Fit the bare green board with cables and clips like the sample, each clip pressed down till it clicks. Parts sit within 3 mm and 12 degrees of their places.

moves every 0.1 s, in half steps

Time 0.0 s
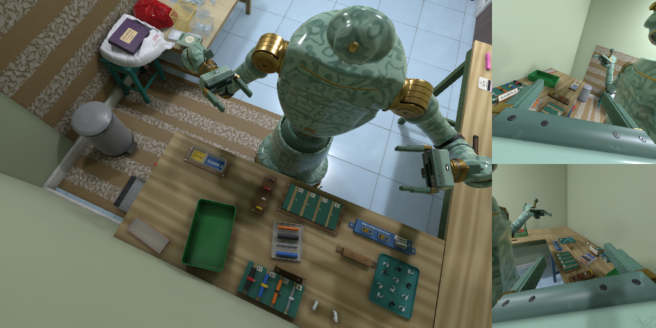C570 R497672368565508424428475435110e482734429 L615669313400507506506495600110e698714356

R500502500 L500502500
B499498500
B498492500
B497484500
B495475500
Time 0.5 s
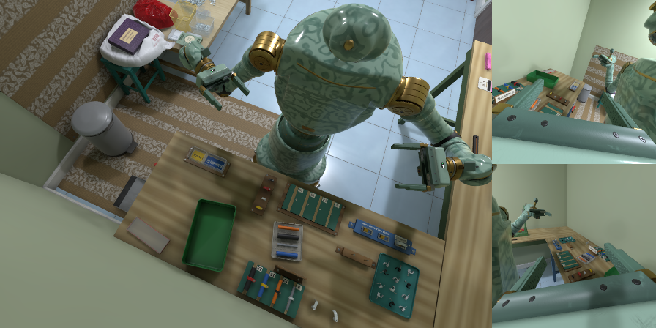C570 R493671370565508424428475435110e479734431 L611669315400507506506495600110e695714358

B493468500
B491462500
B490457499
B489452499
B488450500
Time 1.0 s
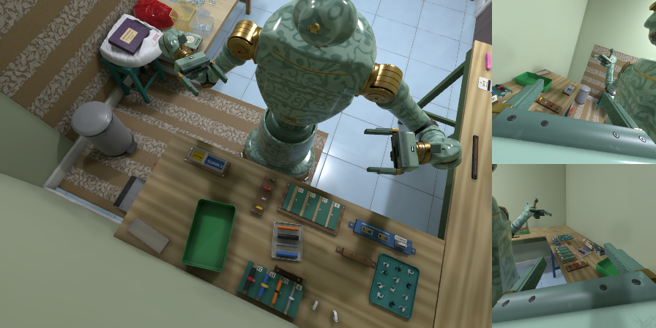C570 R474672384565508424428475436110e461734444 L591669328400507507506495600110e676714369

B488448500
R502502502 B488449499
B489450499
B489452500
B490457500
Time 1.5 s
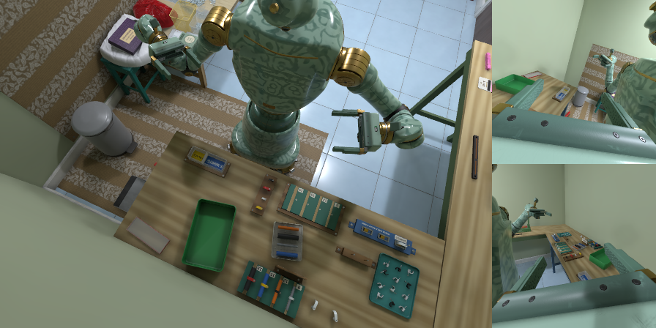C570 R451672399565508424428475436110e438734460 L568669344400507507506495600110e653714385

B492462500
B493468499
B494475500
B496483500
B498492500
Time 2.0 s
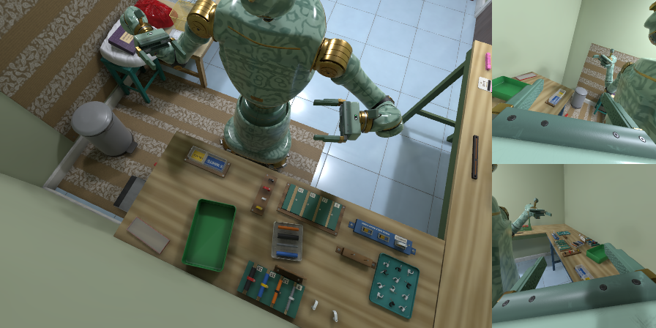C570 R439672408565508424428475436110e424734469 L556669352400507507506495600110e640714394

hold
hold
L502502502
hold
hold
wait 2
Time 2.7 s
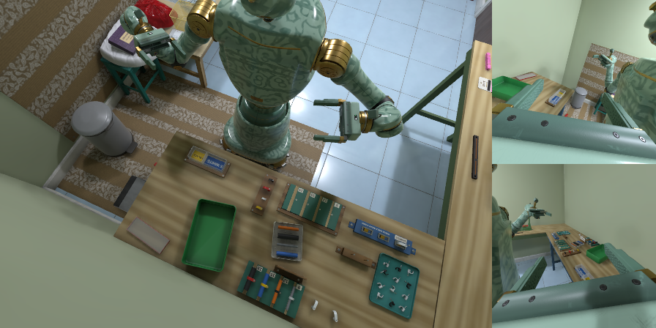C570 R439672407565508424428475436110e424734469 L556669352400507507506495600110e639714394

L498498500500500502500
L496490494498500508500
L493478488499502516500e495500484
L489468483499502524500e493500480
L487456475500500530500e489504475
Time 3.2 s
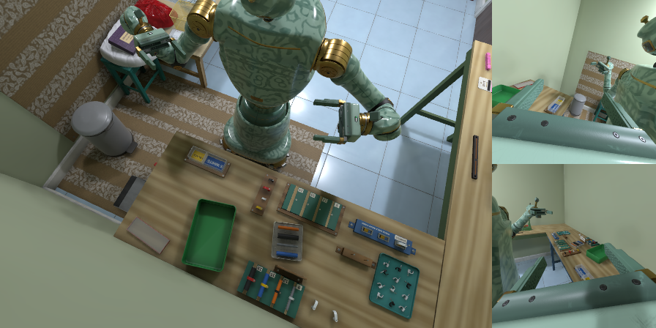C570 R439672407565508424428475436110e424734469 L555665349400496508508496600110e638715392

L486446465502500538500e484506469
L488440455506498544500e482506463
L489436440510494548500e478506459
L488436425514490547500e474504453
L487442409520486547500e471500449
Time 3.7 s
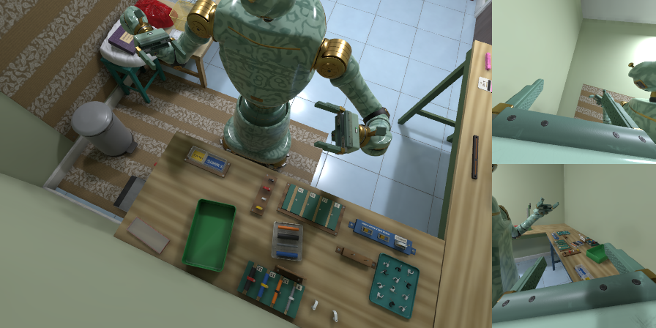C570 R439672407565508424428475436110e424734469 L551648335409458503506493600110e633716381

L485454393528480545500e471496447
L478470375538476538500e469492445
L469492361545474528500e467486444
L457522356551472515500e467482444
L445552355554468503500e467476444
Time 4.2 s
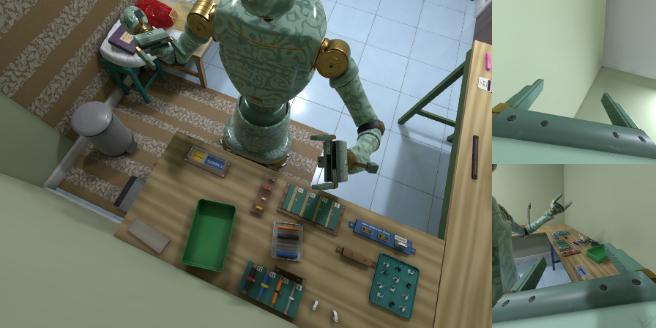C570 R439672407565508424428475436110e424734469 L544642301428439467492459591110e624714367

L435582359558468489500
L429610371559470473500e471462445
L432632391558472461500e473458447
L440650413557474449500e476454451
L457658434553476441500e478450455
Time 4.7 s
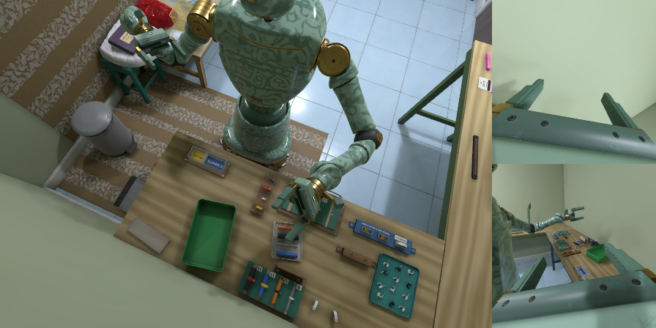C570 R439672407565508424428475436110e424734469 L526672269434485427456428554110e615705353

L478658455549480435500e480446461
L501654474545484432500e482446465
L519640489541488430500e484446469
L538622498537492432500e485450473
L550600505533494438500e487454477
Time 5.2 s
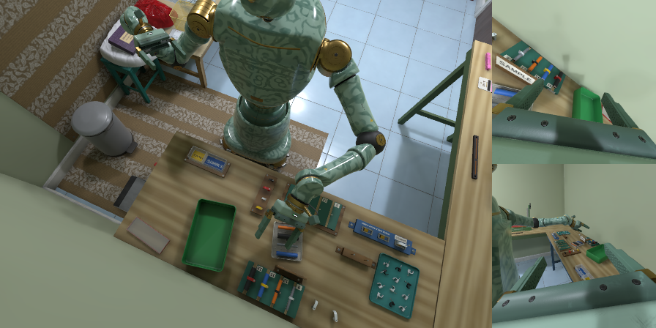C570 R439672407565508424428475436110e424734469 L527710262456550425413455520110e610693344

L557580509529496442500e489458483
L559562511525496449500e489462485
L557546511522498457500e491466488
L551534511518498465500e494474492
L538520508513498475500e496478494
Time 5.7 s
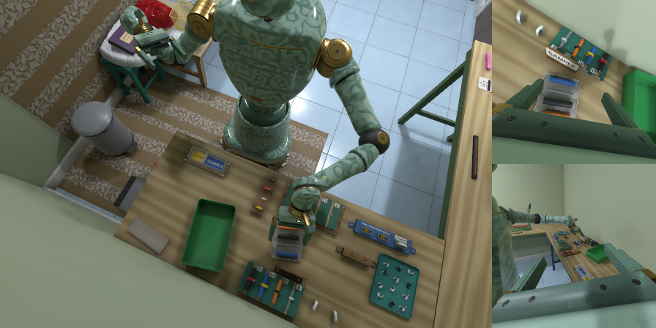C570 R439672407565508424428475436110e424734469 L542725265487578439401493512110e608684341

L526512507509500484500e498484496
L514508503506500492500
hold
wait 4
L500502502
hold
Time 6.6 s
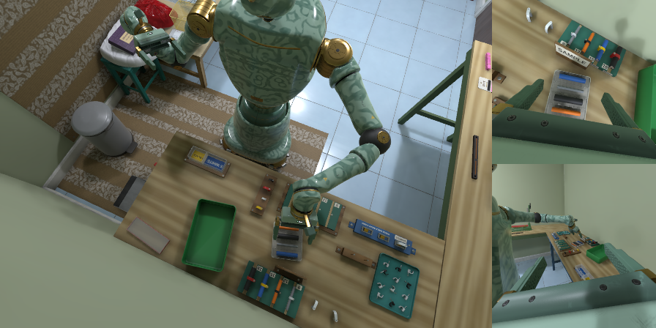C570 R439672407565508424428475436110e424734469 L546727266493582443401500511110e608682340

hold
L500514492500500500474
L497528482
L496544468
L496556458
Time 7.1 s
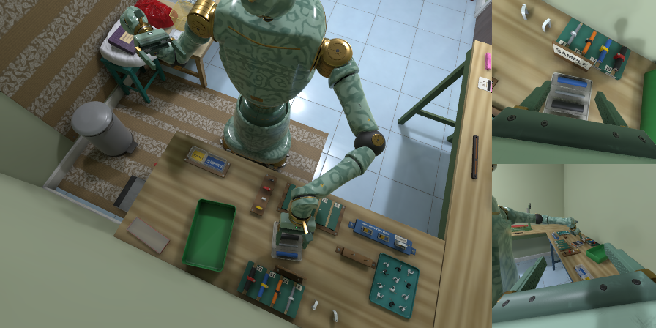C570 R439672407565508424428475436110e424734469 L545734260493582443401500511084e604685339

L496562456
L496558458498498500500
L496548470
L497536484
L500530494
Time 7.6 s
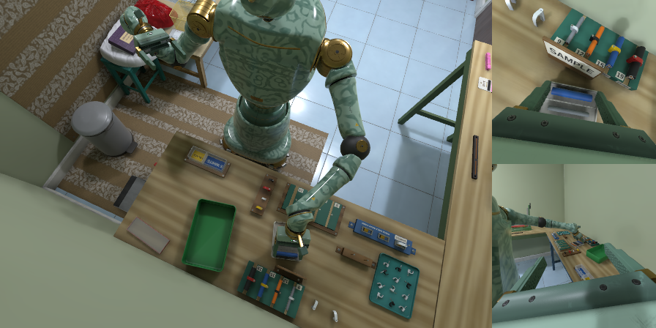C570 R439672407565508424428475436110e424734469 L544747252494582442401500510084e595691338

L500528500
L500518500
hold
hold
L500500502500500500490
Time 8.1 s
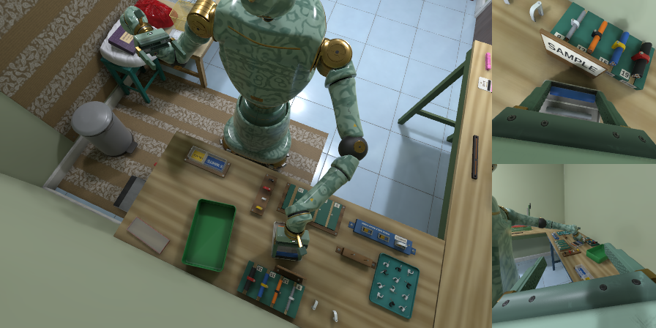C570 R439672407565508424428475436110e424734469 L544750252494581442401500510084e594692338

hold
hold
hold
L502502500500500500492
hold
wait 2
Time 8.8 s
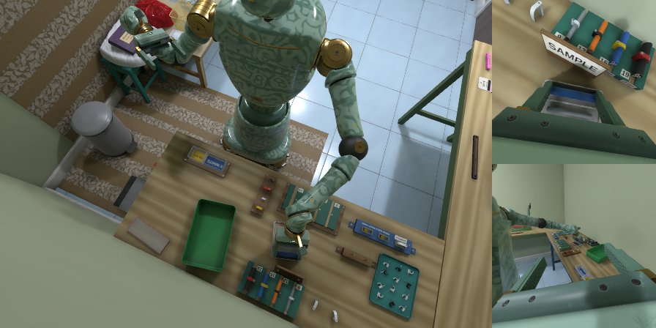C570 R439672407565508424428475436110e424734469 L545750252494582442401500510079e594692338

L500482500
L500464502500498500500
L505454512500486500500
L511456523500472500500
L516460531500464498500
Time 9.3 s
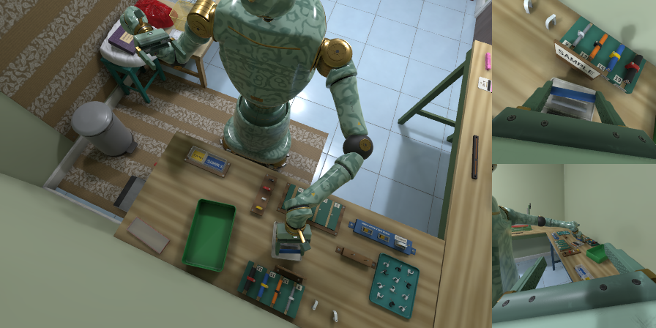C570 R439672407565508424428475436110e424734469 L546740256502581442400500497079e596689338

L518468537500462498500
L520482545500462500500e510484497
L523492551502462500500
L525498553502460500500
L525502557502460500500
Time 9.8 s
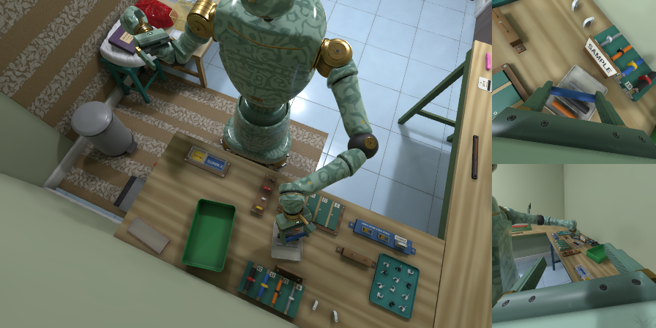C570 R439672407565508424428475436110e424734469 L551735268522581446407499462079e599686338

L525502557500462498500
L525502557500462498500
L525504559502462500500
L527504559502460500500
L525504559502460498500
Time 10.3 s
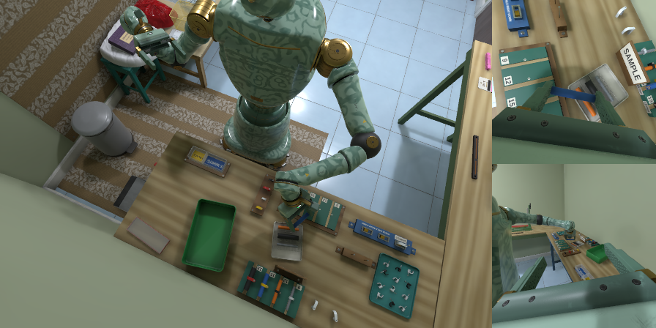C570 R439672407565508424428475436110e424734469 L558735284539581457426499433079e601686339

L523504559502462498500
L525502557502462500500
L525502557502460500500
L525504557502460500500
L523508553500464498500
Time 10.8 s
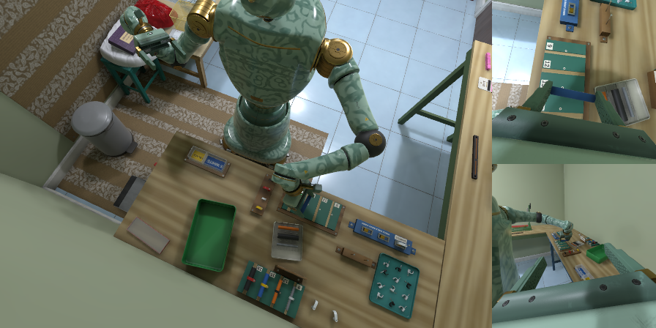C570 R439672407565508424428475436110e424734469 L564735299551581473454500411079e603681338

L516520537500474498500
L507530520502488500500
L502524508
hold
L500504502
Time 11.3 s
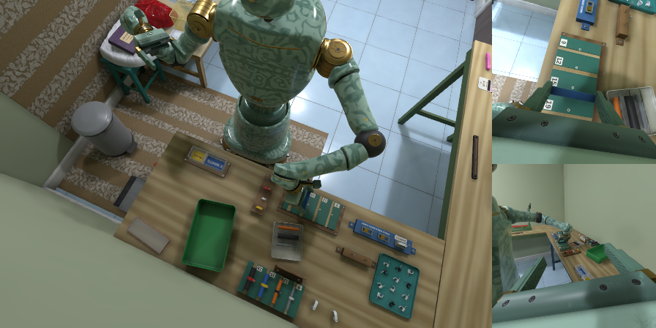C570 R439672407565508424428475436110e424734469 L565740302554581478461500408079e603681338

hold
hold
hold
hold
L504518500500498500500
L508534498
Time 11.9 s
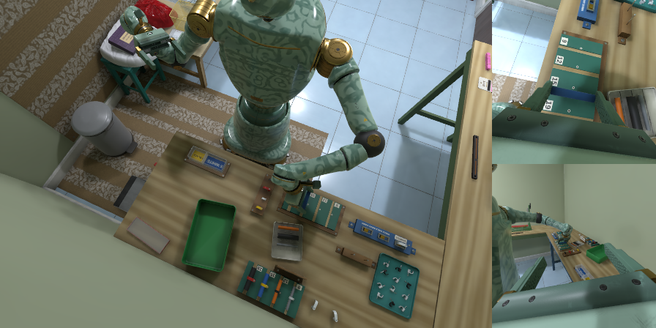C570 R439672407565508424428475436110e424734469 L566742302554581478462501408079e603682338

L508536498
L504530498500500500510
L502516500498500500508
hold
L502502500
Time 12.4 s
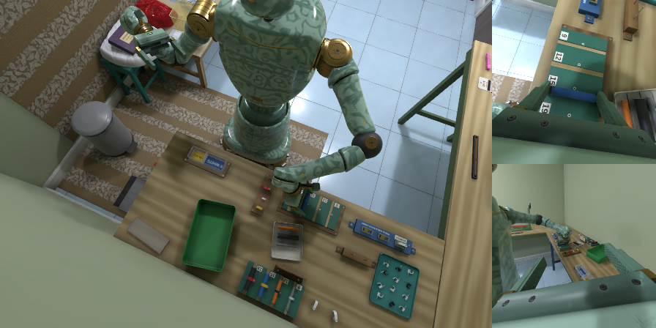C570 R439672407565508424428475436110e424734469 L567747302554581478462500407087e603686339

hold
L500502500
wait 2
L500484500
L500468498500502500500
L496464492500514500500
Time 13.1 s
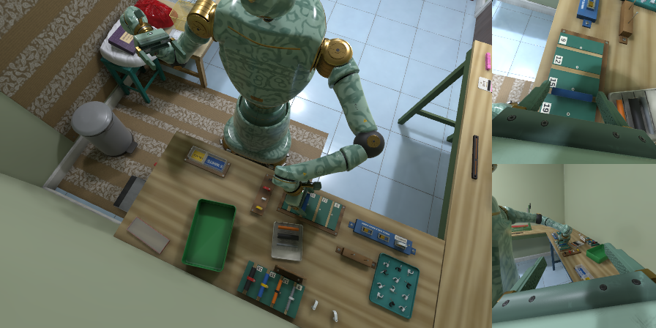C570 R439672407565508424428475436110e424734469 L566743302553581477460500408087e603684339

L491466484500528500500
L487470479500534500500
L487474477500534500500
L485482473500534500500
L483486471500534500506
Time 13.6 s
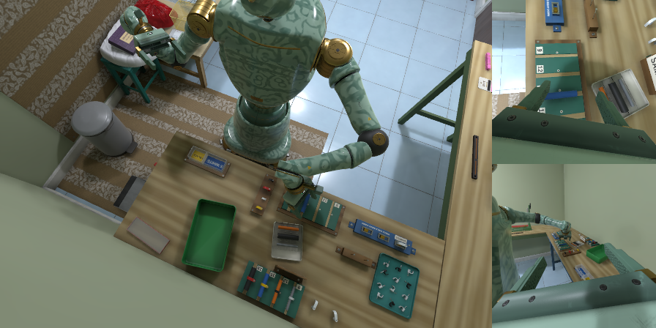C570 R439672407565508424428475436110e424734469 L563735295544581462434500425088e606683340

L480492467500536500500
L480496465500536500500
L478498465500536500500
L478500463498536500500
L478502463498534502500
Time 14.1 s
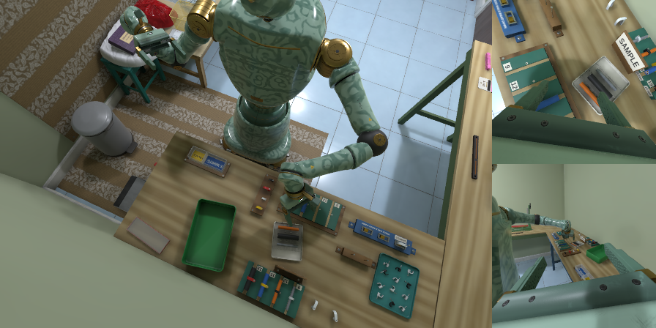C570 R439672407565508424428475436110e424734469 L557734285529581450413501450093e607686341

L478502463500534502500
L476502463500536500500
L476502463498536500500
L476504465498536502500
L478508465500536502500
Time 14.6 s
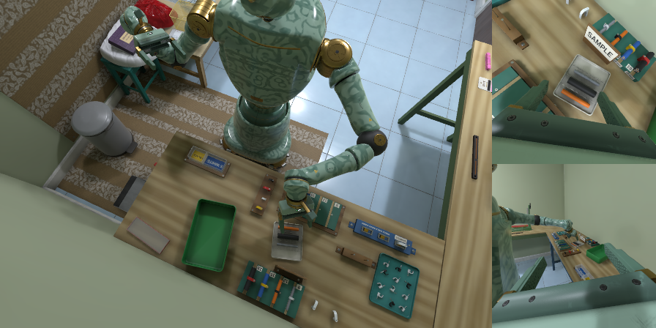C570 R439672407565508424428475436110e424734469 L551734275511581443402500481093e608687341

L478514467500536500500
L479516471500534500500
L483518477500530502500
L487516483500526502500
L494510490500516502500
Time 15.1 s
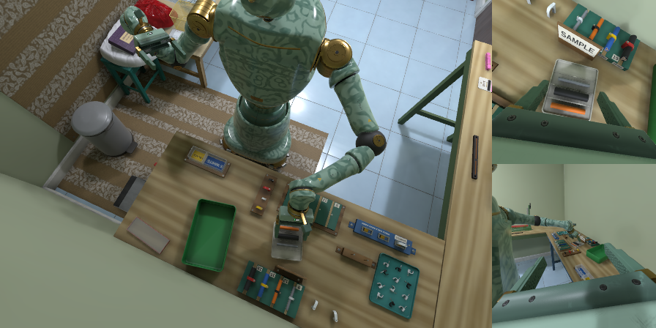C570 R439672407565508424428475436110e424734469 L546738268495582443400500509093e608689342

L498506496
hold
hold
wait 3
L499514486500500500491
L497526472
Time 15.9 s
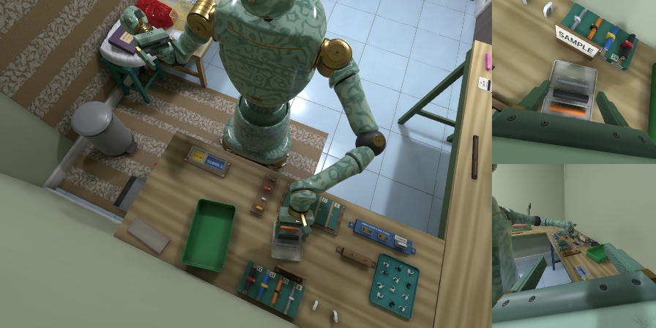C570 R439672407565508424428475436110e424734469 L546739267494582443400499510084e607689342

L496536466498502498500
L494540468
L497538478
L499532490
L500520498
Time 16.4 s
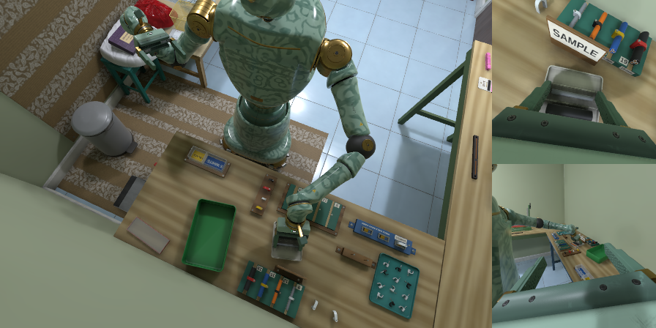C570 R439672407565508424428475436110e424734469 L545749260494582442401501511084e601693341

hold
hold
L500502500500500500490
hold
hold
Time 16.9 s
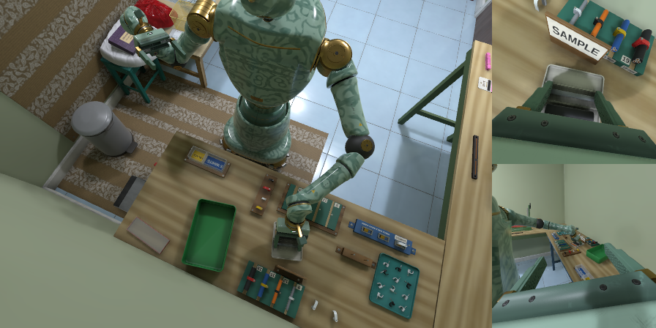C570 R439672407565508424428475436110e424734469 L545750260494581442401501511079e601694341

hold
L500500502500500500492
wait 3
L502484500
L504464502500496500500
L512456509500484500500
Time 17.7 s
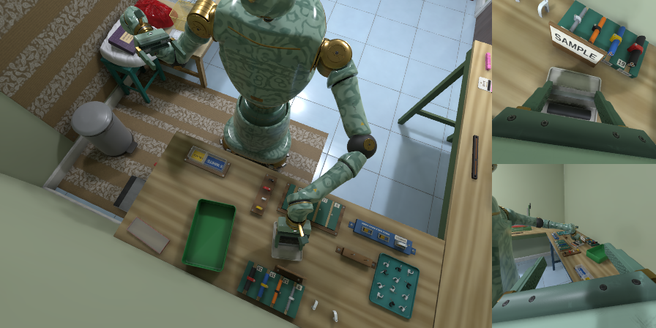C570 R439672407565508424428475436110e424734469 L546744261496581442400500508079e602692340

L525460517500470500500
L533468522500464500500
L539476526500462500500
L544486530500462500500
L546494532502462500500
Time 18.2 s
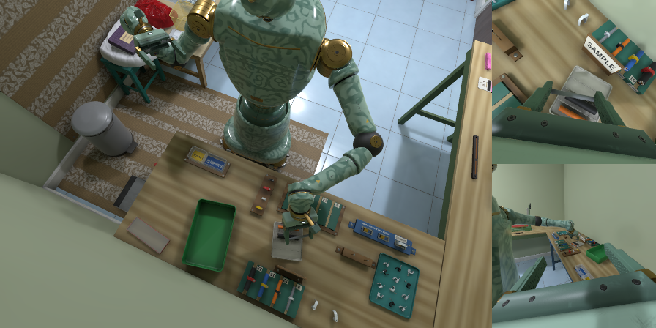C570 R439672407565508424428475436110e424734469 L555737267514581443403500475079e606689341

L550500534502460500500
L550502536500460498500
L550504538500462498500e516488503
L552504537502462500500
L552504537502460500500
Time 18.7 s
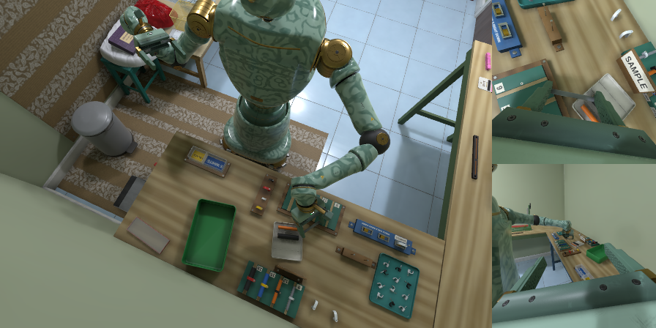C570 R439672407565508424428475436110e424734469 L569737277533581452418500443079e610688343

L550504538502460500500
L550502538502462500500
L550502538502462498500
L550504538500460498500
L550504536500460500500
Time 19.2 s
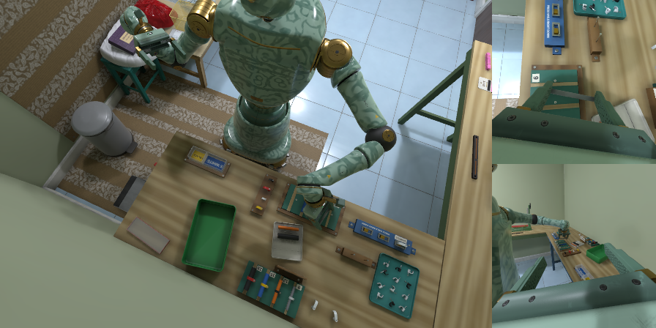C570 R439672407565508424428475436110e424734469 L582737287548581467443500418079e615686345

L548506536502462500500
L542510534502464500500
L527524521500478500500
L512534509500492500500
L504526504
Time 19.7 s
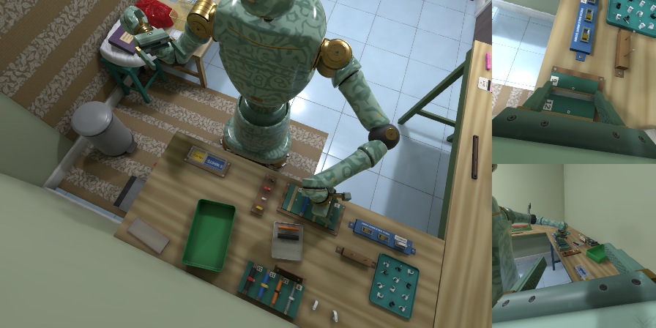C570 R439672407565508424428475436110e424734469 L589742293554581478462500408079e618686346

hold
hold
L500502500
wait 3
L506514498
L512524493
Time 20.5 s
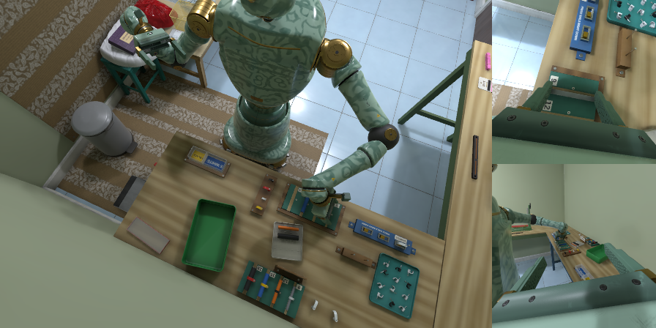C570 R439672407565508424428475436110e424734469 L590743292553582478461500408079e618687346

L510528495
L506524498500500500510
L502514500500500500508
hold
hold
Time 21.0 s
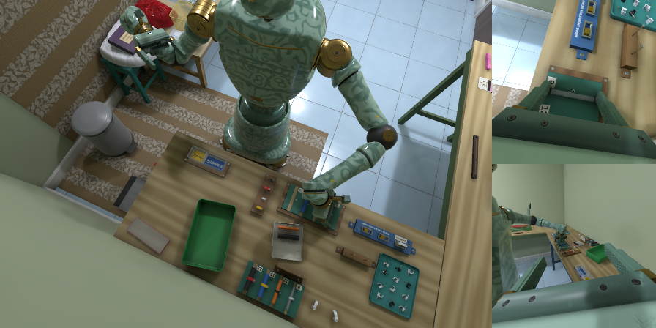C570 R439672407565508424428475436110e424734469 L591747292554581478461500408087e618688347

hold
hold
L500488500500502500500
L496470498500508500500
L488458495500520500500
L480458493502530500500
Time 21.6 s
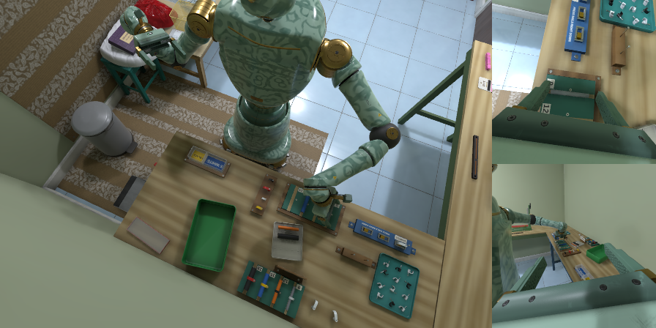C570 R439672407565508424428475436110e424734469 L589741291551581472452500412087e619686347

L471462489502536500500
L465472486500538500506
L459480484500538500500
L455488484500538500500
L451496482500538502500
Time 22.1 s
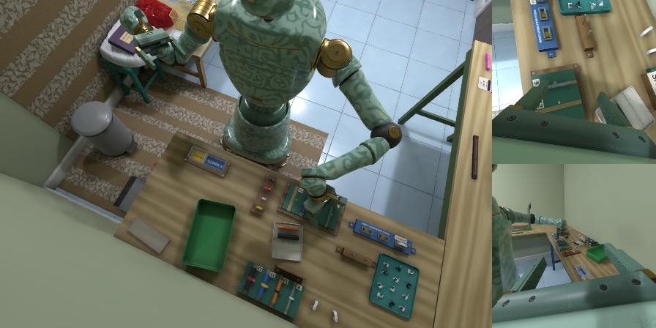C570 R439672407565508424428475436110e424734469 L579734287538582457425501434093e620685347

L449500483500538502500
L447502483500538500500
L447502483500538500500
L447502483500538502500
L447502483500540502500
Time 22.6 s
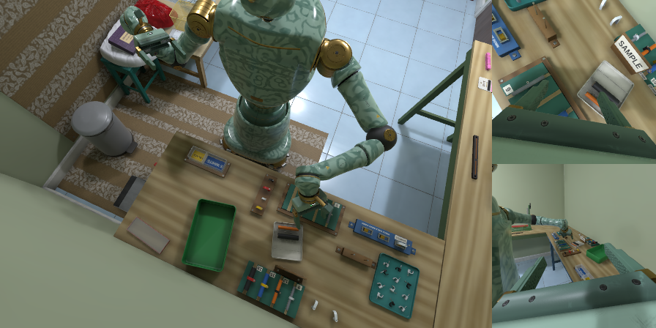C570 R439672407565508424428475436110e424734469 L564734282520582447406501465093e616687346

L447502483498540500500
L447504483498538500500
L447508483500538502500
L451512484500538502500
L459514488500534502500
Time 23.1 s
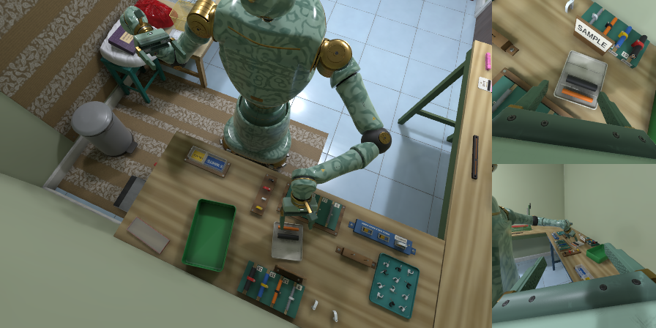C570 R439672407565508424428475436110e424734469 L550736277500582443400500500093e613689344

L468516492500528500500
L482512495500516500500
hold
hold
hold
L500502500
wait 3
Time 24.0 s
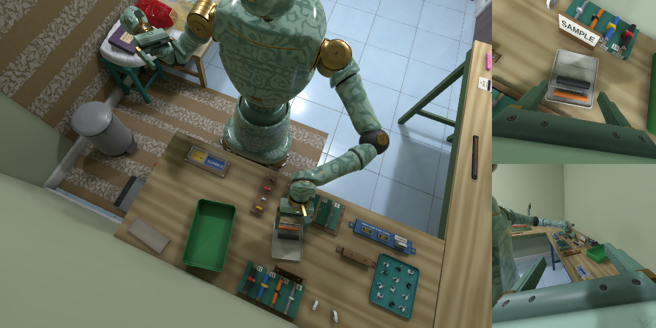C570 R439672407565508424428475436110e424734469 L547738276495583444401500510093e612690344

L499508490500502500491
L497516478
L496526470
L496532468498500502500
L497532476
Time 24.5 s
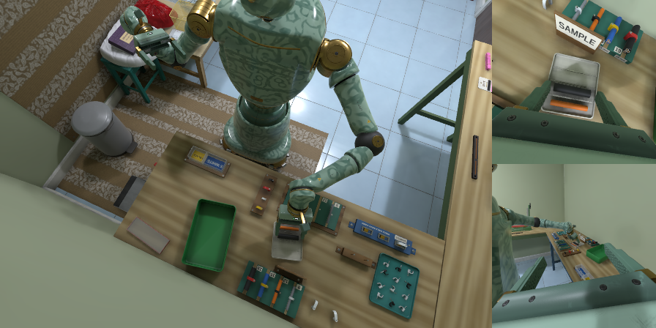C570 R439672407565508424428475436110e424734469 L546743270494582444401500511084e608692343

L499530486
L500528494500500500500
L500524500e498500498
L502516502
hold
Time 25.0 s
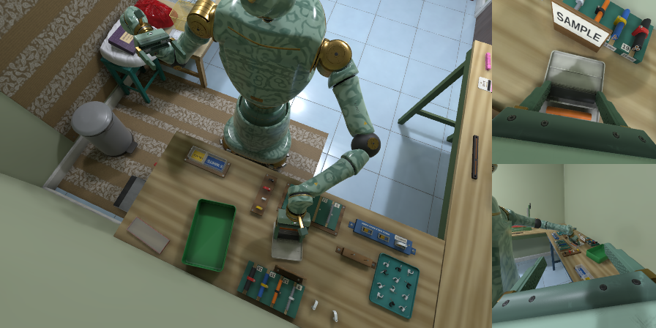C570 R439672407565508424428475436110e424734469 L546749268494582444401500511084e606694343

hold
L500500500500500500490
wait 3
L500502500500500500492
hold
hold
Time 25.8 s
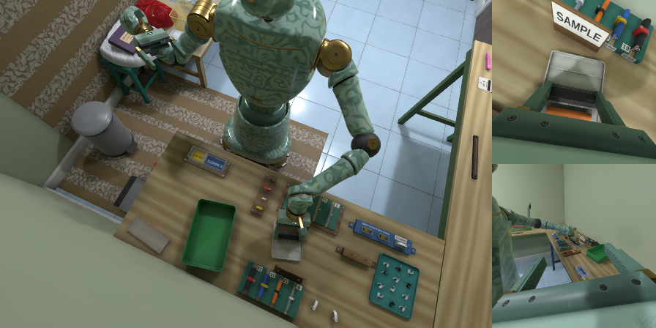C570 R439672407565508424428475436110e424734469 L546749268494582444401500511079e606694343

L500484502
L502466502500498500500
L505460510500486500500
L505466522500472500500
L505472528500464500500
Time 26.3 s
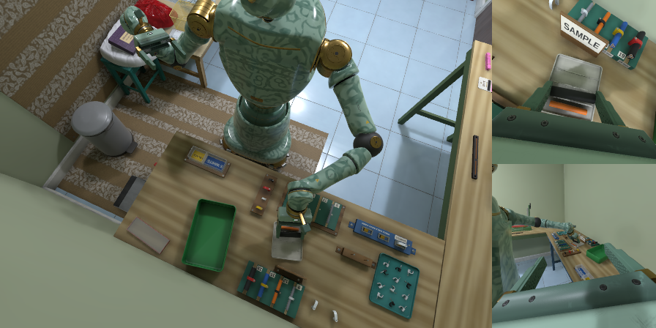C570 R439672407565508424428475436110e424734469 L547741270499582443400499501079e607692342

L506480532500462500500
L508486536500462498500
L508490538500462498500
L510494540500460500500
L508500542502460500500
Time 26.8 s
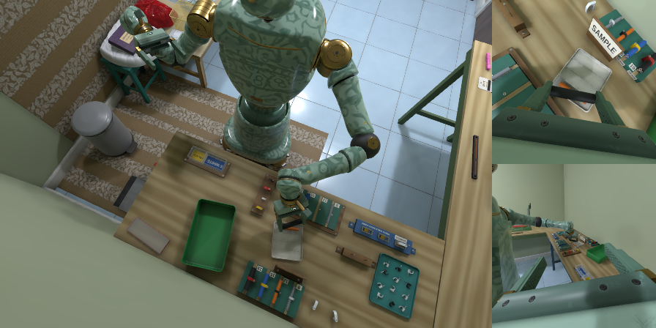C570 R439672407565508424428475436110e424734469 L549737280519582446406499466079e603691341

L508502546502462500500
L510504546500462500500
L510504546500462500500
L508502546502462498500
L508502546502462498500
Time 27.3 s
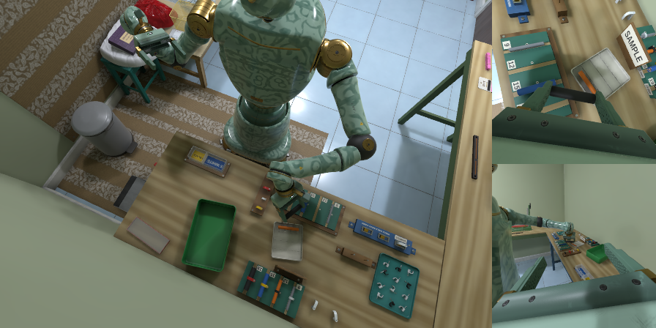C570 R439672407565508424428475436110e424734469 L551737291536582456423499436079e599690339

L508502546502460500500
L508504546502460500500
L508504546502462500500
L508506544500462500500
L508508542500462500500
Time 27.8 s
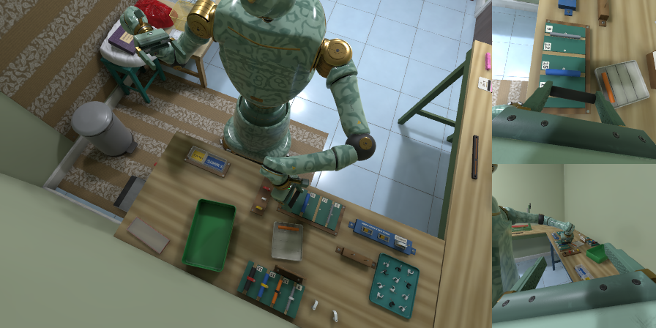C570 R439672407565508424428475436110e424734469 L553737303549582471450499413079e596683336

L506520530502474498500
L503530516
L502524506502498500500
L500510502
hold
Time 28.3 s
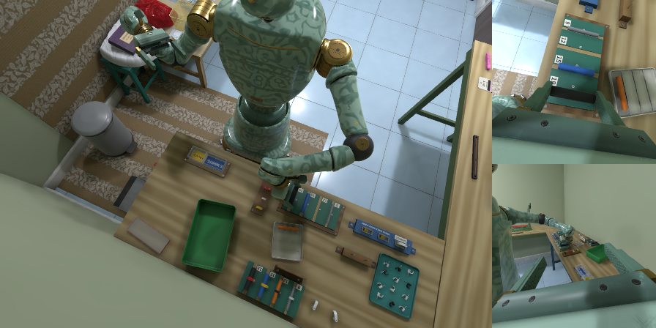C570 R439672407565508424428475436110e424734469 L553742307552582478461500408079e594683336

L500502502
hold
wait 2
L504512498
L508522498
L508524498
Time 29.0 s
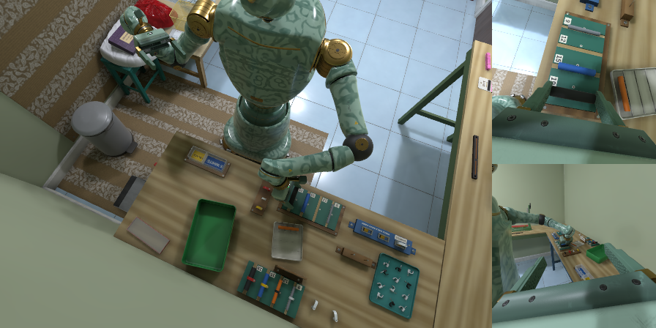C570 R439672407565508424428475436110e424734469 L554744307552582478461500408079e594685336

L504522500498500500510
L500514500498500500508
hold
hold
hold
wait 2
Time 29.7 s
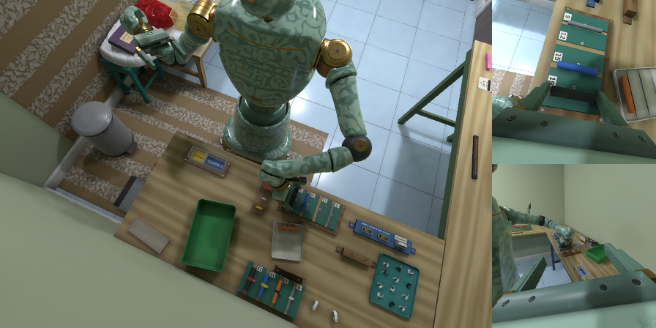C570 R439672407565508424428475436110e424734469 L555747307552582477461500408087e594687337

L500486500
L500470500
L500466494500512500500
L499472488500524500500
L497476484500532500500
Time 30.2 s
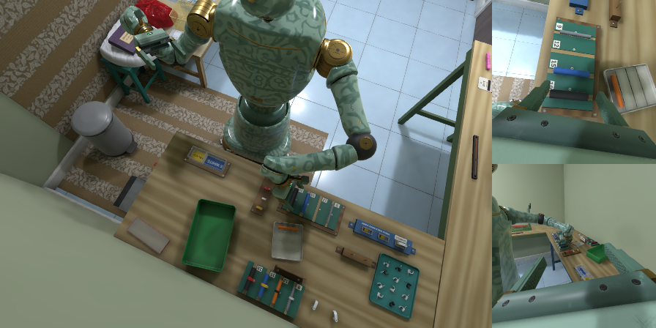C570 R439672407565508424428475436110e424734469 L554739305549582471450499413087e596684337

L495480482500534500500
L495484480500534500500
L495488480500536500500
L495490478500536500500e523522513
L495492478500534500506
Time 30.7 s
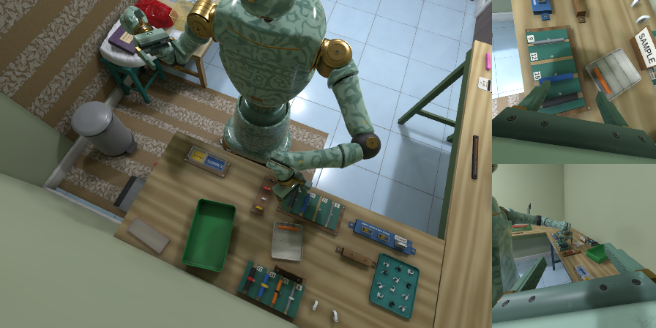C570 R439672407565508424428475436110e424734469 L553735300537582457425500434088e602687339

L493494476500534502500
L493496474500536502500
L491500474498536500500
L493502474498536500500
L491504474500536500500
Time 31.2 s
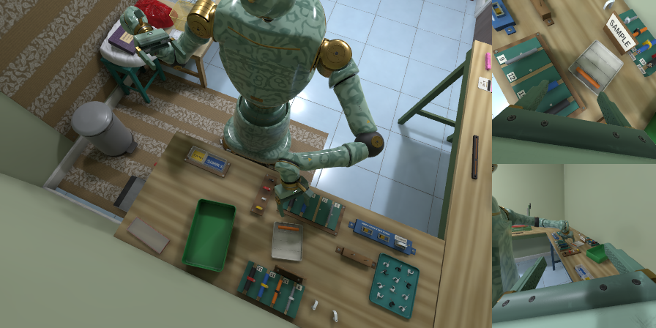C570 R439672407565508424428475436110e424734469 L551734293521583448407500462093e608691342

L493506474500536500500
L493508474500536500500
L493510476500536500500
L493512478500534502500
L493514480500534502500
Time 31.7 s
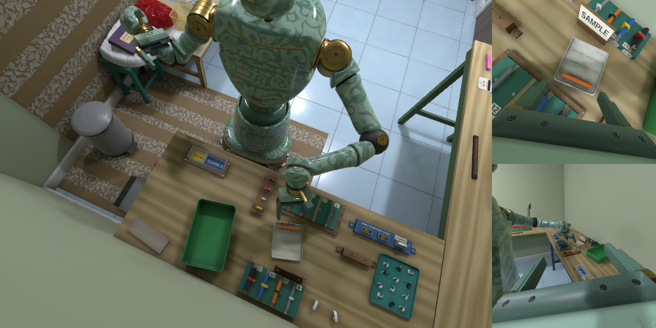C570 R439672407565508424428475436110e424734469 L549736286503583444400500494093e613692345

L495514484498532500500
L495512488498526500500
L498508494500516500500
L500504498
hold
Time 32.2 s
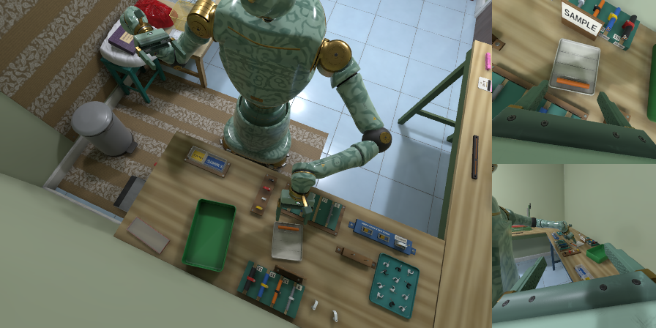C570 R439672407565508424428475436110e424734469 L548738283494583444401500510093e616693347

hold
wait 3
L497516486500500500491
L497528472
L498538466
L496540470
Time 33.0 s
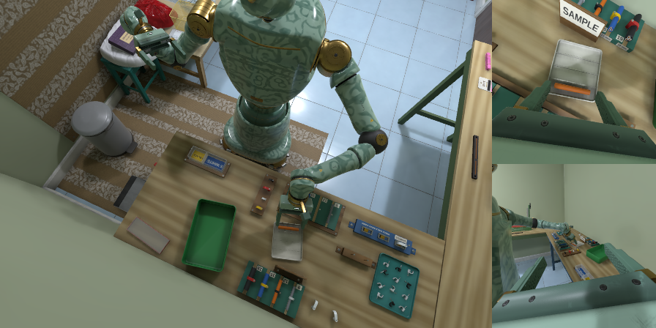C570 R439672407565508424428475436110e424734469 L547743279494583444401500510084e613695346

L497538482
L500532494
L502520498
hold
hold
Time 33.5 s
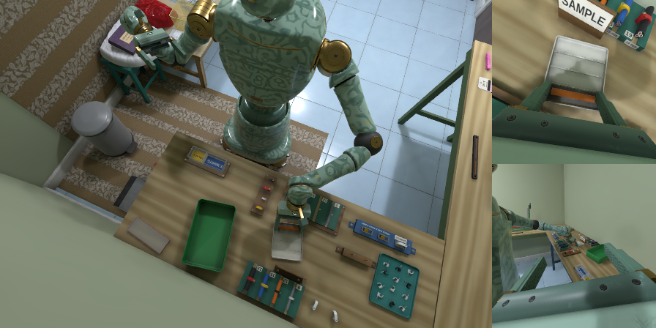C570 R439672407565508424428475436110e424734469 L547750276494583444401500510084e610698346

L500500502500500502490
hold
L500502500
hold
hold
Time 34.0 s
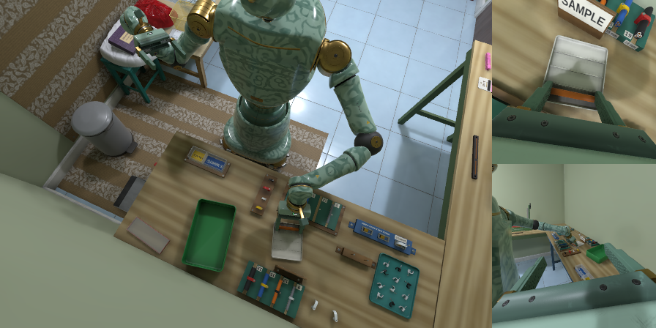C570 R439672407565508424428475436110e424734469 L547750276494583444401499510079e611698346

hold
hold
L500502502500500500492
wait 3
L500484500
L502466500500498498500
L510460505498484500500
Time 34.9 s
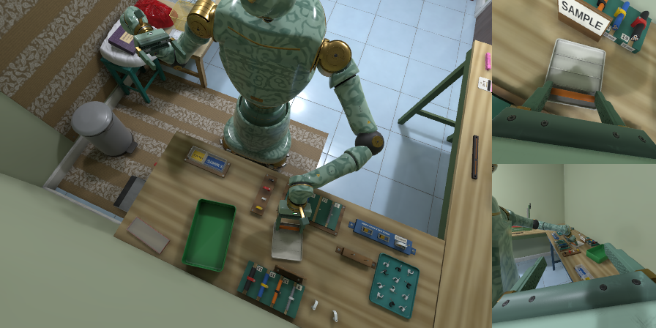C570 R439672407565508424428475436110e424734469 L547746276494583444400500510079e611696346

L519466511500470500500
L523472513500464500500
L523478515500462500500
L527484519500462498500
L529488521502462498500
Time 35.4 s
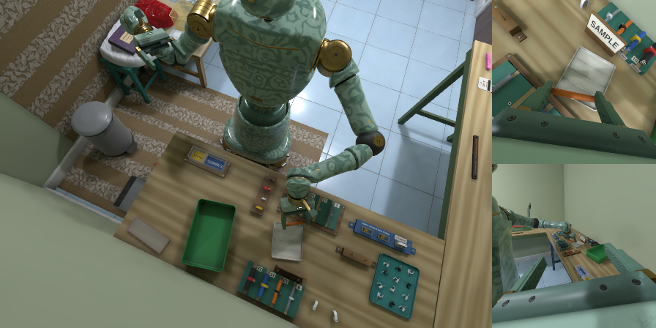C570 R439672407565508424428475436110e424734469 L553738280512582445402499478079e610694345

L531492520502462500500
L533496522500462500500
L535500524500462498500
L535502524500462498500
L533502524500462500500
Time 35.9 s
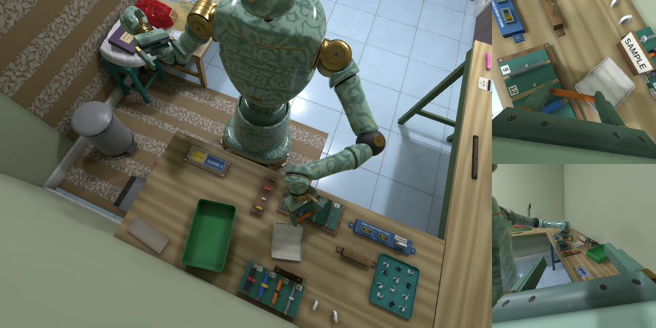C570 R439672407565508424428475436110e424734469 L562737286530582452416499446079e610693344

L535502526500462500500
L535502526502462500500
L535502526502462500500
L535502524500460500500
L535504524500460500500
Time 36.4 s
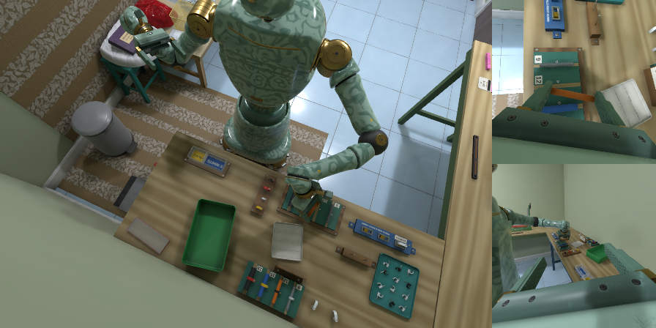C570 R439672407565508424428475436110e424734469 L571737293545583466441499420079e611691344

L531506524500462500500
L527510523502466500500
L519522515502478500500
L510532507
L504526504
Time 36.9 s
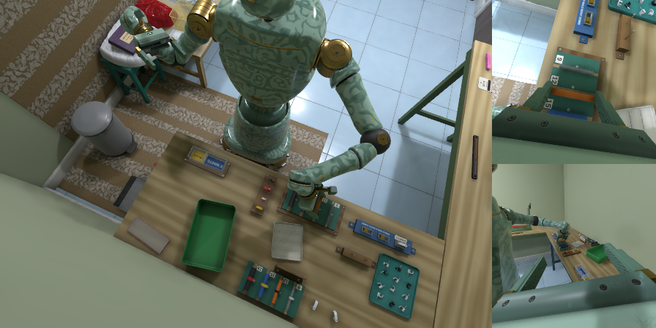C570 R439672407565508424428475436110e424734469 L577741298552583478462500408079e612690344

hold
L500504500
hold
hold
hold
hold
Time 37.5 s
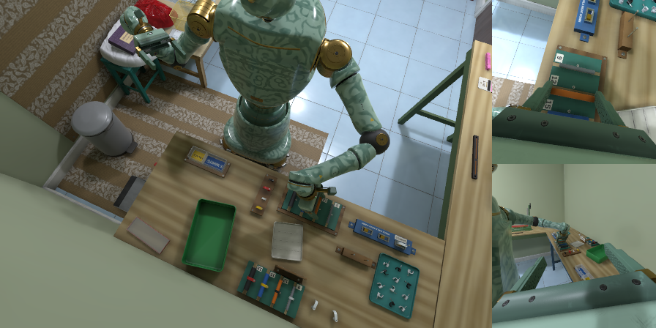C570 R439672407565508424428475436110e424734469 L577742298552583478461500408079e612690344

L506512498
L512522495
L510524495498498500500
L504520498498498500510
L500512500500500500508
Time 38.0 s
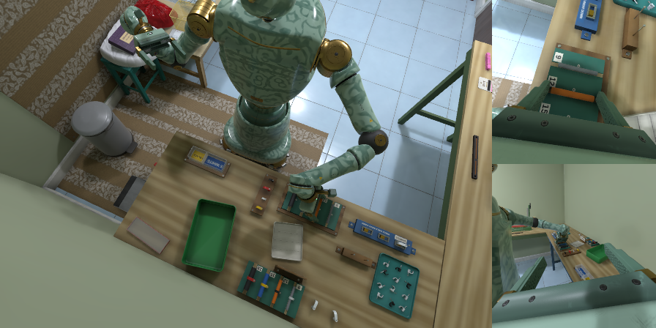C570 R439672407565508424428475436110e424734469 L579747297552583478462499407088e612693345

L500506500
hold
hold
hold
L500486500
L498468500500504500500
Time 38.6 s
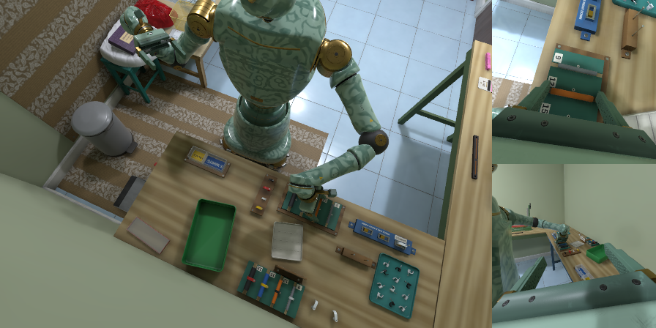C570 R439672407565508424428475436110e424734469 L579745297552583478462500408087e612692345

L490462503500516500500
L480468505500528500500
L472474507500534500500
L468478508500536500460
L466484510500536500460
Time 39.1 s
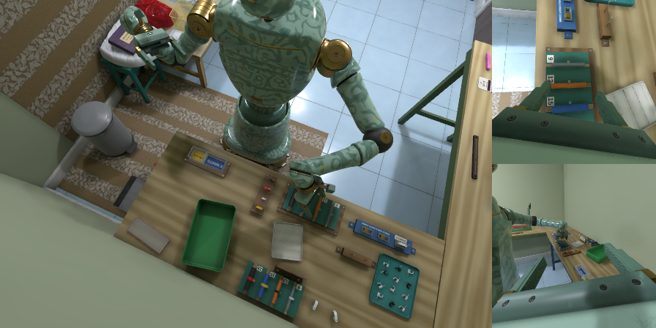C570 R439672407565508424428475436110e424734469 L572737298544583465438500422069e615690345

L462490510500534500460
L461496512500534500472
L457502512500536500500
L457502512500536500500
L457502512500536500500
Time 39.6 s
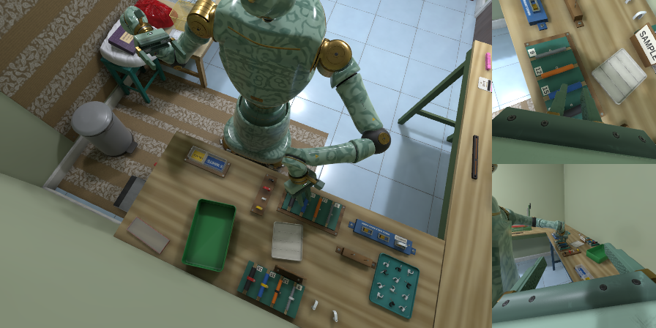C570 R439672407565508424428475436110e424734469 L561735301530583452416500446026e614692346

L457504512502536500500
L455502512502536502500
L455502514500534502500
L457502514500534500500
L457502514500536500500
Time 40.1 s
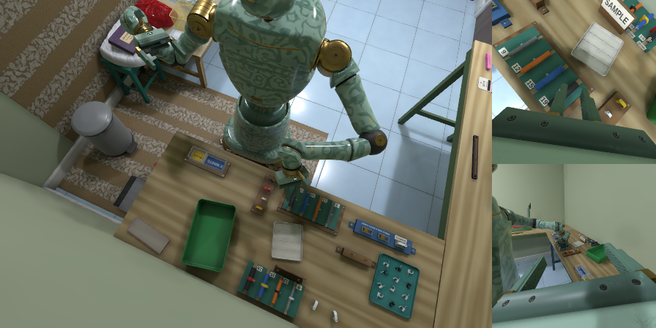C570 R439672407565508424428475436110e424734469 L549736304513583446403500477026e613695346

L455502512500536502500
L455502514500536502500
L457502514500536500500
L457502514500536500500
L455502514500536502500
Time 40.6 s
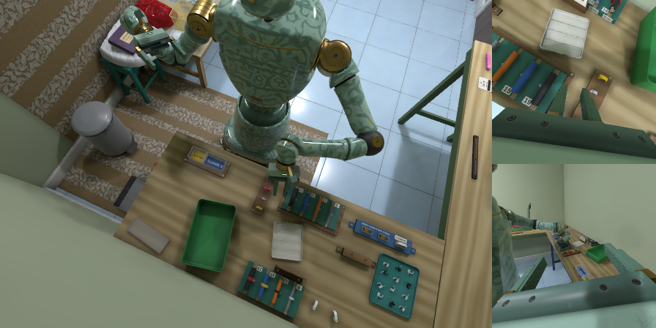C570 R439672407565508424428475436110e424734469 L536736308494583445401500511026e611697346

L455502514500534502500
L457502514500534500500
L463502514500532500500
L469502512500526502500
L482502507500516502500
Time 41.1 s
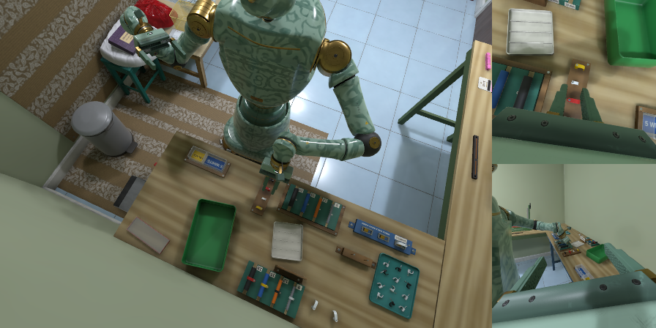C570 R439672407565508424428475436110e424734469 L526736311479583449407500538026e609698346

L494502502
hold
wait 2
L496516492
L491532482
L489542477500500498500
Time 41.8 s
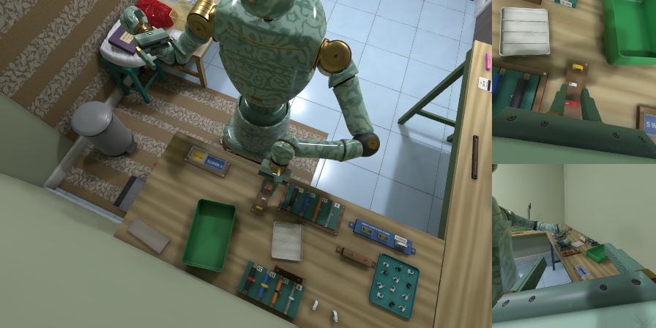C570 R439672407565508424428475436110e424734469 L525739309478583449408500539026e608700346

L489542475
L491536478500502500500
L493528484
L498516492
L500506498
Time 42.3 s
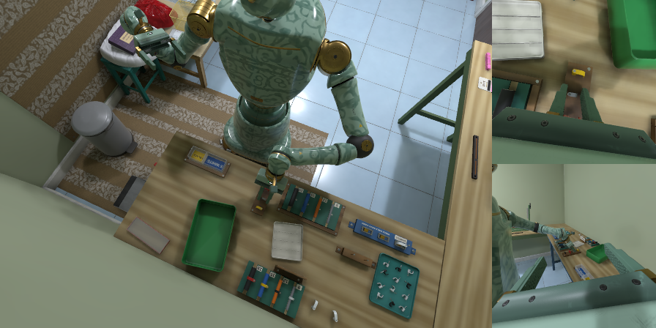C570 R439672407565508424428475436110e424734469 L523747304478584450408500539026e605703346

L500502500
L500502500500500500483
hold
hold
hold
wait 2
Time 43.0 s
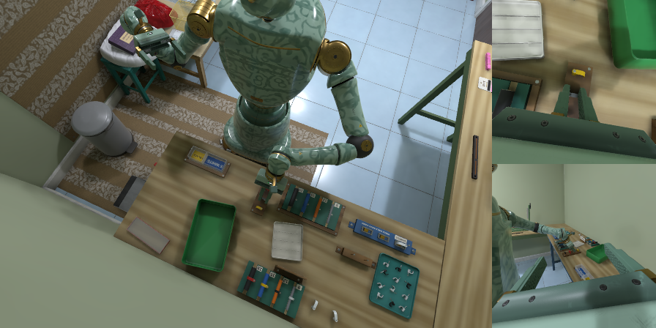C570 R439672407565508424428475436110e424734469 L523747304478584450408500540017e605703346

L500488500
L504474500
L520464497
L540460494
L564466491
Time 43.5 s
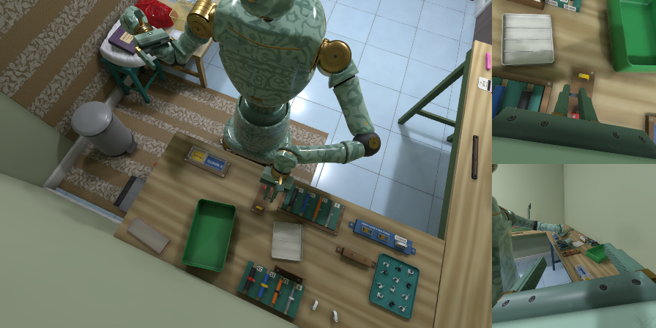C570 R439672407565508424428475436110e424734469 L528739303478584450408500540017e609699346

L583478488
L595492485500498500500
L599500485
L599502485
L601502483
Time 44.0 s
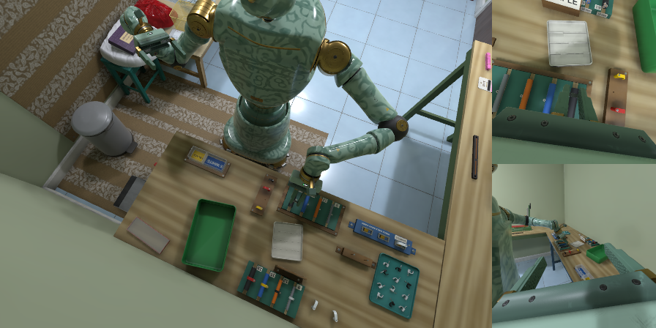C570 R439672407565508424428475436110e424734469 L554737299479584449408500539017e630689357

L599502483
L599502485
L599504485
L599504483
L593506483
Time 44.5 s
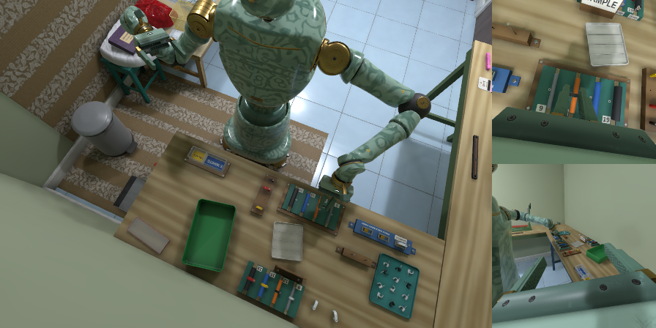C570 R439672407565508424428475436110e424734469 L581737295479583449408500539017e644678370

L583510488
L552522493
L520532497
L504524500
L500510502
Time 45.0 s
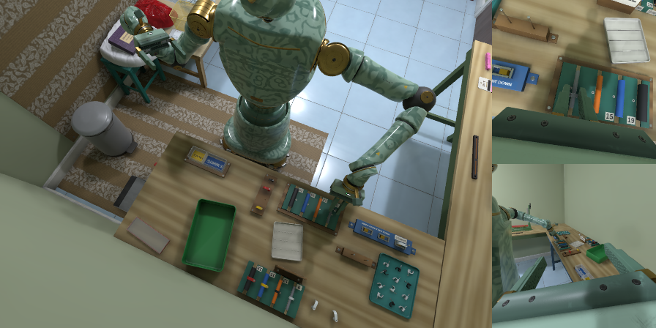C570 R439672407565508424428475436110e424734469 L591742293479583449408500539017e646674374

L500504502502498500500
hold
L500502500500500500500
hold
hold
hold
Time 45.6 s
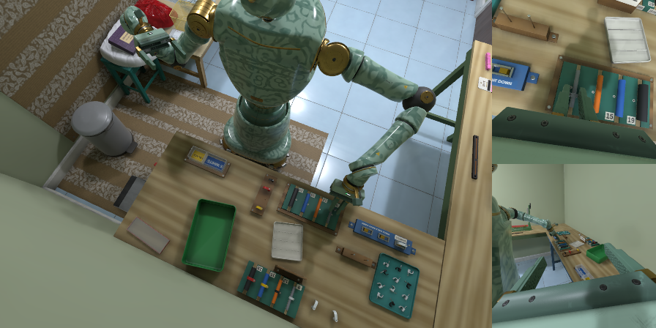C570 R439672407565508424428475436110e424734469 L591742294479584450408500538017e646674374

L494504492
L489508487500502500500
L489510485
L491512486500502500500
L496512492
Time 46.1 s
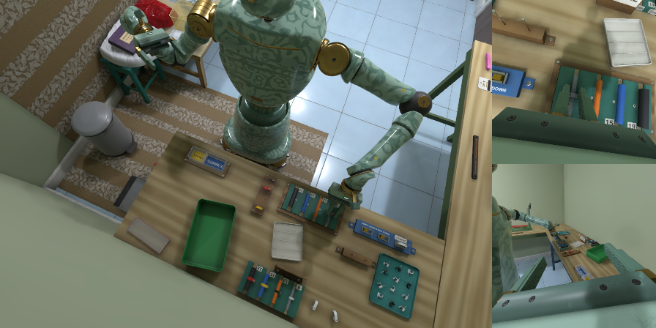C570 R439672407565508424428475436110e424734469 L589744290478584450408500540017e644678371

L498514498
L500516502
L500518502
L500520502
hold
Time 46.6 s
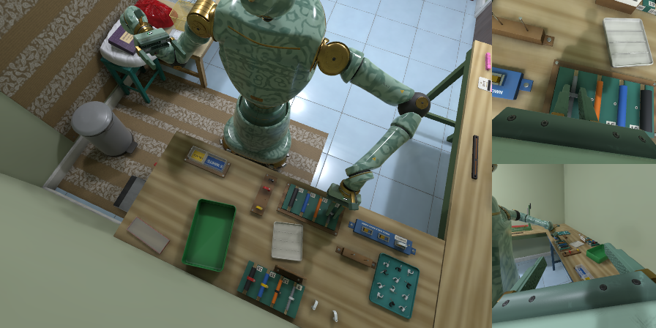C570 R439672408565508424428475436110e424734469 L588745290478583449408500540017e644678371

L502518502
hold
hold
L504510502
L504506502
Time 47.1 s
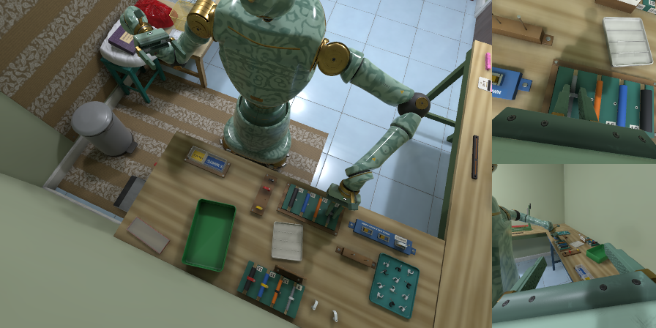C570 R439672408565508424428475436110e424734469 L588745290478583449408500540017e644678371

L502506502
L500504502
L498502500
L498500498
L500502498
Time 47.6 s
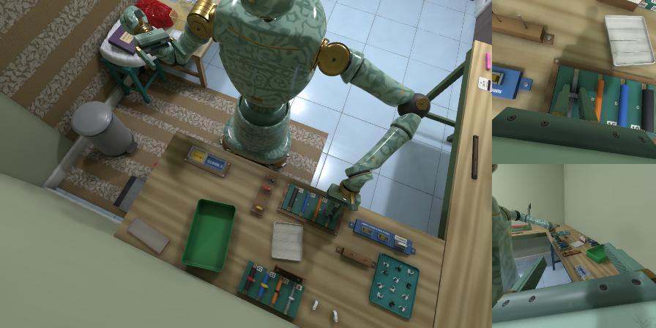C570 R439672407565508424428475436110e424734469 L588746290478584450408500540017e644679371

L502502498
L504502500
L504502502
L502502504
L500502504
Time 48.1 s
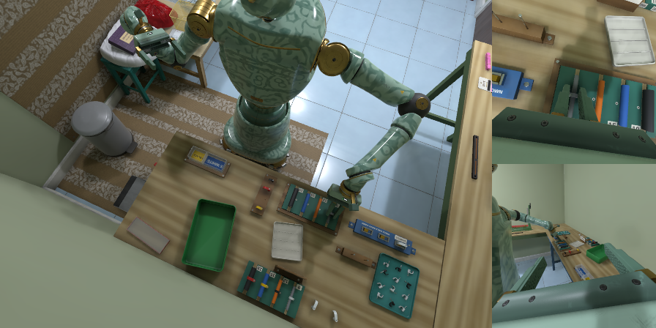C570 R439672407565508424428475436110e424734469 L589746290478584450408500540017e644678371

L498502502
L498502502
L496502502
L498502500
L500504498
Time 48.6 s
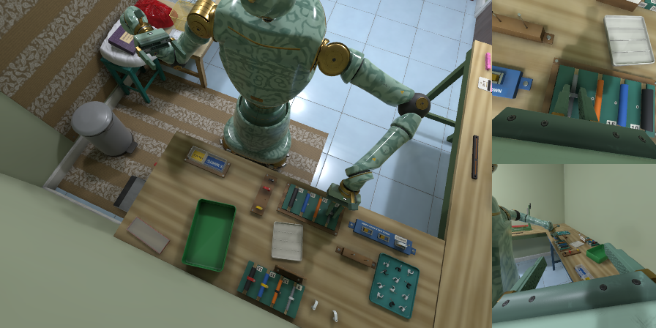C570 R439672407565508424428475436110e424734469 L588746291479584450408500540017e644678371

L502506498
L502508500
L500508502
hold
hold
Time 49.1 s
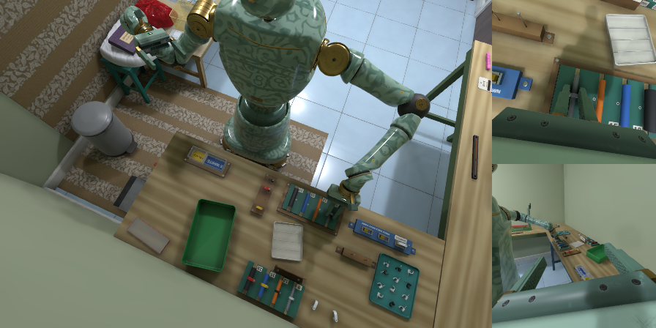C570 R439672407565508424428475436110e424734469 L589747290478584450408500540017e644679371

hold
L500508500
L500512500
L500516500
L500520500
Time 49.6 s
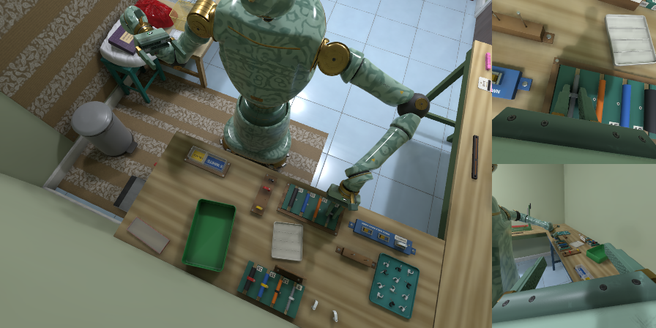C570 R439672408565508424428475436110e424734469 L589747290478583449408500540017e644679371

L500522502
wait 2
L500524500
L500526500
L500528500
L500530500
hold
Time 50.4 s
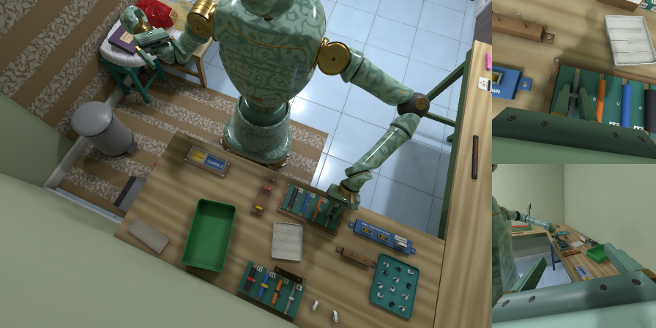C570 R439672408565507424428475436110e424734469 L589747290478583448408500540017e644679371

hold
L500518502
L500506500
L498500500
L498496500
L500494500
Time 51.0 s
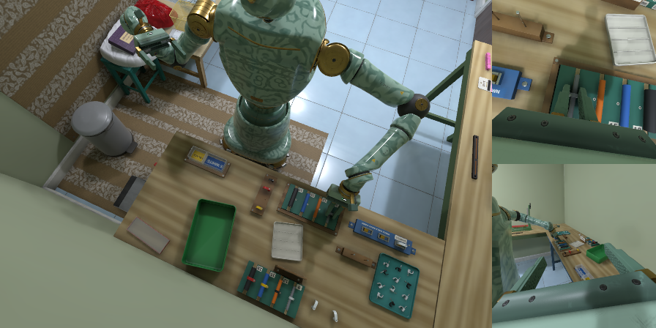C570 R439672407565508424428475436110e423734469 L588747290478584450408500540017e644679371

hold
hold
hold
hold
L500500500
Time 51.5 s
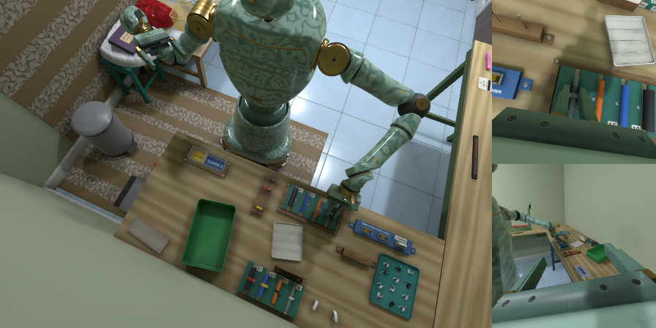C570 R439672407565508424428475436110e424734469 L588746290478584450408500540017e644679371

L500498500
L500500502
L500506502
L500512500
L500512500
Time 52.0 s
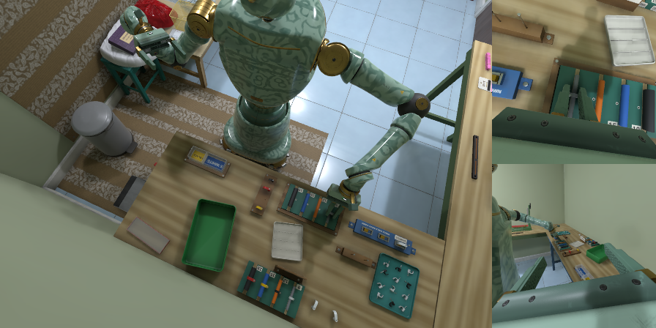C570 R439672407565508424428475436110e424734469 L588746290478584450408500540017e644679371

hold
hold
hold
hold
L500504502
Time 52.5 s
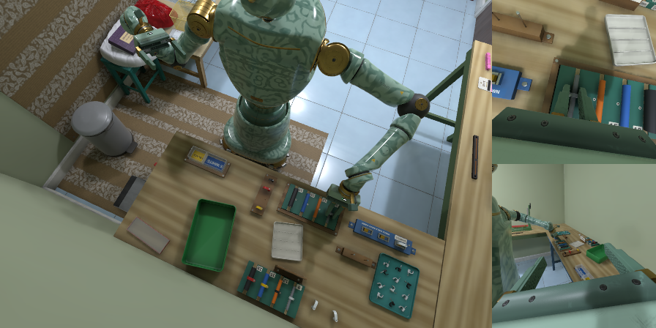C570 R439672407565508424428475436110e424734469 L588747290478584450408500540017e644679371

hold
hold
L500510502
L500514502
L500518502
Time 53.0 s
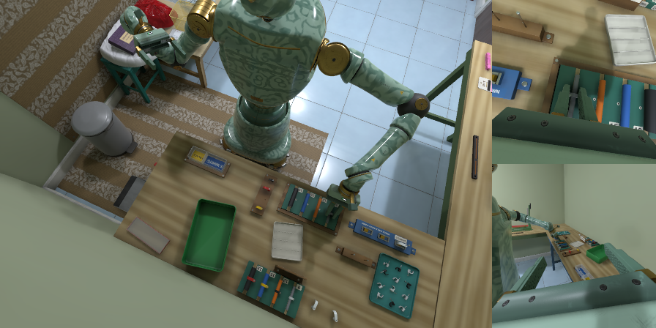C570 R439672408565508424428475436110e424734469 L588747290478583449408500540017e644679371

L500522502
L500526502
L500532502
L500536502
L500540502
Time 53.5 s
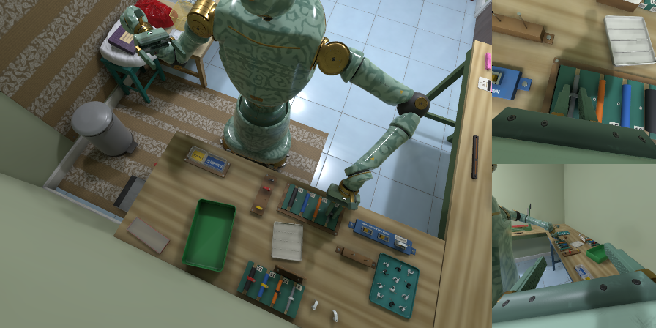C570 R439672408565507424428475436110e424734469 L588747290478582448408501540017e644679371

hold
hold
L500524502
L500508502
L500502500
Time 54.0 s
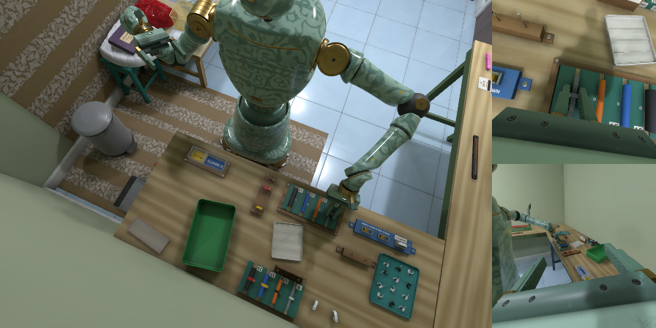C570 R439672407565508424428475436110e424734469 L588747290478583449408500540017e644679371

L500496500
hold
hold
hold
hold
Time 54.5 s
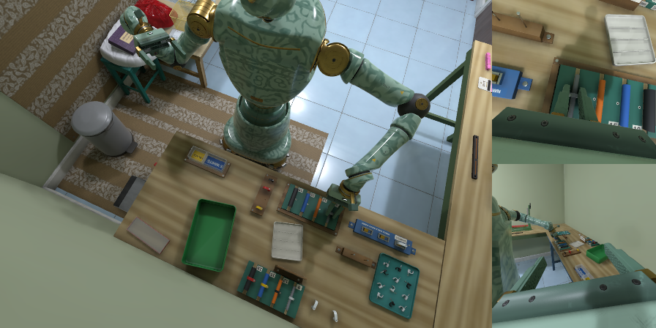C570 R439671407565508424428475436110e423734469 L588746290478584450408500540017e644679371

hold
L500506500
L500508500500500500510
L500508502500500500508
hold
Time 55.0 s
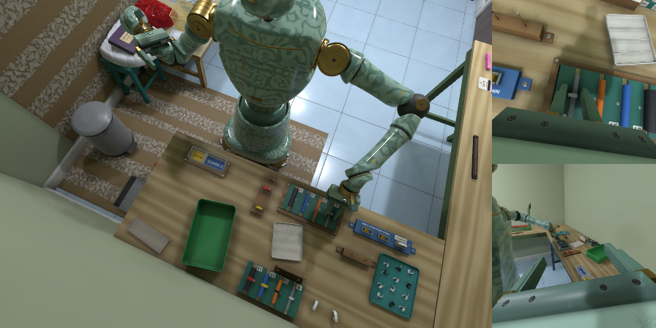C570 R439671407565508424428475436110e424734469 L589747290478584450408500540025e644679371

hold
L500502502
L498488502
L492470506
L475454519
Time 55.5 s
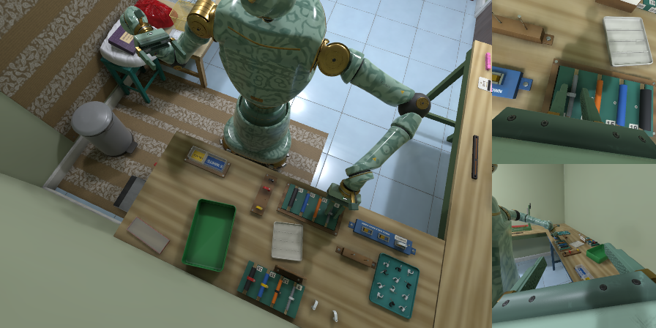C570 R439672407565508424428475436110e424734469 L588744291478584450408500540025e644678371

L454448536500500500505
L434464549
L421486558
L415500562e481520475
L415502562502500500500e474524467
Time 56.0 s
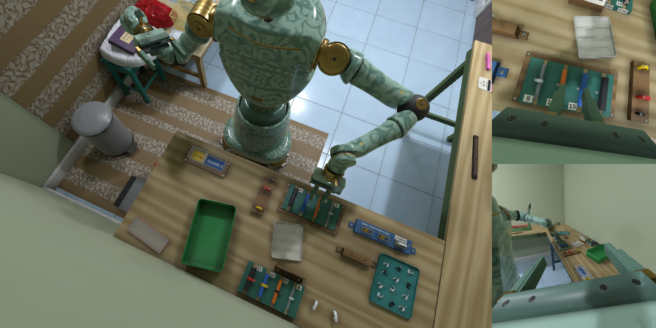C570 R439672407565508424428475436110e424734469 L570736304478584450408500539030e643679369

L417500562
L417502562
L417504562
L417504562502498500500
L421502560
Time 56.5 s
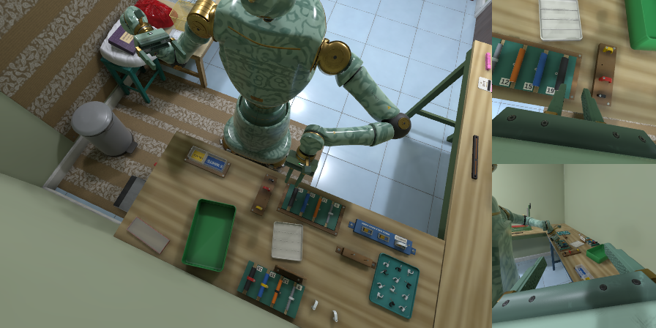C570 R439672407565508424428475436110e424734469 L547736321479584451408500539030e630690357

L427502554
L442502541
L461502530
L481502515
L494504506
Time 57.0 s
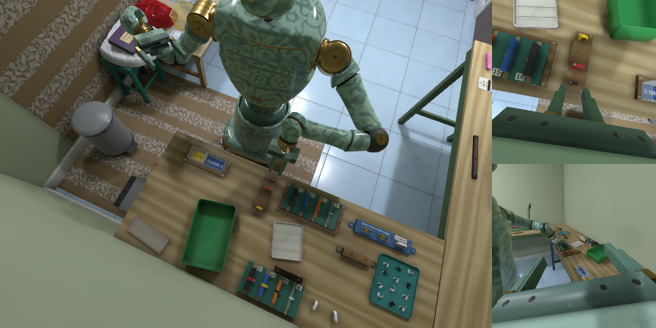C570 R439672407565508424428475436110e424734469 L533736330479585451408500539030e616698350

hold
hold
L500502500
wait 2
L498516492
L493532482
L491542476
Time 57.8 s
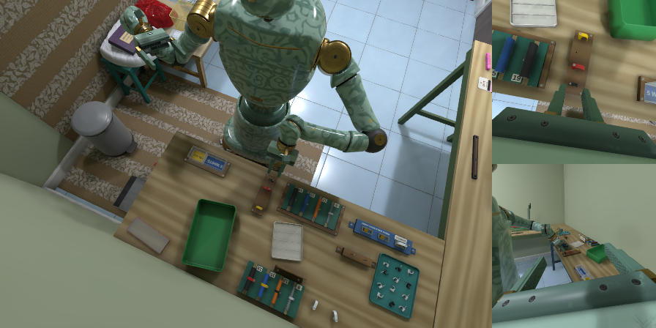C570 R439672407565508424428475436110e424734469 L532739329479585451408500538030e616700350

L491542476
L491538480
L493528484
L498516492
hold
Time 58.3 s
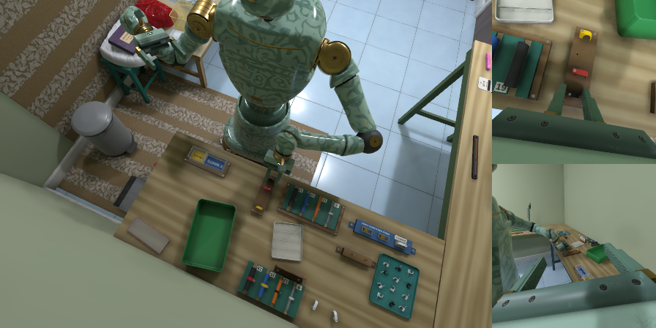C570 R439672407565508424428475436110e424734469 L531747324479585451408500539030e614703351

hold
L500502500500500500481
hold
hold
hold
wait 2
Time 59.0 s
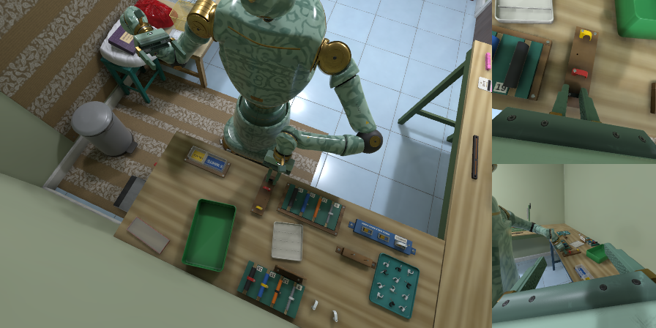C570 R439672407565508424428475436110e424734469 L531747324479585451408500539021e614703351

L500490502
L502478500
L516468493
L533464482
L555468471
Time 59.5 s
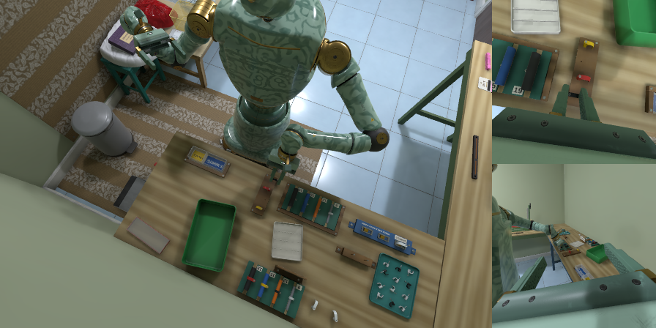C570 R439672407565508424428475436110e424734469 L535740321479585451408500539021e618699351

L572478462500500498500
L582490456
L586498454
L586502456
L586502456
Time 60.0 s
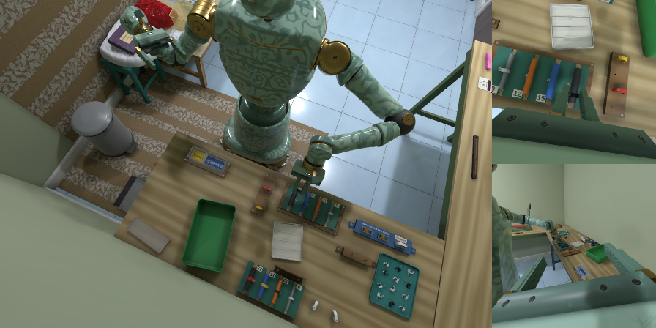C570 R439672407565508424428475436110e424734469 L558737309480585451408500539021e635687361

L586502454
L586504454
L580510460
L568516465500502500500
L541524478
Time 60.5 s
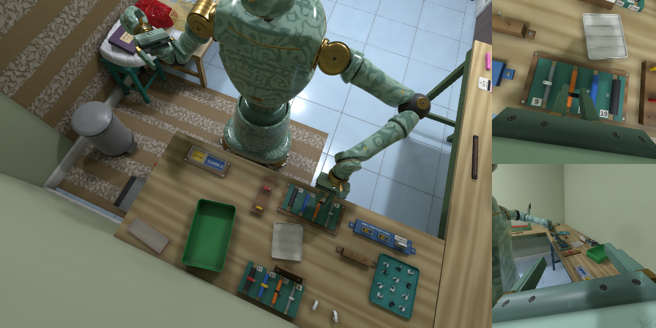C570 R439672407565508424428475436110e424734469 L578739298479585451408500539021e644678370

L516530493
L500524502
hold
L500502500
hold
L500502500
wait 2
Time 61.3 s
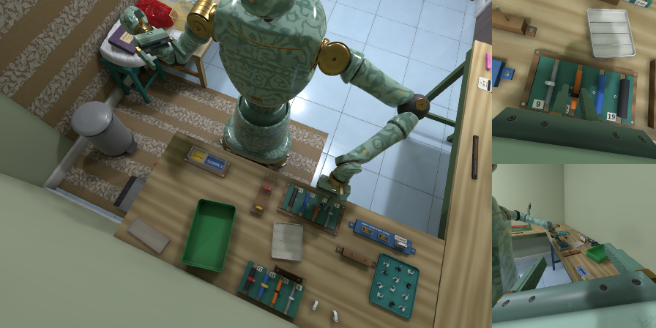C570 R439672407565508424428475436110e424734469 L579743298479585451408500540021e644679370

L496502494
L489504487500498500500
L489506485
L491508488
L496510494
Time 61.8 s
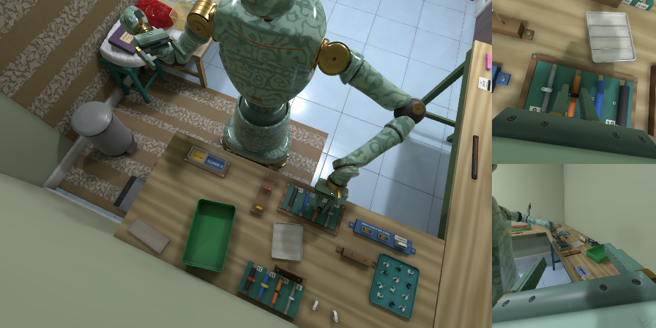C570 R439672407565508424428475436110e424734469 L577744295480585451408500539021e642681368

L498514500
L500516502
L500514502
L500510500
hold
hold
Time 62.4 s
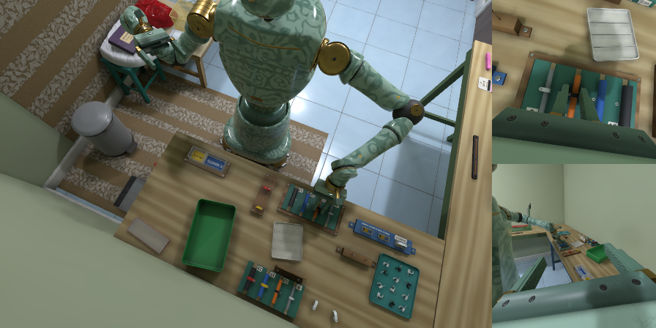C570 R439672407565508424428475436110e424734469 L577746295480585451408500539021e641683367

hold
L502510500
L502514500
L502518500
L500522500
L500526500
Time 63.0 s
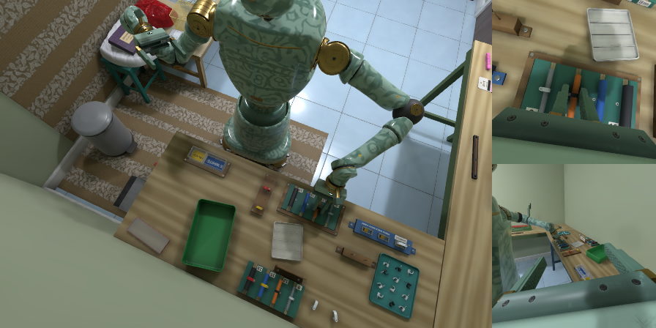C570 R439672408565508424428475436110e424734469 L577747295479584450408500539021e641683368

L502530500502500500500
L502534500
L502538500
hold
hold
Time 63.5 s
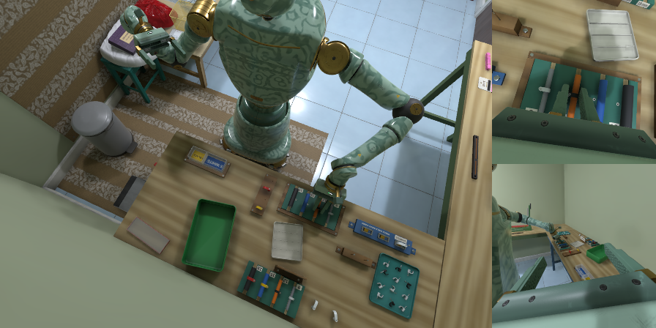C570 R439672408565507424428475436110e424734469 L577747295479583449408500539021e641683368

L502522500
L502508500
L500500500
L500496500
hold
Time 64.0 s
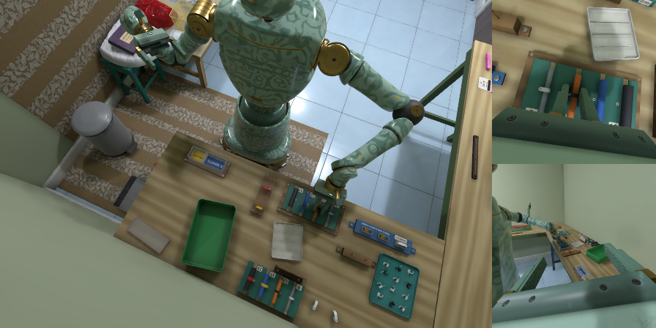C570 R439672407565508424428475436110e424734469 L577747295479585451408500539021e641683368

hold
hold
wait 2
L500504502
L500508502500500500510
L500506502500500500508
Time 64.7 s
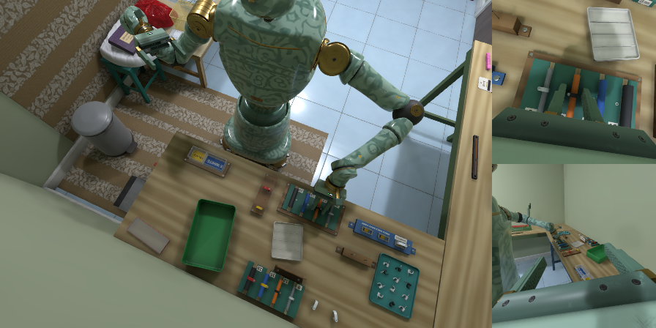C570 R439671407565508424428475436110e424734469 L577747295480585451408500539031e641683368

hold
hold
L500502500
L500488500
L494468502
L472452505
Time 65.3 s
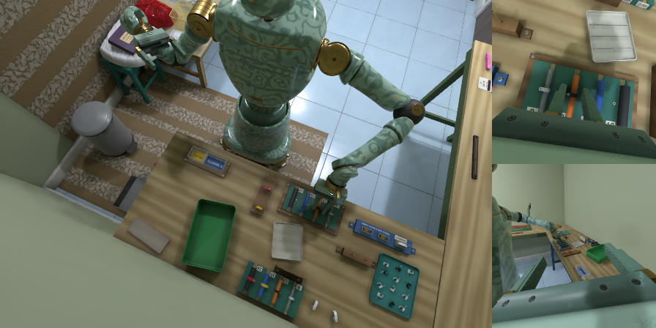C570 R439672407565508424428475436110e424734469 L576744295480585451408500539029e641682368

L444448507498500500505
L418466510
L405486513e451530450
L397496513498500502500
L397500513
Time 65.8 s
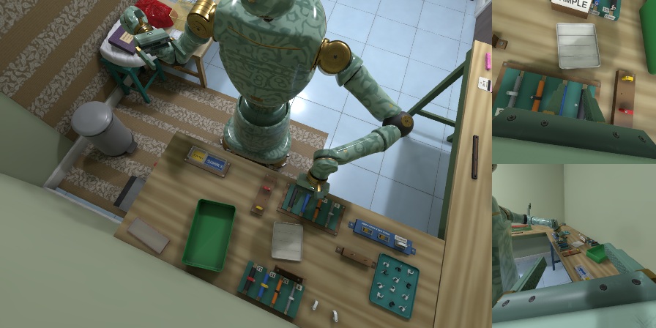C570 R439672407565508424428475436110e424734469 L555735298479584450408500539034e631688357

L397502515
L397500513
L401502513498500502500
L409500513
L428502512
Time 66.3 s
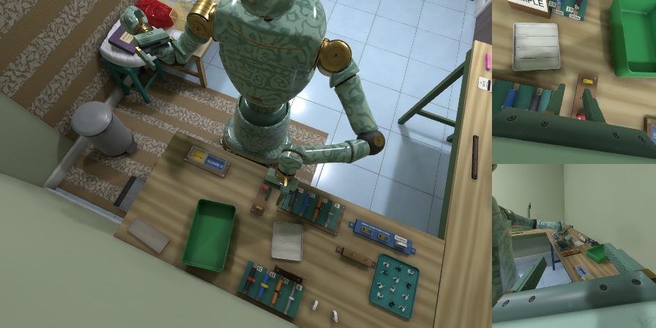C570 R439672407565508424428475436110e424734469 L528736301478583449408499538034e610697346

L452502508
L478502503
L492502502
hold
hold
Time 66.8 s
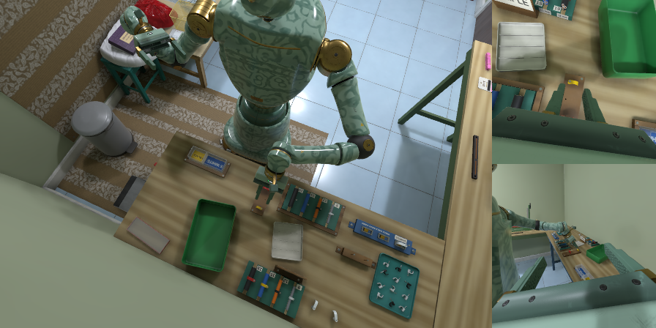C570 R439672407565508424428475436110e424734469 L521736302478583449408499539034e603698343

hold
L497516490498500500500
L491532480
L489540477
L489540477
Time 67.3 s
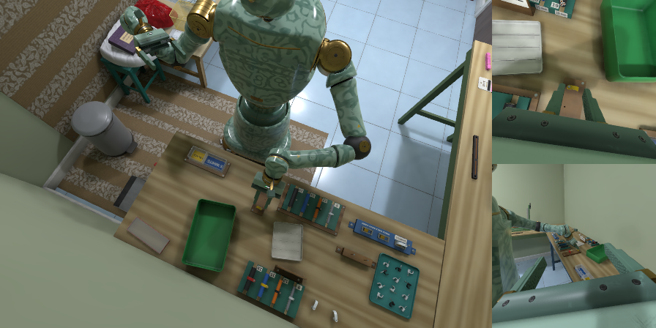C570 R439672407565508424428475436110e424734469 L519742298478583449408500539034e601701344

L491536478
L493530484
L496516492
hold
hold
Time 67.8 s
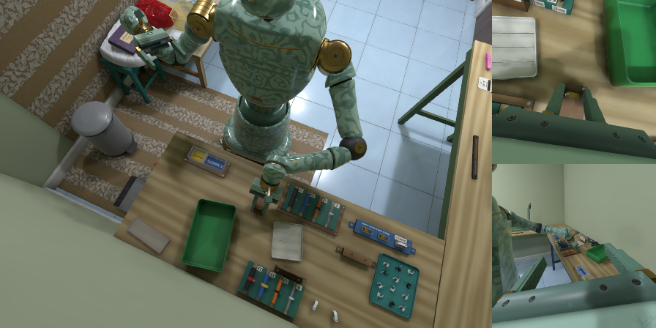C570 R439672407565508424428475436110e424734469 L518747295478583449408500539034e599703344

L502502500500500500481
hold
hold
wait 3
L500490502
L504476502
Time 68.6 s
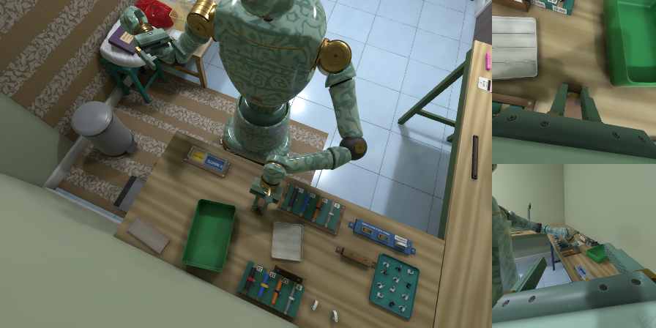C570 R439672407565508424428475436110e424734469 L518746295478583449408500539025e599703344

L522462503
L542460508
L571468512
L591480513
L601492515
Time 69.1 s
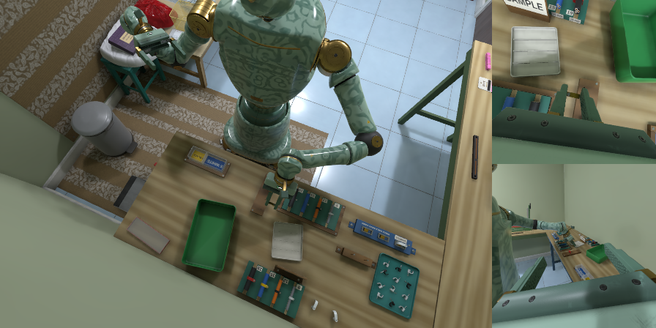C570 R439672407565508424428475436110e424734469 L532737297478583448408500539025e613696347

L603502517
L605502517
L603504517
L599506517
L587512516
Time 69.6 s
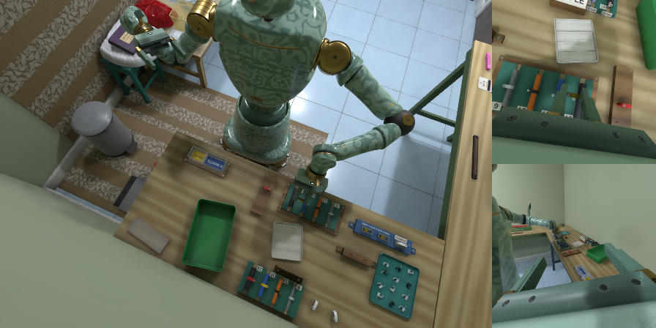C570 R439672407565508424428475436110e424734469 L560737302478583448408500539025e636685362

L555524509
L522532503
L504524500
L500510500
L500504502
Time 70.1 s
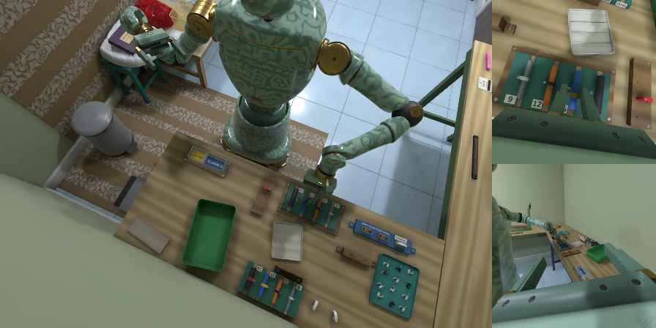C570 R439672407565508424428475436110e424734469 L567742303478583449408500539025e640683367

hold
L500502500
hold
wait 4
L500500500
hold
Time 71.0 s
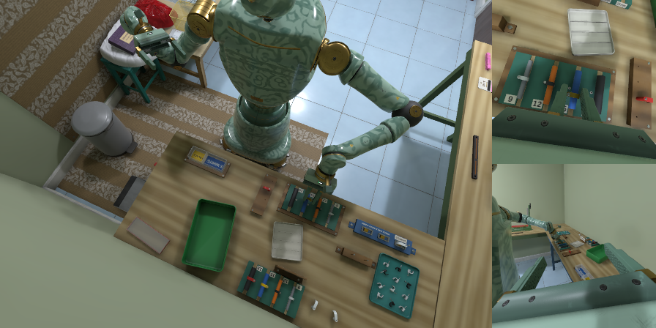C570 R439672407565508424428475436110e424734469 L567742303478583448408500539025e640683367

hold
hold
L496504492
L491508484500498500500
L491510484500496500500
L495510488
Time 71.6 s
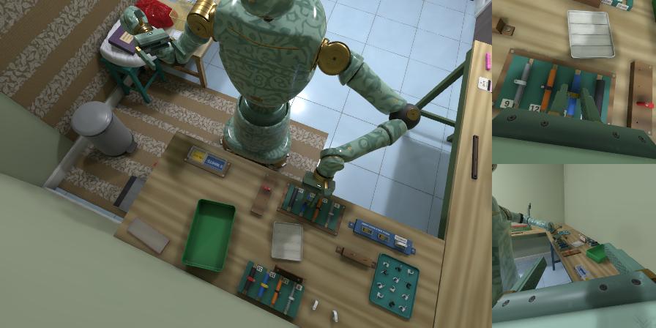C570 R439672407565508424428475436110e424734469 L565743300479583448407500537025e638685365

L498512494
L500514500
L500516502
L500516502
L500510500
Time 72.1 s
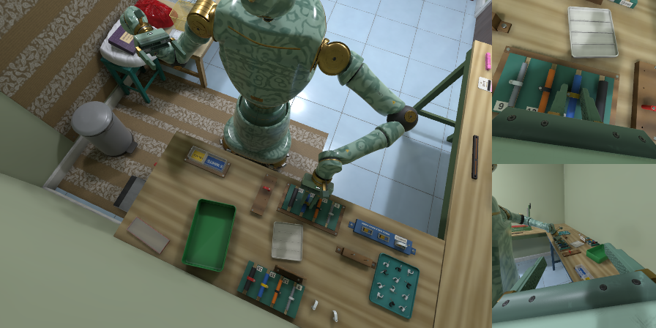C570 R439672407565508424428475436110e424734469 L565746300479583448407500537025e638687364

hold
hold
L500510500
L500514500
L500518500
L500520500
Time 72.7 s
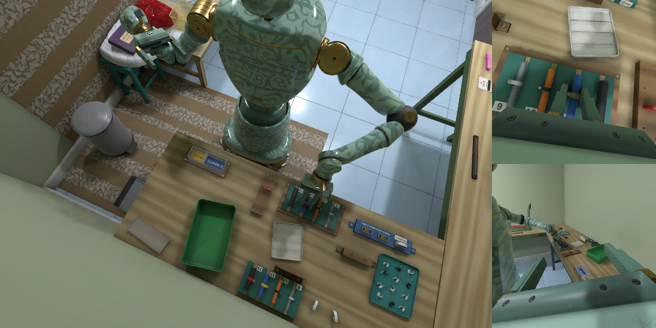C570 R439672408565508424428475436110e424734469 L565746300479582447407500537025e638687364

L502526500
L502530500
L502534500
L502534500
L502534500
hold
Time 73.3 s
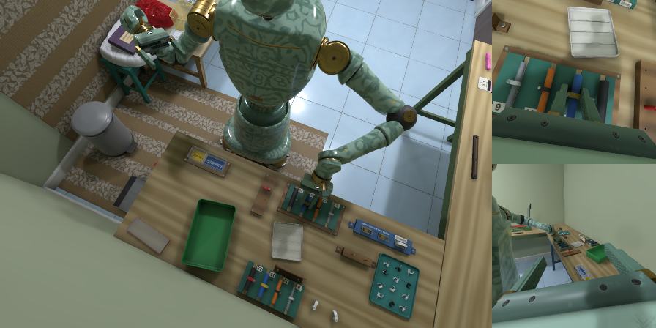C570 R439672408565507424428475436110e424734469 L565747300479582446407500537025e638687365

hold
L500520500
L502508500
L500500500
L500496500
hold
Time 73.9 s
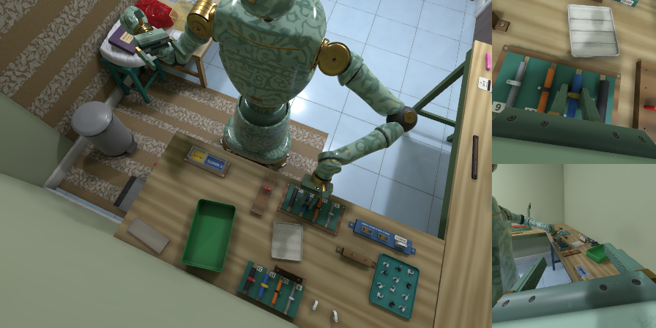C570 R439672407565508424428475436110e424734469 L565747300479583448407500537025e637687364

L500496500
hold
hold
hold
L502504502
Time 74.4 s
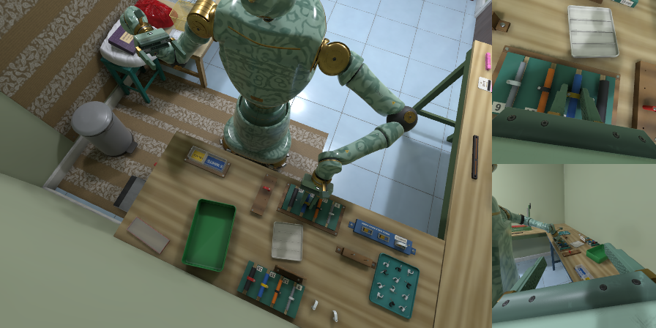C570 R439671407565508424428475436110e424734469 L565746300479583448407500537025e637687364

L502508502498500500510
L500508502498500500508
L500504502
hold
L500502500
L500488500
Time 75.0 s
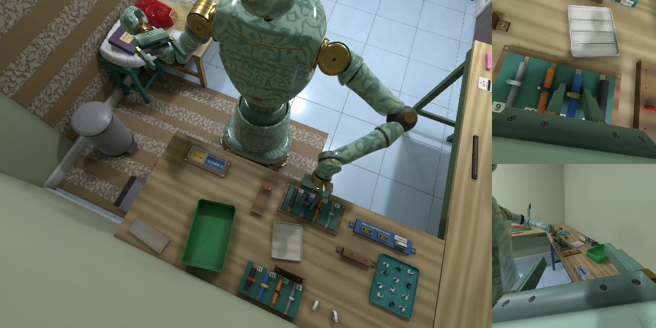C570 R439672407565508424428475436110e424734469 L565747300479583448407500537033e638687364

L496470502
L481454513502500500500
L459450526502500498506
L436464539
L420482548502502500500
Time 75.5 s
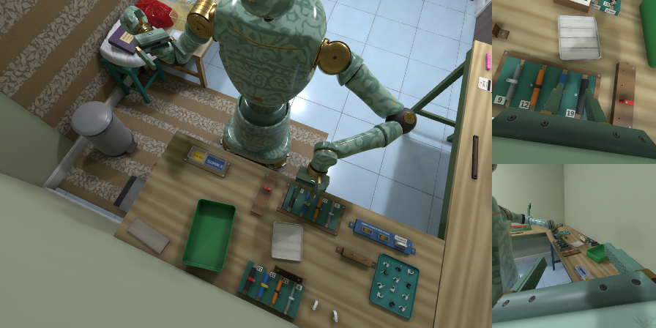C570 R439672407565508424428475436110e424734469 L557736305480583448407500537039e635687361

L415494552
L413500552e436530453
L416502550
L422502546502502498500
L440502535
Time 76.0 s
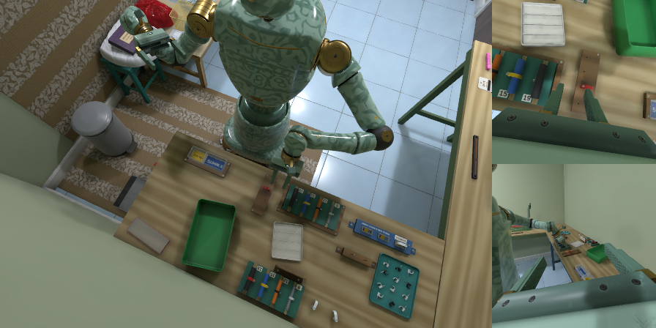C570 R439672407565508424428475436110e424734469 L534735318479584449408500538039e617696349

L459502524
L481502513
L494502506
hold
hold
hold
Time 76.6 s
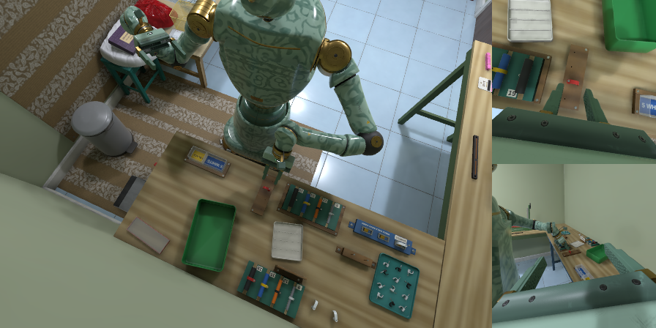C570 R439672407565508424428475436110e424734469 L528735321479584450408500539039e611698347

L498518492
L493534482
L491544476500500502500
L489544477
L491536478
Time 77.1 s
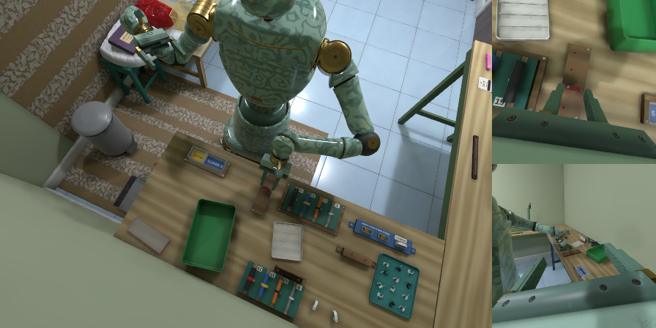C570 R439672407565508424428475436110e424734469 L526743317479584450408500539039e610702348

L493528484
L498518492
hold
L500502500
L500500500500500500481
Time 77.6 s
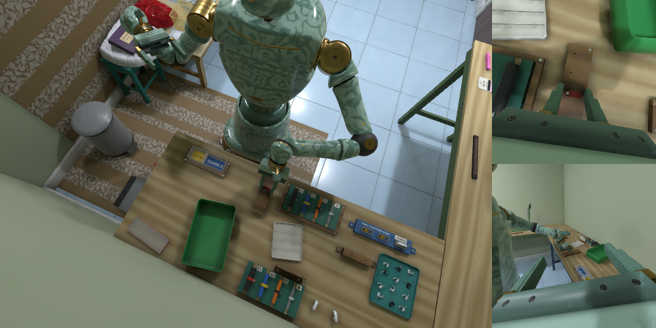C570 R439672407565508424428475436110e424734469 L525747315479584450408500539039e609703348

hold
hold
hold
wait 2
L502488500
L506474500
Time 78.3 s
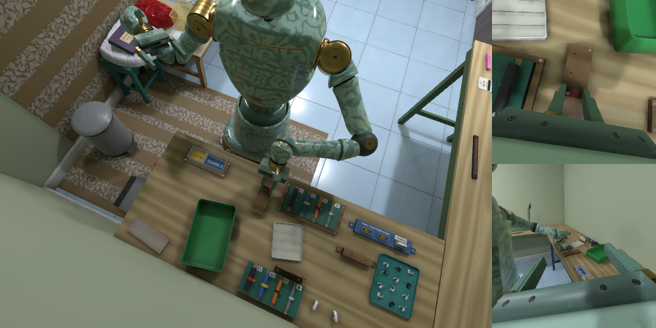C570 R439672407565508424428475436110e424734469 L526746315479584450408500539030e609703348

L524458495
L548452490
L575464484
L597482479
L603498477
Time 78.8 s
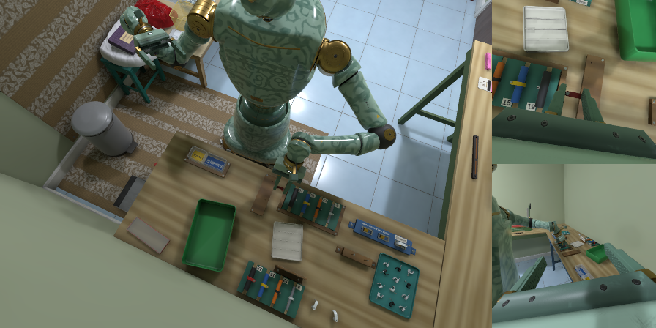C570 R439672407565508424428475436110e424734469 L541736311479584450408500539030e624693353

L595506479
L563522487
L528534495
L508528498
hold
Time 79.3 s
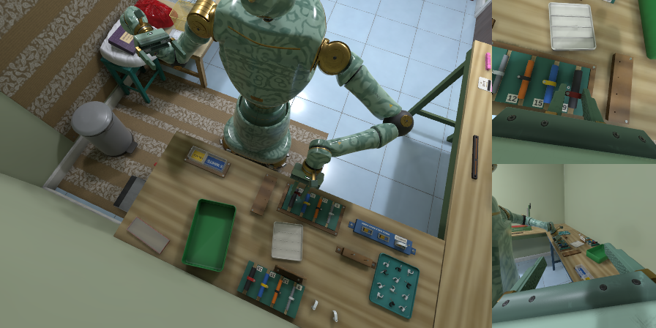C570 R439672407565508424428475436110e424734469 L555741308479584450408500539030e634688361

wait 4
L500502500
hold
hold
L496504494
L491506486500498500500
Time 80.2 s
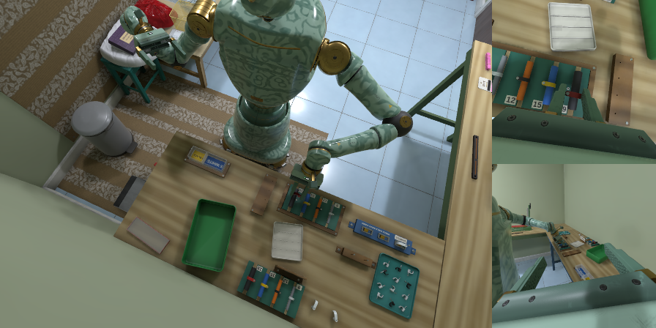C570 R439672407565508424428475436110e424734469 L554741307479584450408500539030e634689360

L491508484
L493510488
L498510494
L500512498
L500514502
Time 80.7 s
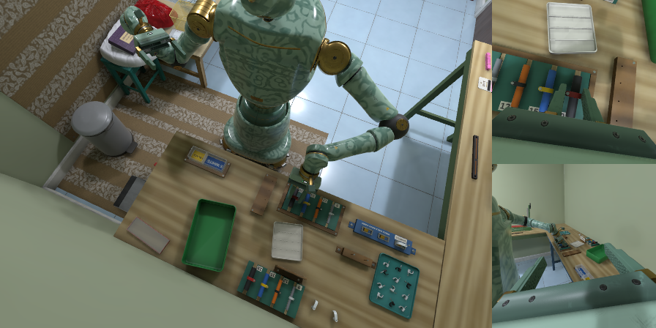C570 R439672407565508424428475436110e424734469 L553744305479584450407500538030e632691359

L500514502
L500514500
L500516500
hold
hold
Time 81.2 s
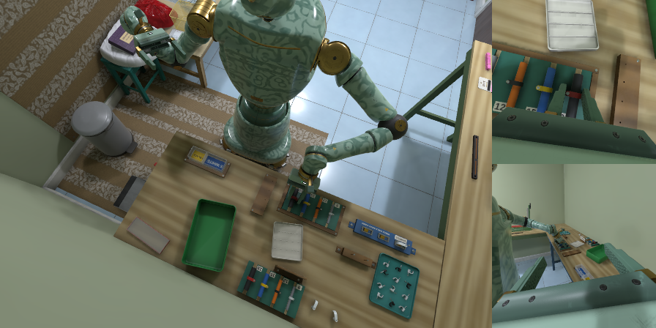C570 R439672407565508424428475436110e424734469 L553746305479584450407500538030e631692359

hold
L500508500
L500512500
L502516500
L500520500
L500524500
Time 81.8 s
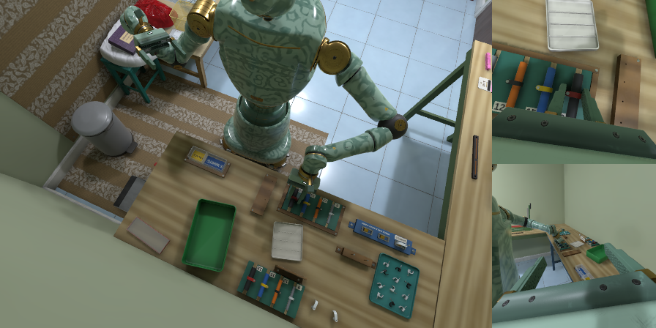C570 R439672408565508424428475436110e424734469 L553747305479583449407500538030e631692359

L500528500
L500534500
L500538500
L500536502506498500500
hold
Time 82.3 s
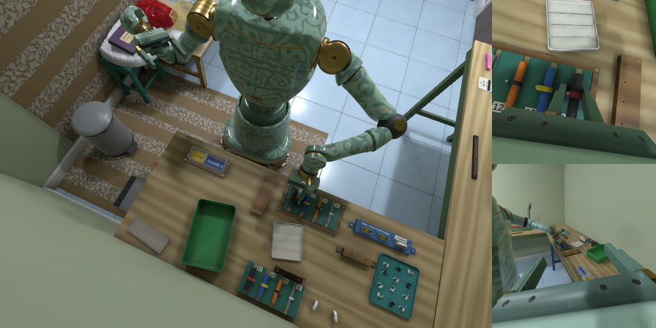C570 R439672408565508424428475436110e424734469 L553747305479583448407500537030e631693359

L500534502506500500500
hold
L500532502
L500520502
L500508502
L500500502
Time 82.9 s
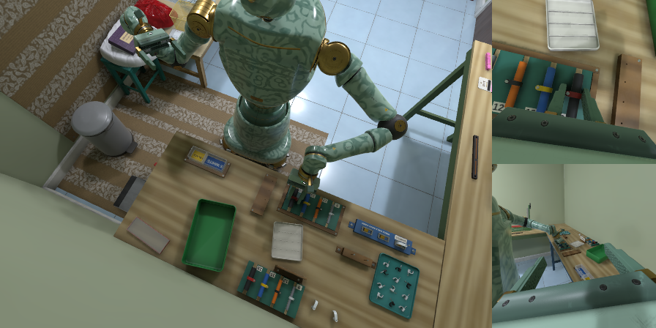C570 R439672407565508424428475436110e424734469 L553747305479584449407500538030e631692359

L500496500
hold
hold
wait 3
L500504502
L500508502500500500510
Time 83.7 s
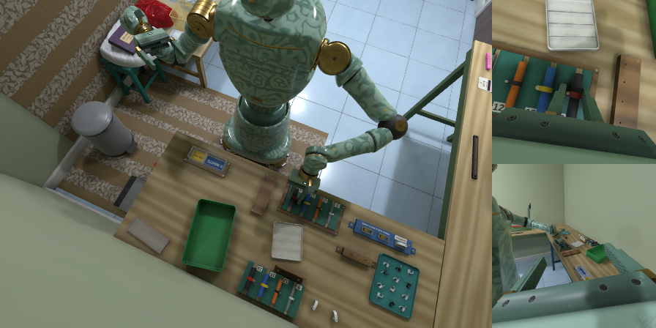C570 R439671407565508424428475436110e424734469 L553747305479584450407499538030e631692359

L500508502500500500508
L502502500
L502486502
L502466502
L505444510
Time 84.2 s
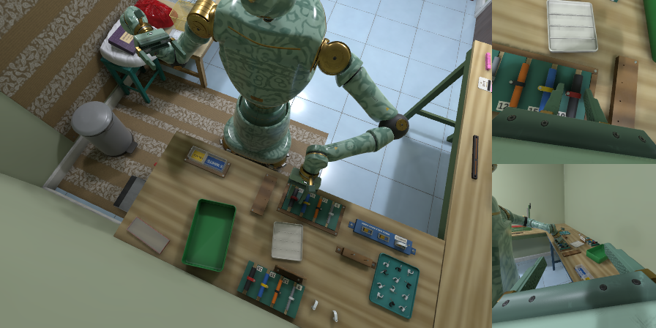C570 R439672407565508424428475436110e424734469 L553743305479584450407499538038e632691359

L509432524
L518424541
L525420557500500498540
L527422565500500498540
L525430561502500500540
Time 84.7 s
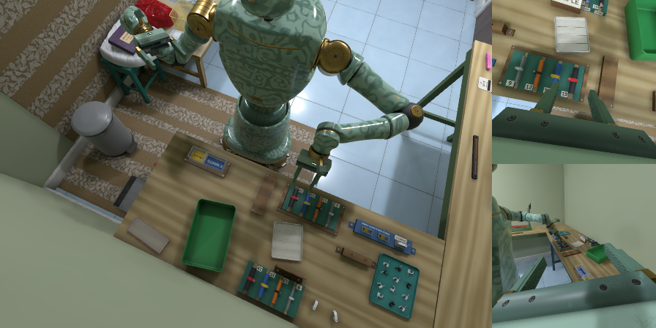C570 R439672407565508424428475436110e424734469 L558722317479584449407500538071e639679364

L516460539502500500500
hold
hold
hold
hold
hold
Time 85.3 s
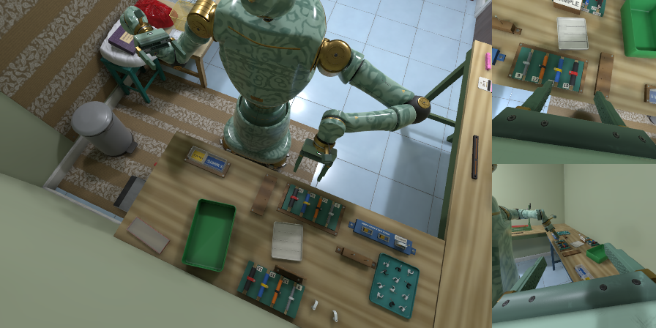C570 R439672407565508424428475436110e424734469 L560717321479584450407499538080e641676367

hold
R500500502e494492508
R500492502e491478528 L500504500e500492502
R500482502e492464540 Le500486504
R502474502e492456542 Le498480504
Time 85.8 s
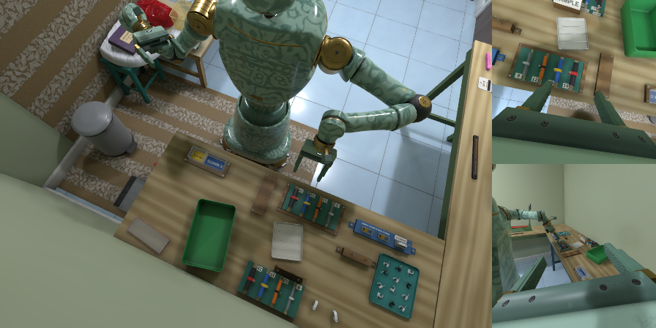C570 R439668408565508424428475436110e423730474 L560717321479584450407499538080e641675367

R500470502e494450540 Le498478506
R500470502e494450534 Le498478506
R500470500e494452530 L500502502e498476506
R500474500e493456526 L500500502e498480506
R498482498e493464522 Le500484504
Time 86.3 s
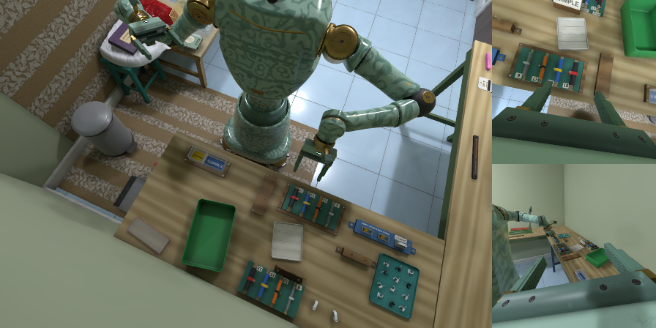C570 R439660408565508424428475436110e422717484 L560717321479584450407499538080e641669369

R500492498e493474518
Re493486510
hold
hold
hold
hold
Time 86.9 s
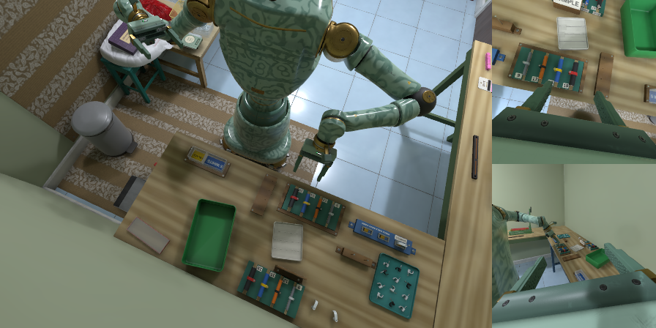C570 R439659407565508424428475436110e421714487 L560717321479584450407499538080e641668369

L507488512
L509476522
L507482518
hold
L500502500
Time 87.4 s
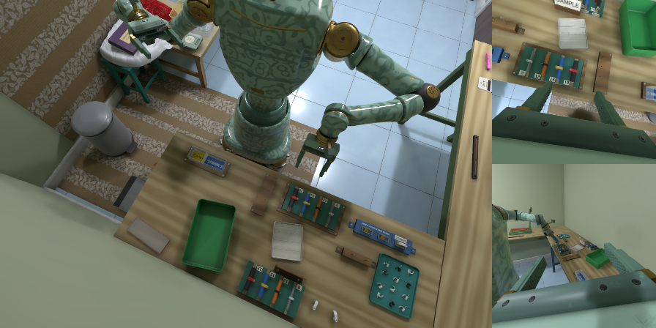C570 R439659407565508424428475436110e422714487 L561713324479584450407500538080e643666370

hold
L502500502
hold
hold
hold
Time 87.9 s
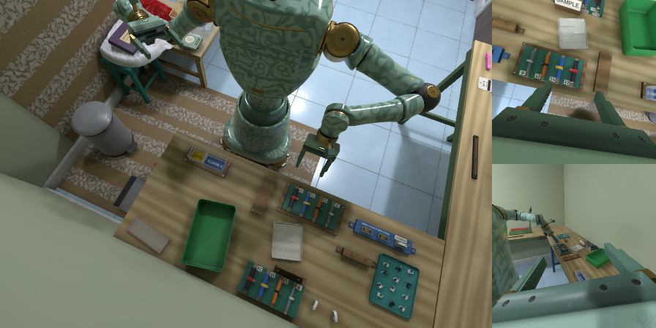C570 R439659407565508424428475436110e422714486 L562713325479584450407499538080e643666371

L509510488506500498460
L523520473512500495460
R500502500 L538530456520500493460
L551538443525500489460
L559542435529500486500
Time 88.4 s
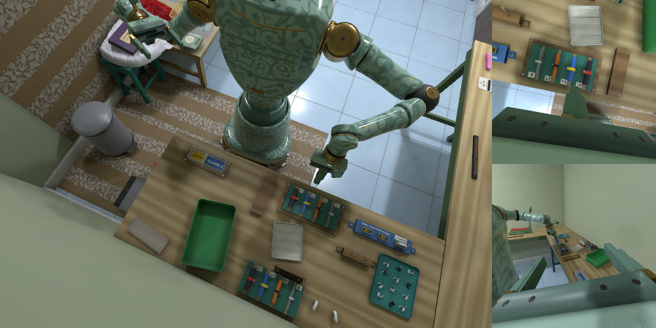C570 R439659407565508424428475436110e422714486 L571720314485593465407499538000e642666370

L563544431531500486500
L563544431531500486500
L561546431529500486500
L559548433529500486500
L553552441527500487500
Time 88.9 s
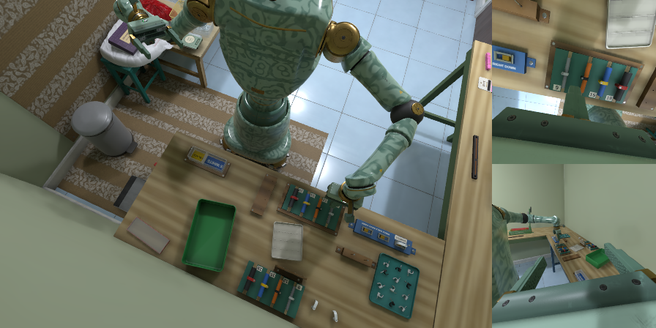C570 R439659407565508424428475436110e421714487 L587732296496600494407498538000e632672360

L538556458517500489500
L523558477508500494500
L512548491
L504536498
L500526500
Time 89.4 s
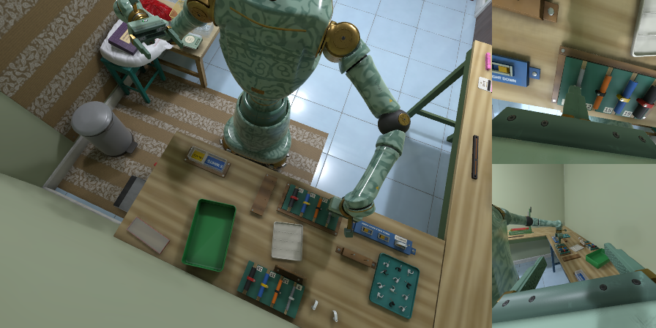C570 R439659407565508424428475436110e421714486 L591744291499600501407499538000e624678355

L500520500
L500512500
hold
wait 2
L500508500
L500512500
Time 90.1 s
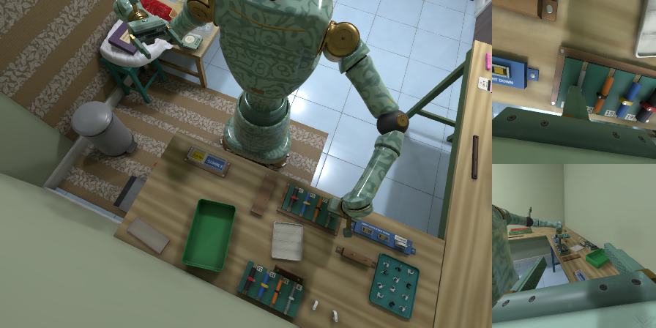C570 R439659407565508424428475436110e422714486 L591746291500600500407499538000e623679355

R500502500 L500516500
L500522500
L500526500
L502530500
L502534500
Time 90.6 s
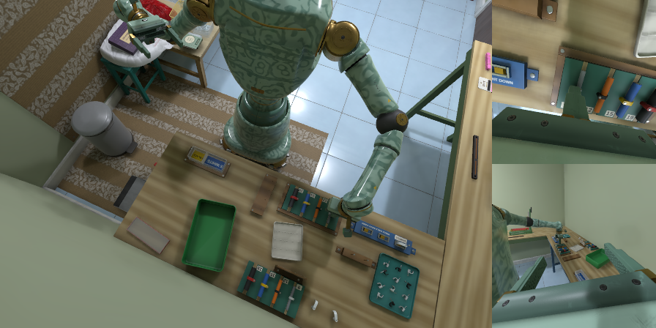C570 R439659408565507424428475436110e422714487 L591746291499600499407500538000e623679355

L502536500
hold
L500538500
hold
hold
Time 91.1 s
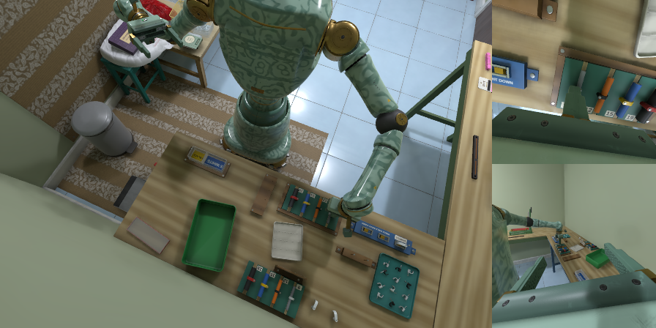C570 R439659408565507424428475436110e422714487 L591746291499600499407500537000e623680355

L502542500
L502546502
L500550502
L502508494502500500510
L502510494502500500505
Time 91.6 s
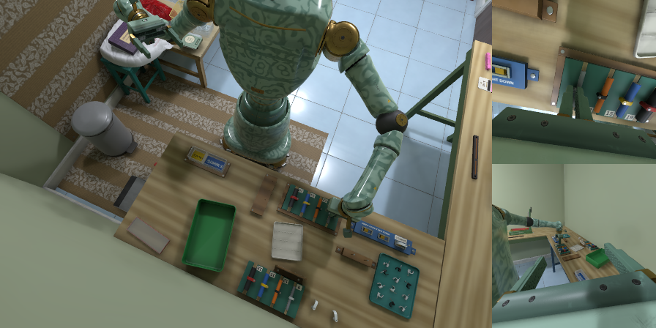C570 R439659407565508424428475436110e422714487 L591746290499600500407499538009e623679355

hold
R500502504
hold
L504504502500500500511
L504490504498500500500
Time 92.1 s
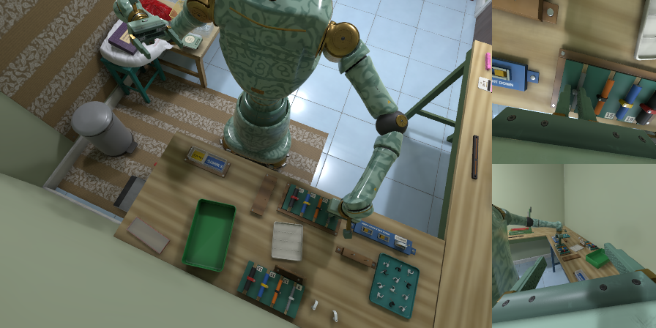C570 R439659407565508424428475436110e421714487 L591746290499600500407499537015e623680355

L500474506496500502540
L497456514486500505540
L495446526476500509536
L492440542473500511500
L489440553471500514500
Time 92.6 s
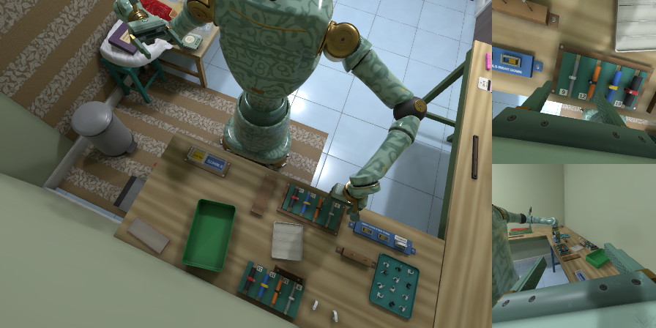C570 R439659407565508424428475436110e422714486 L590732297493598481407500537081e635673363

L487444559469500514500
L487446561469500514500
L487446561471500515500
L487448559471500514500
L488460549477500511500
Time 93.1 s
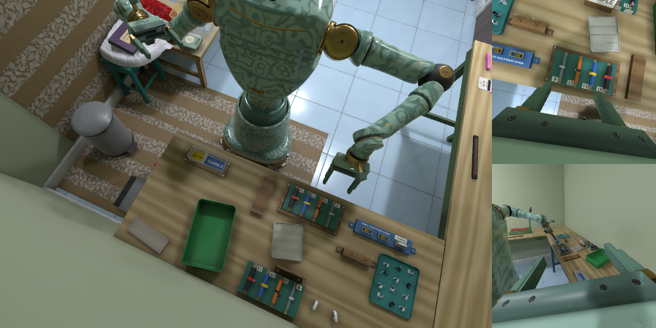C570 R439659407565508424428475436110e422714487 L587717313482587454407501537081e650657382

L490474535484500509500
L495488516492500504500
L498496506
hold
hold
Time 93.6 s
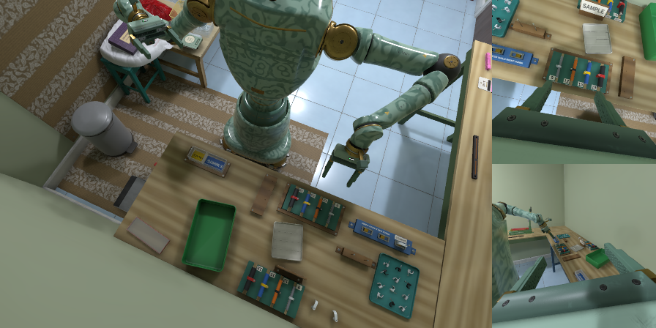C570 R439659407565508424428475436110e422714487 L586714316480584450407500537081e652652387

hold
hold
hold
hold
hold
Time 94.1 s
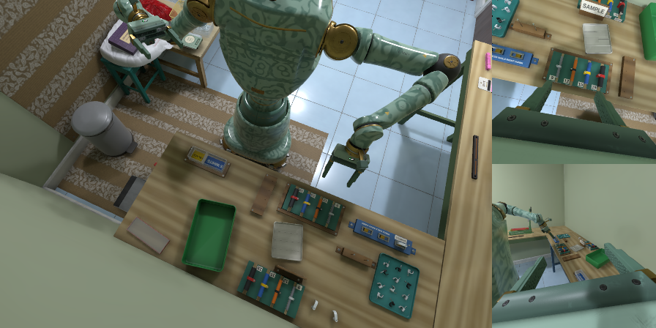C570 R439659407565508424428475436110e422714487 L586714316480584450407500537081e652652387

hold
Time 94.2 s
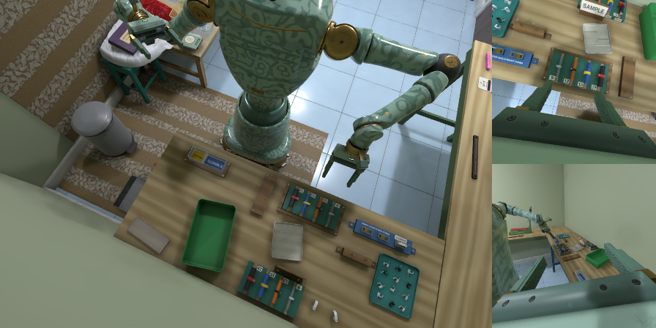C570 R439659407565508424428475436110e422714487 L586714316480584450407500537081e652652387

hold
hold
hold
hold
hold
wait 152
done
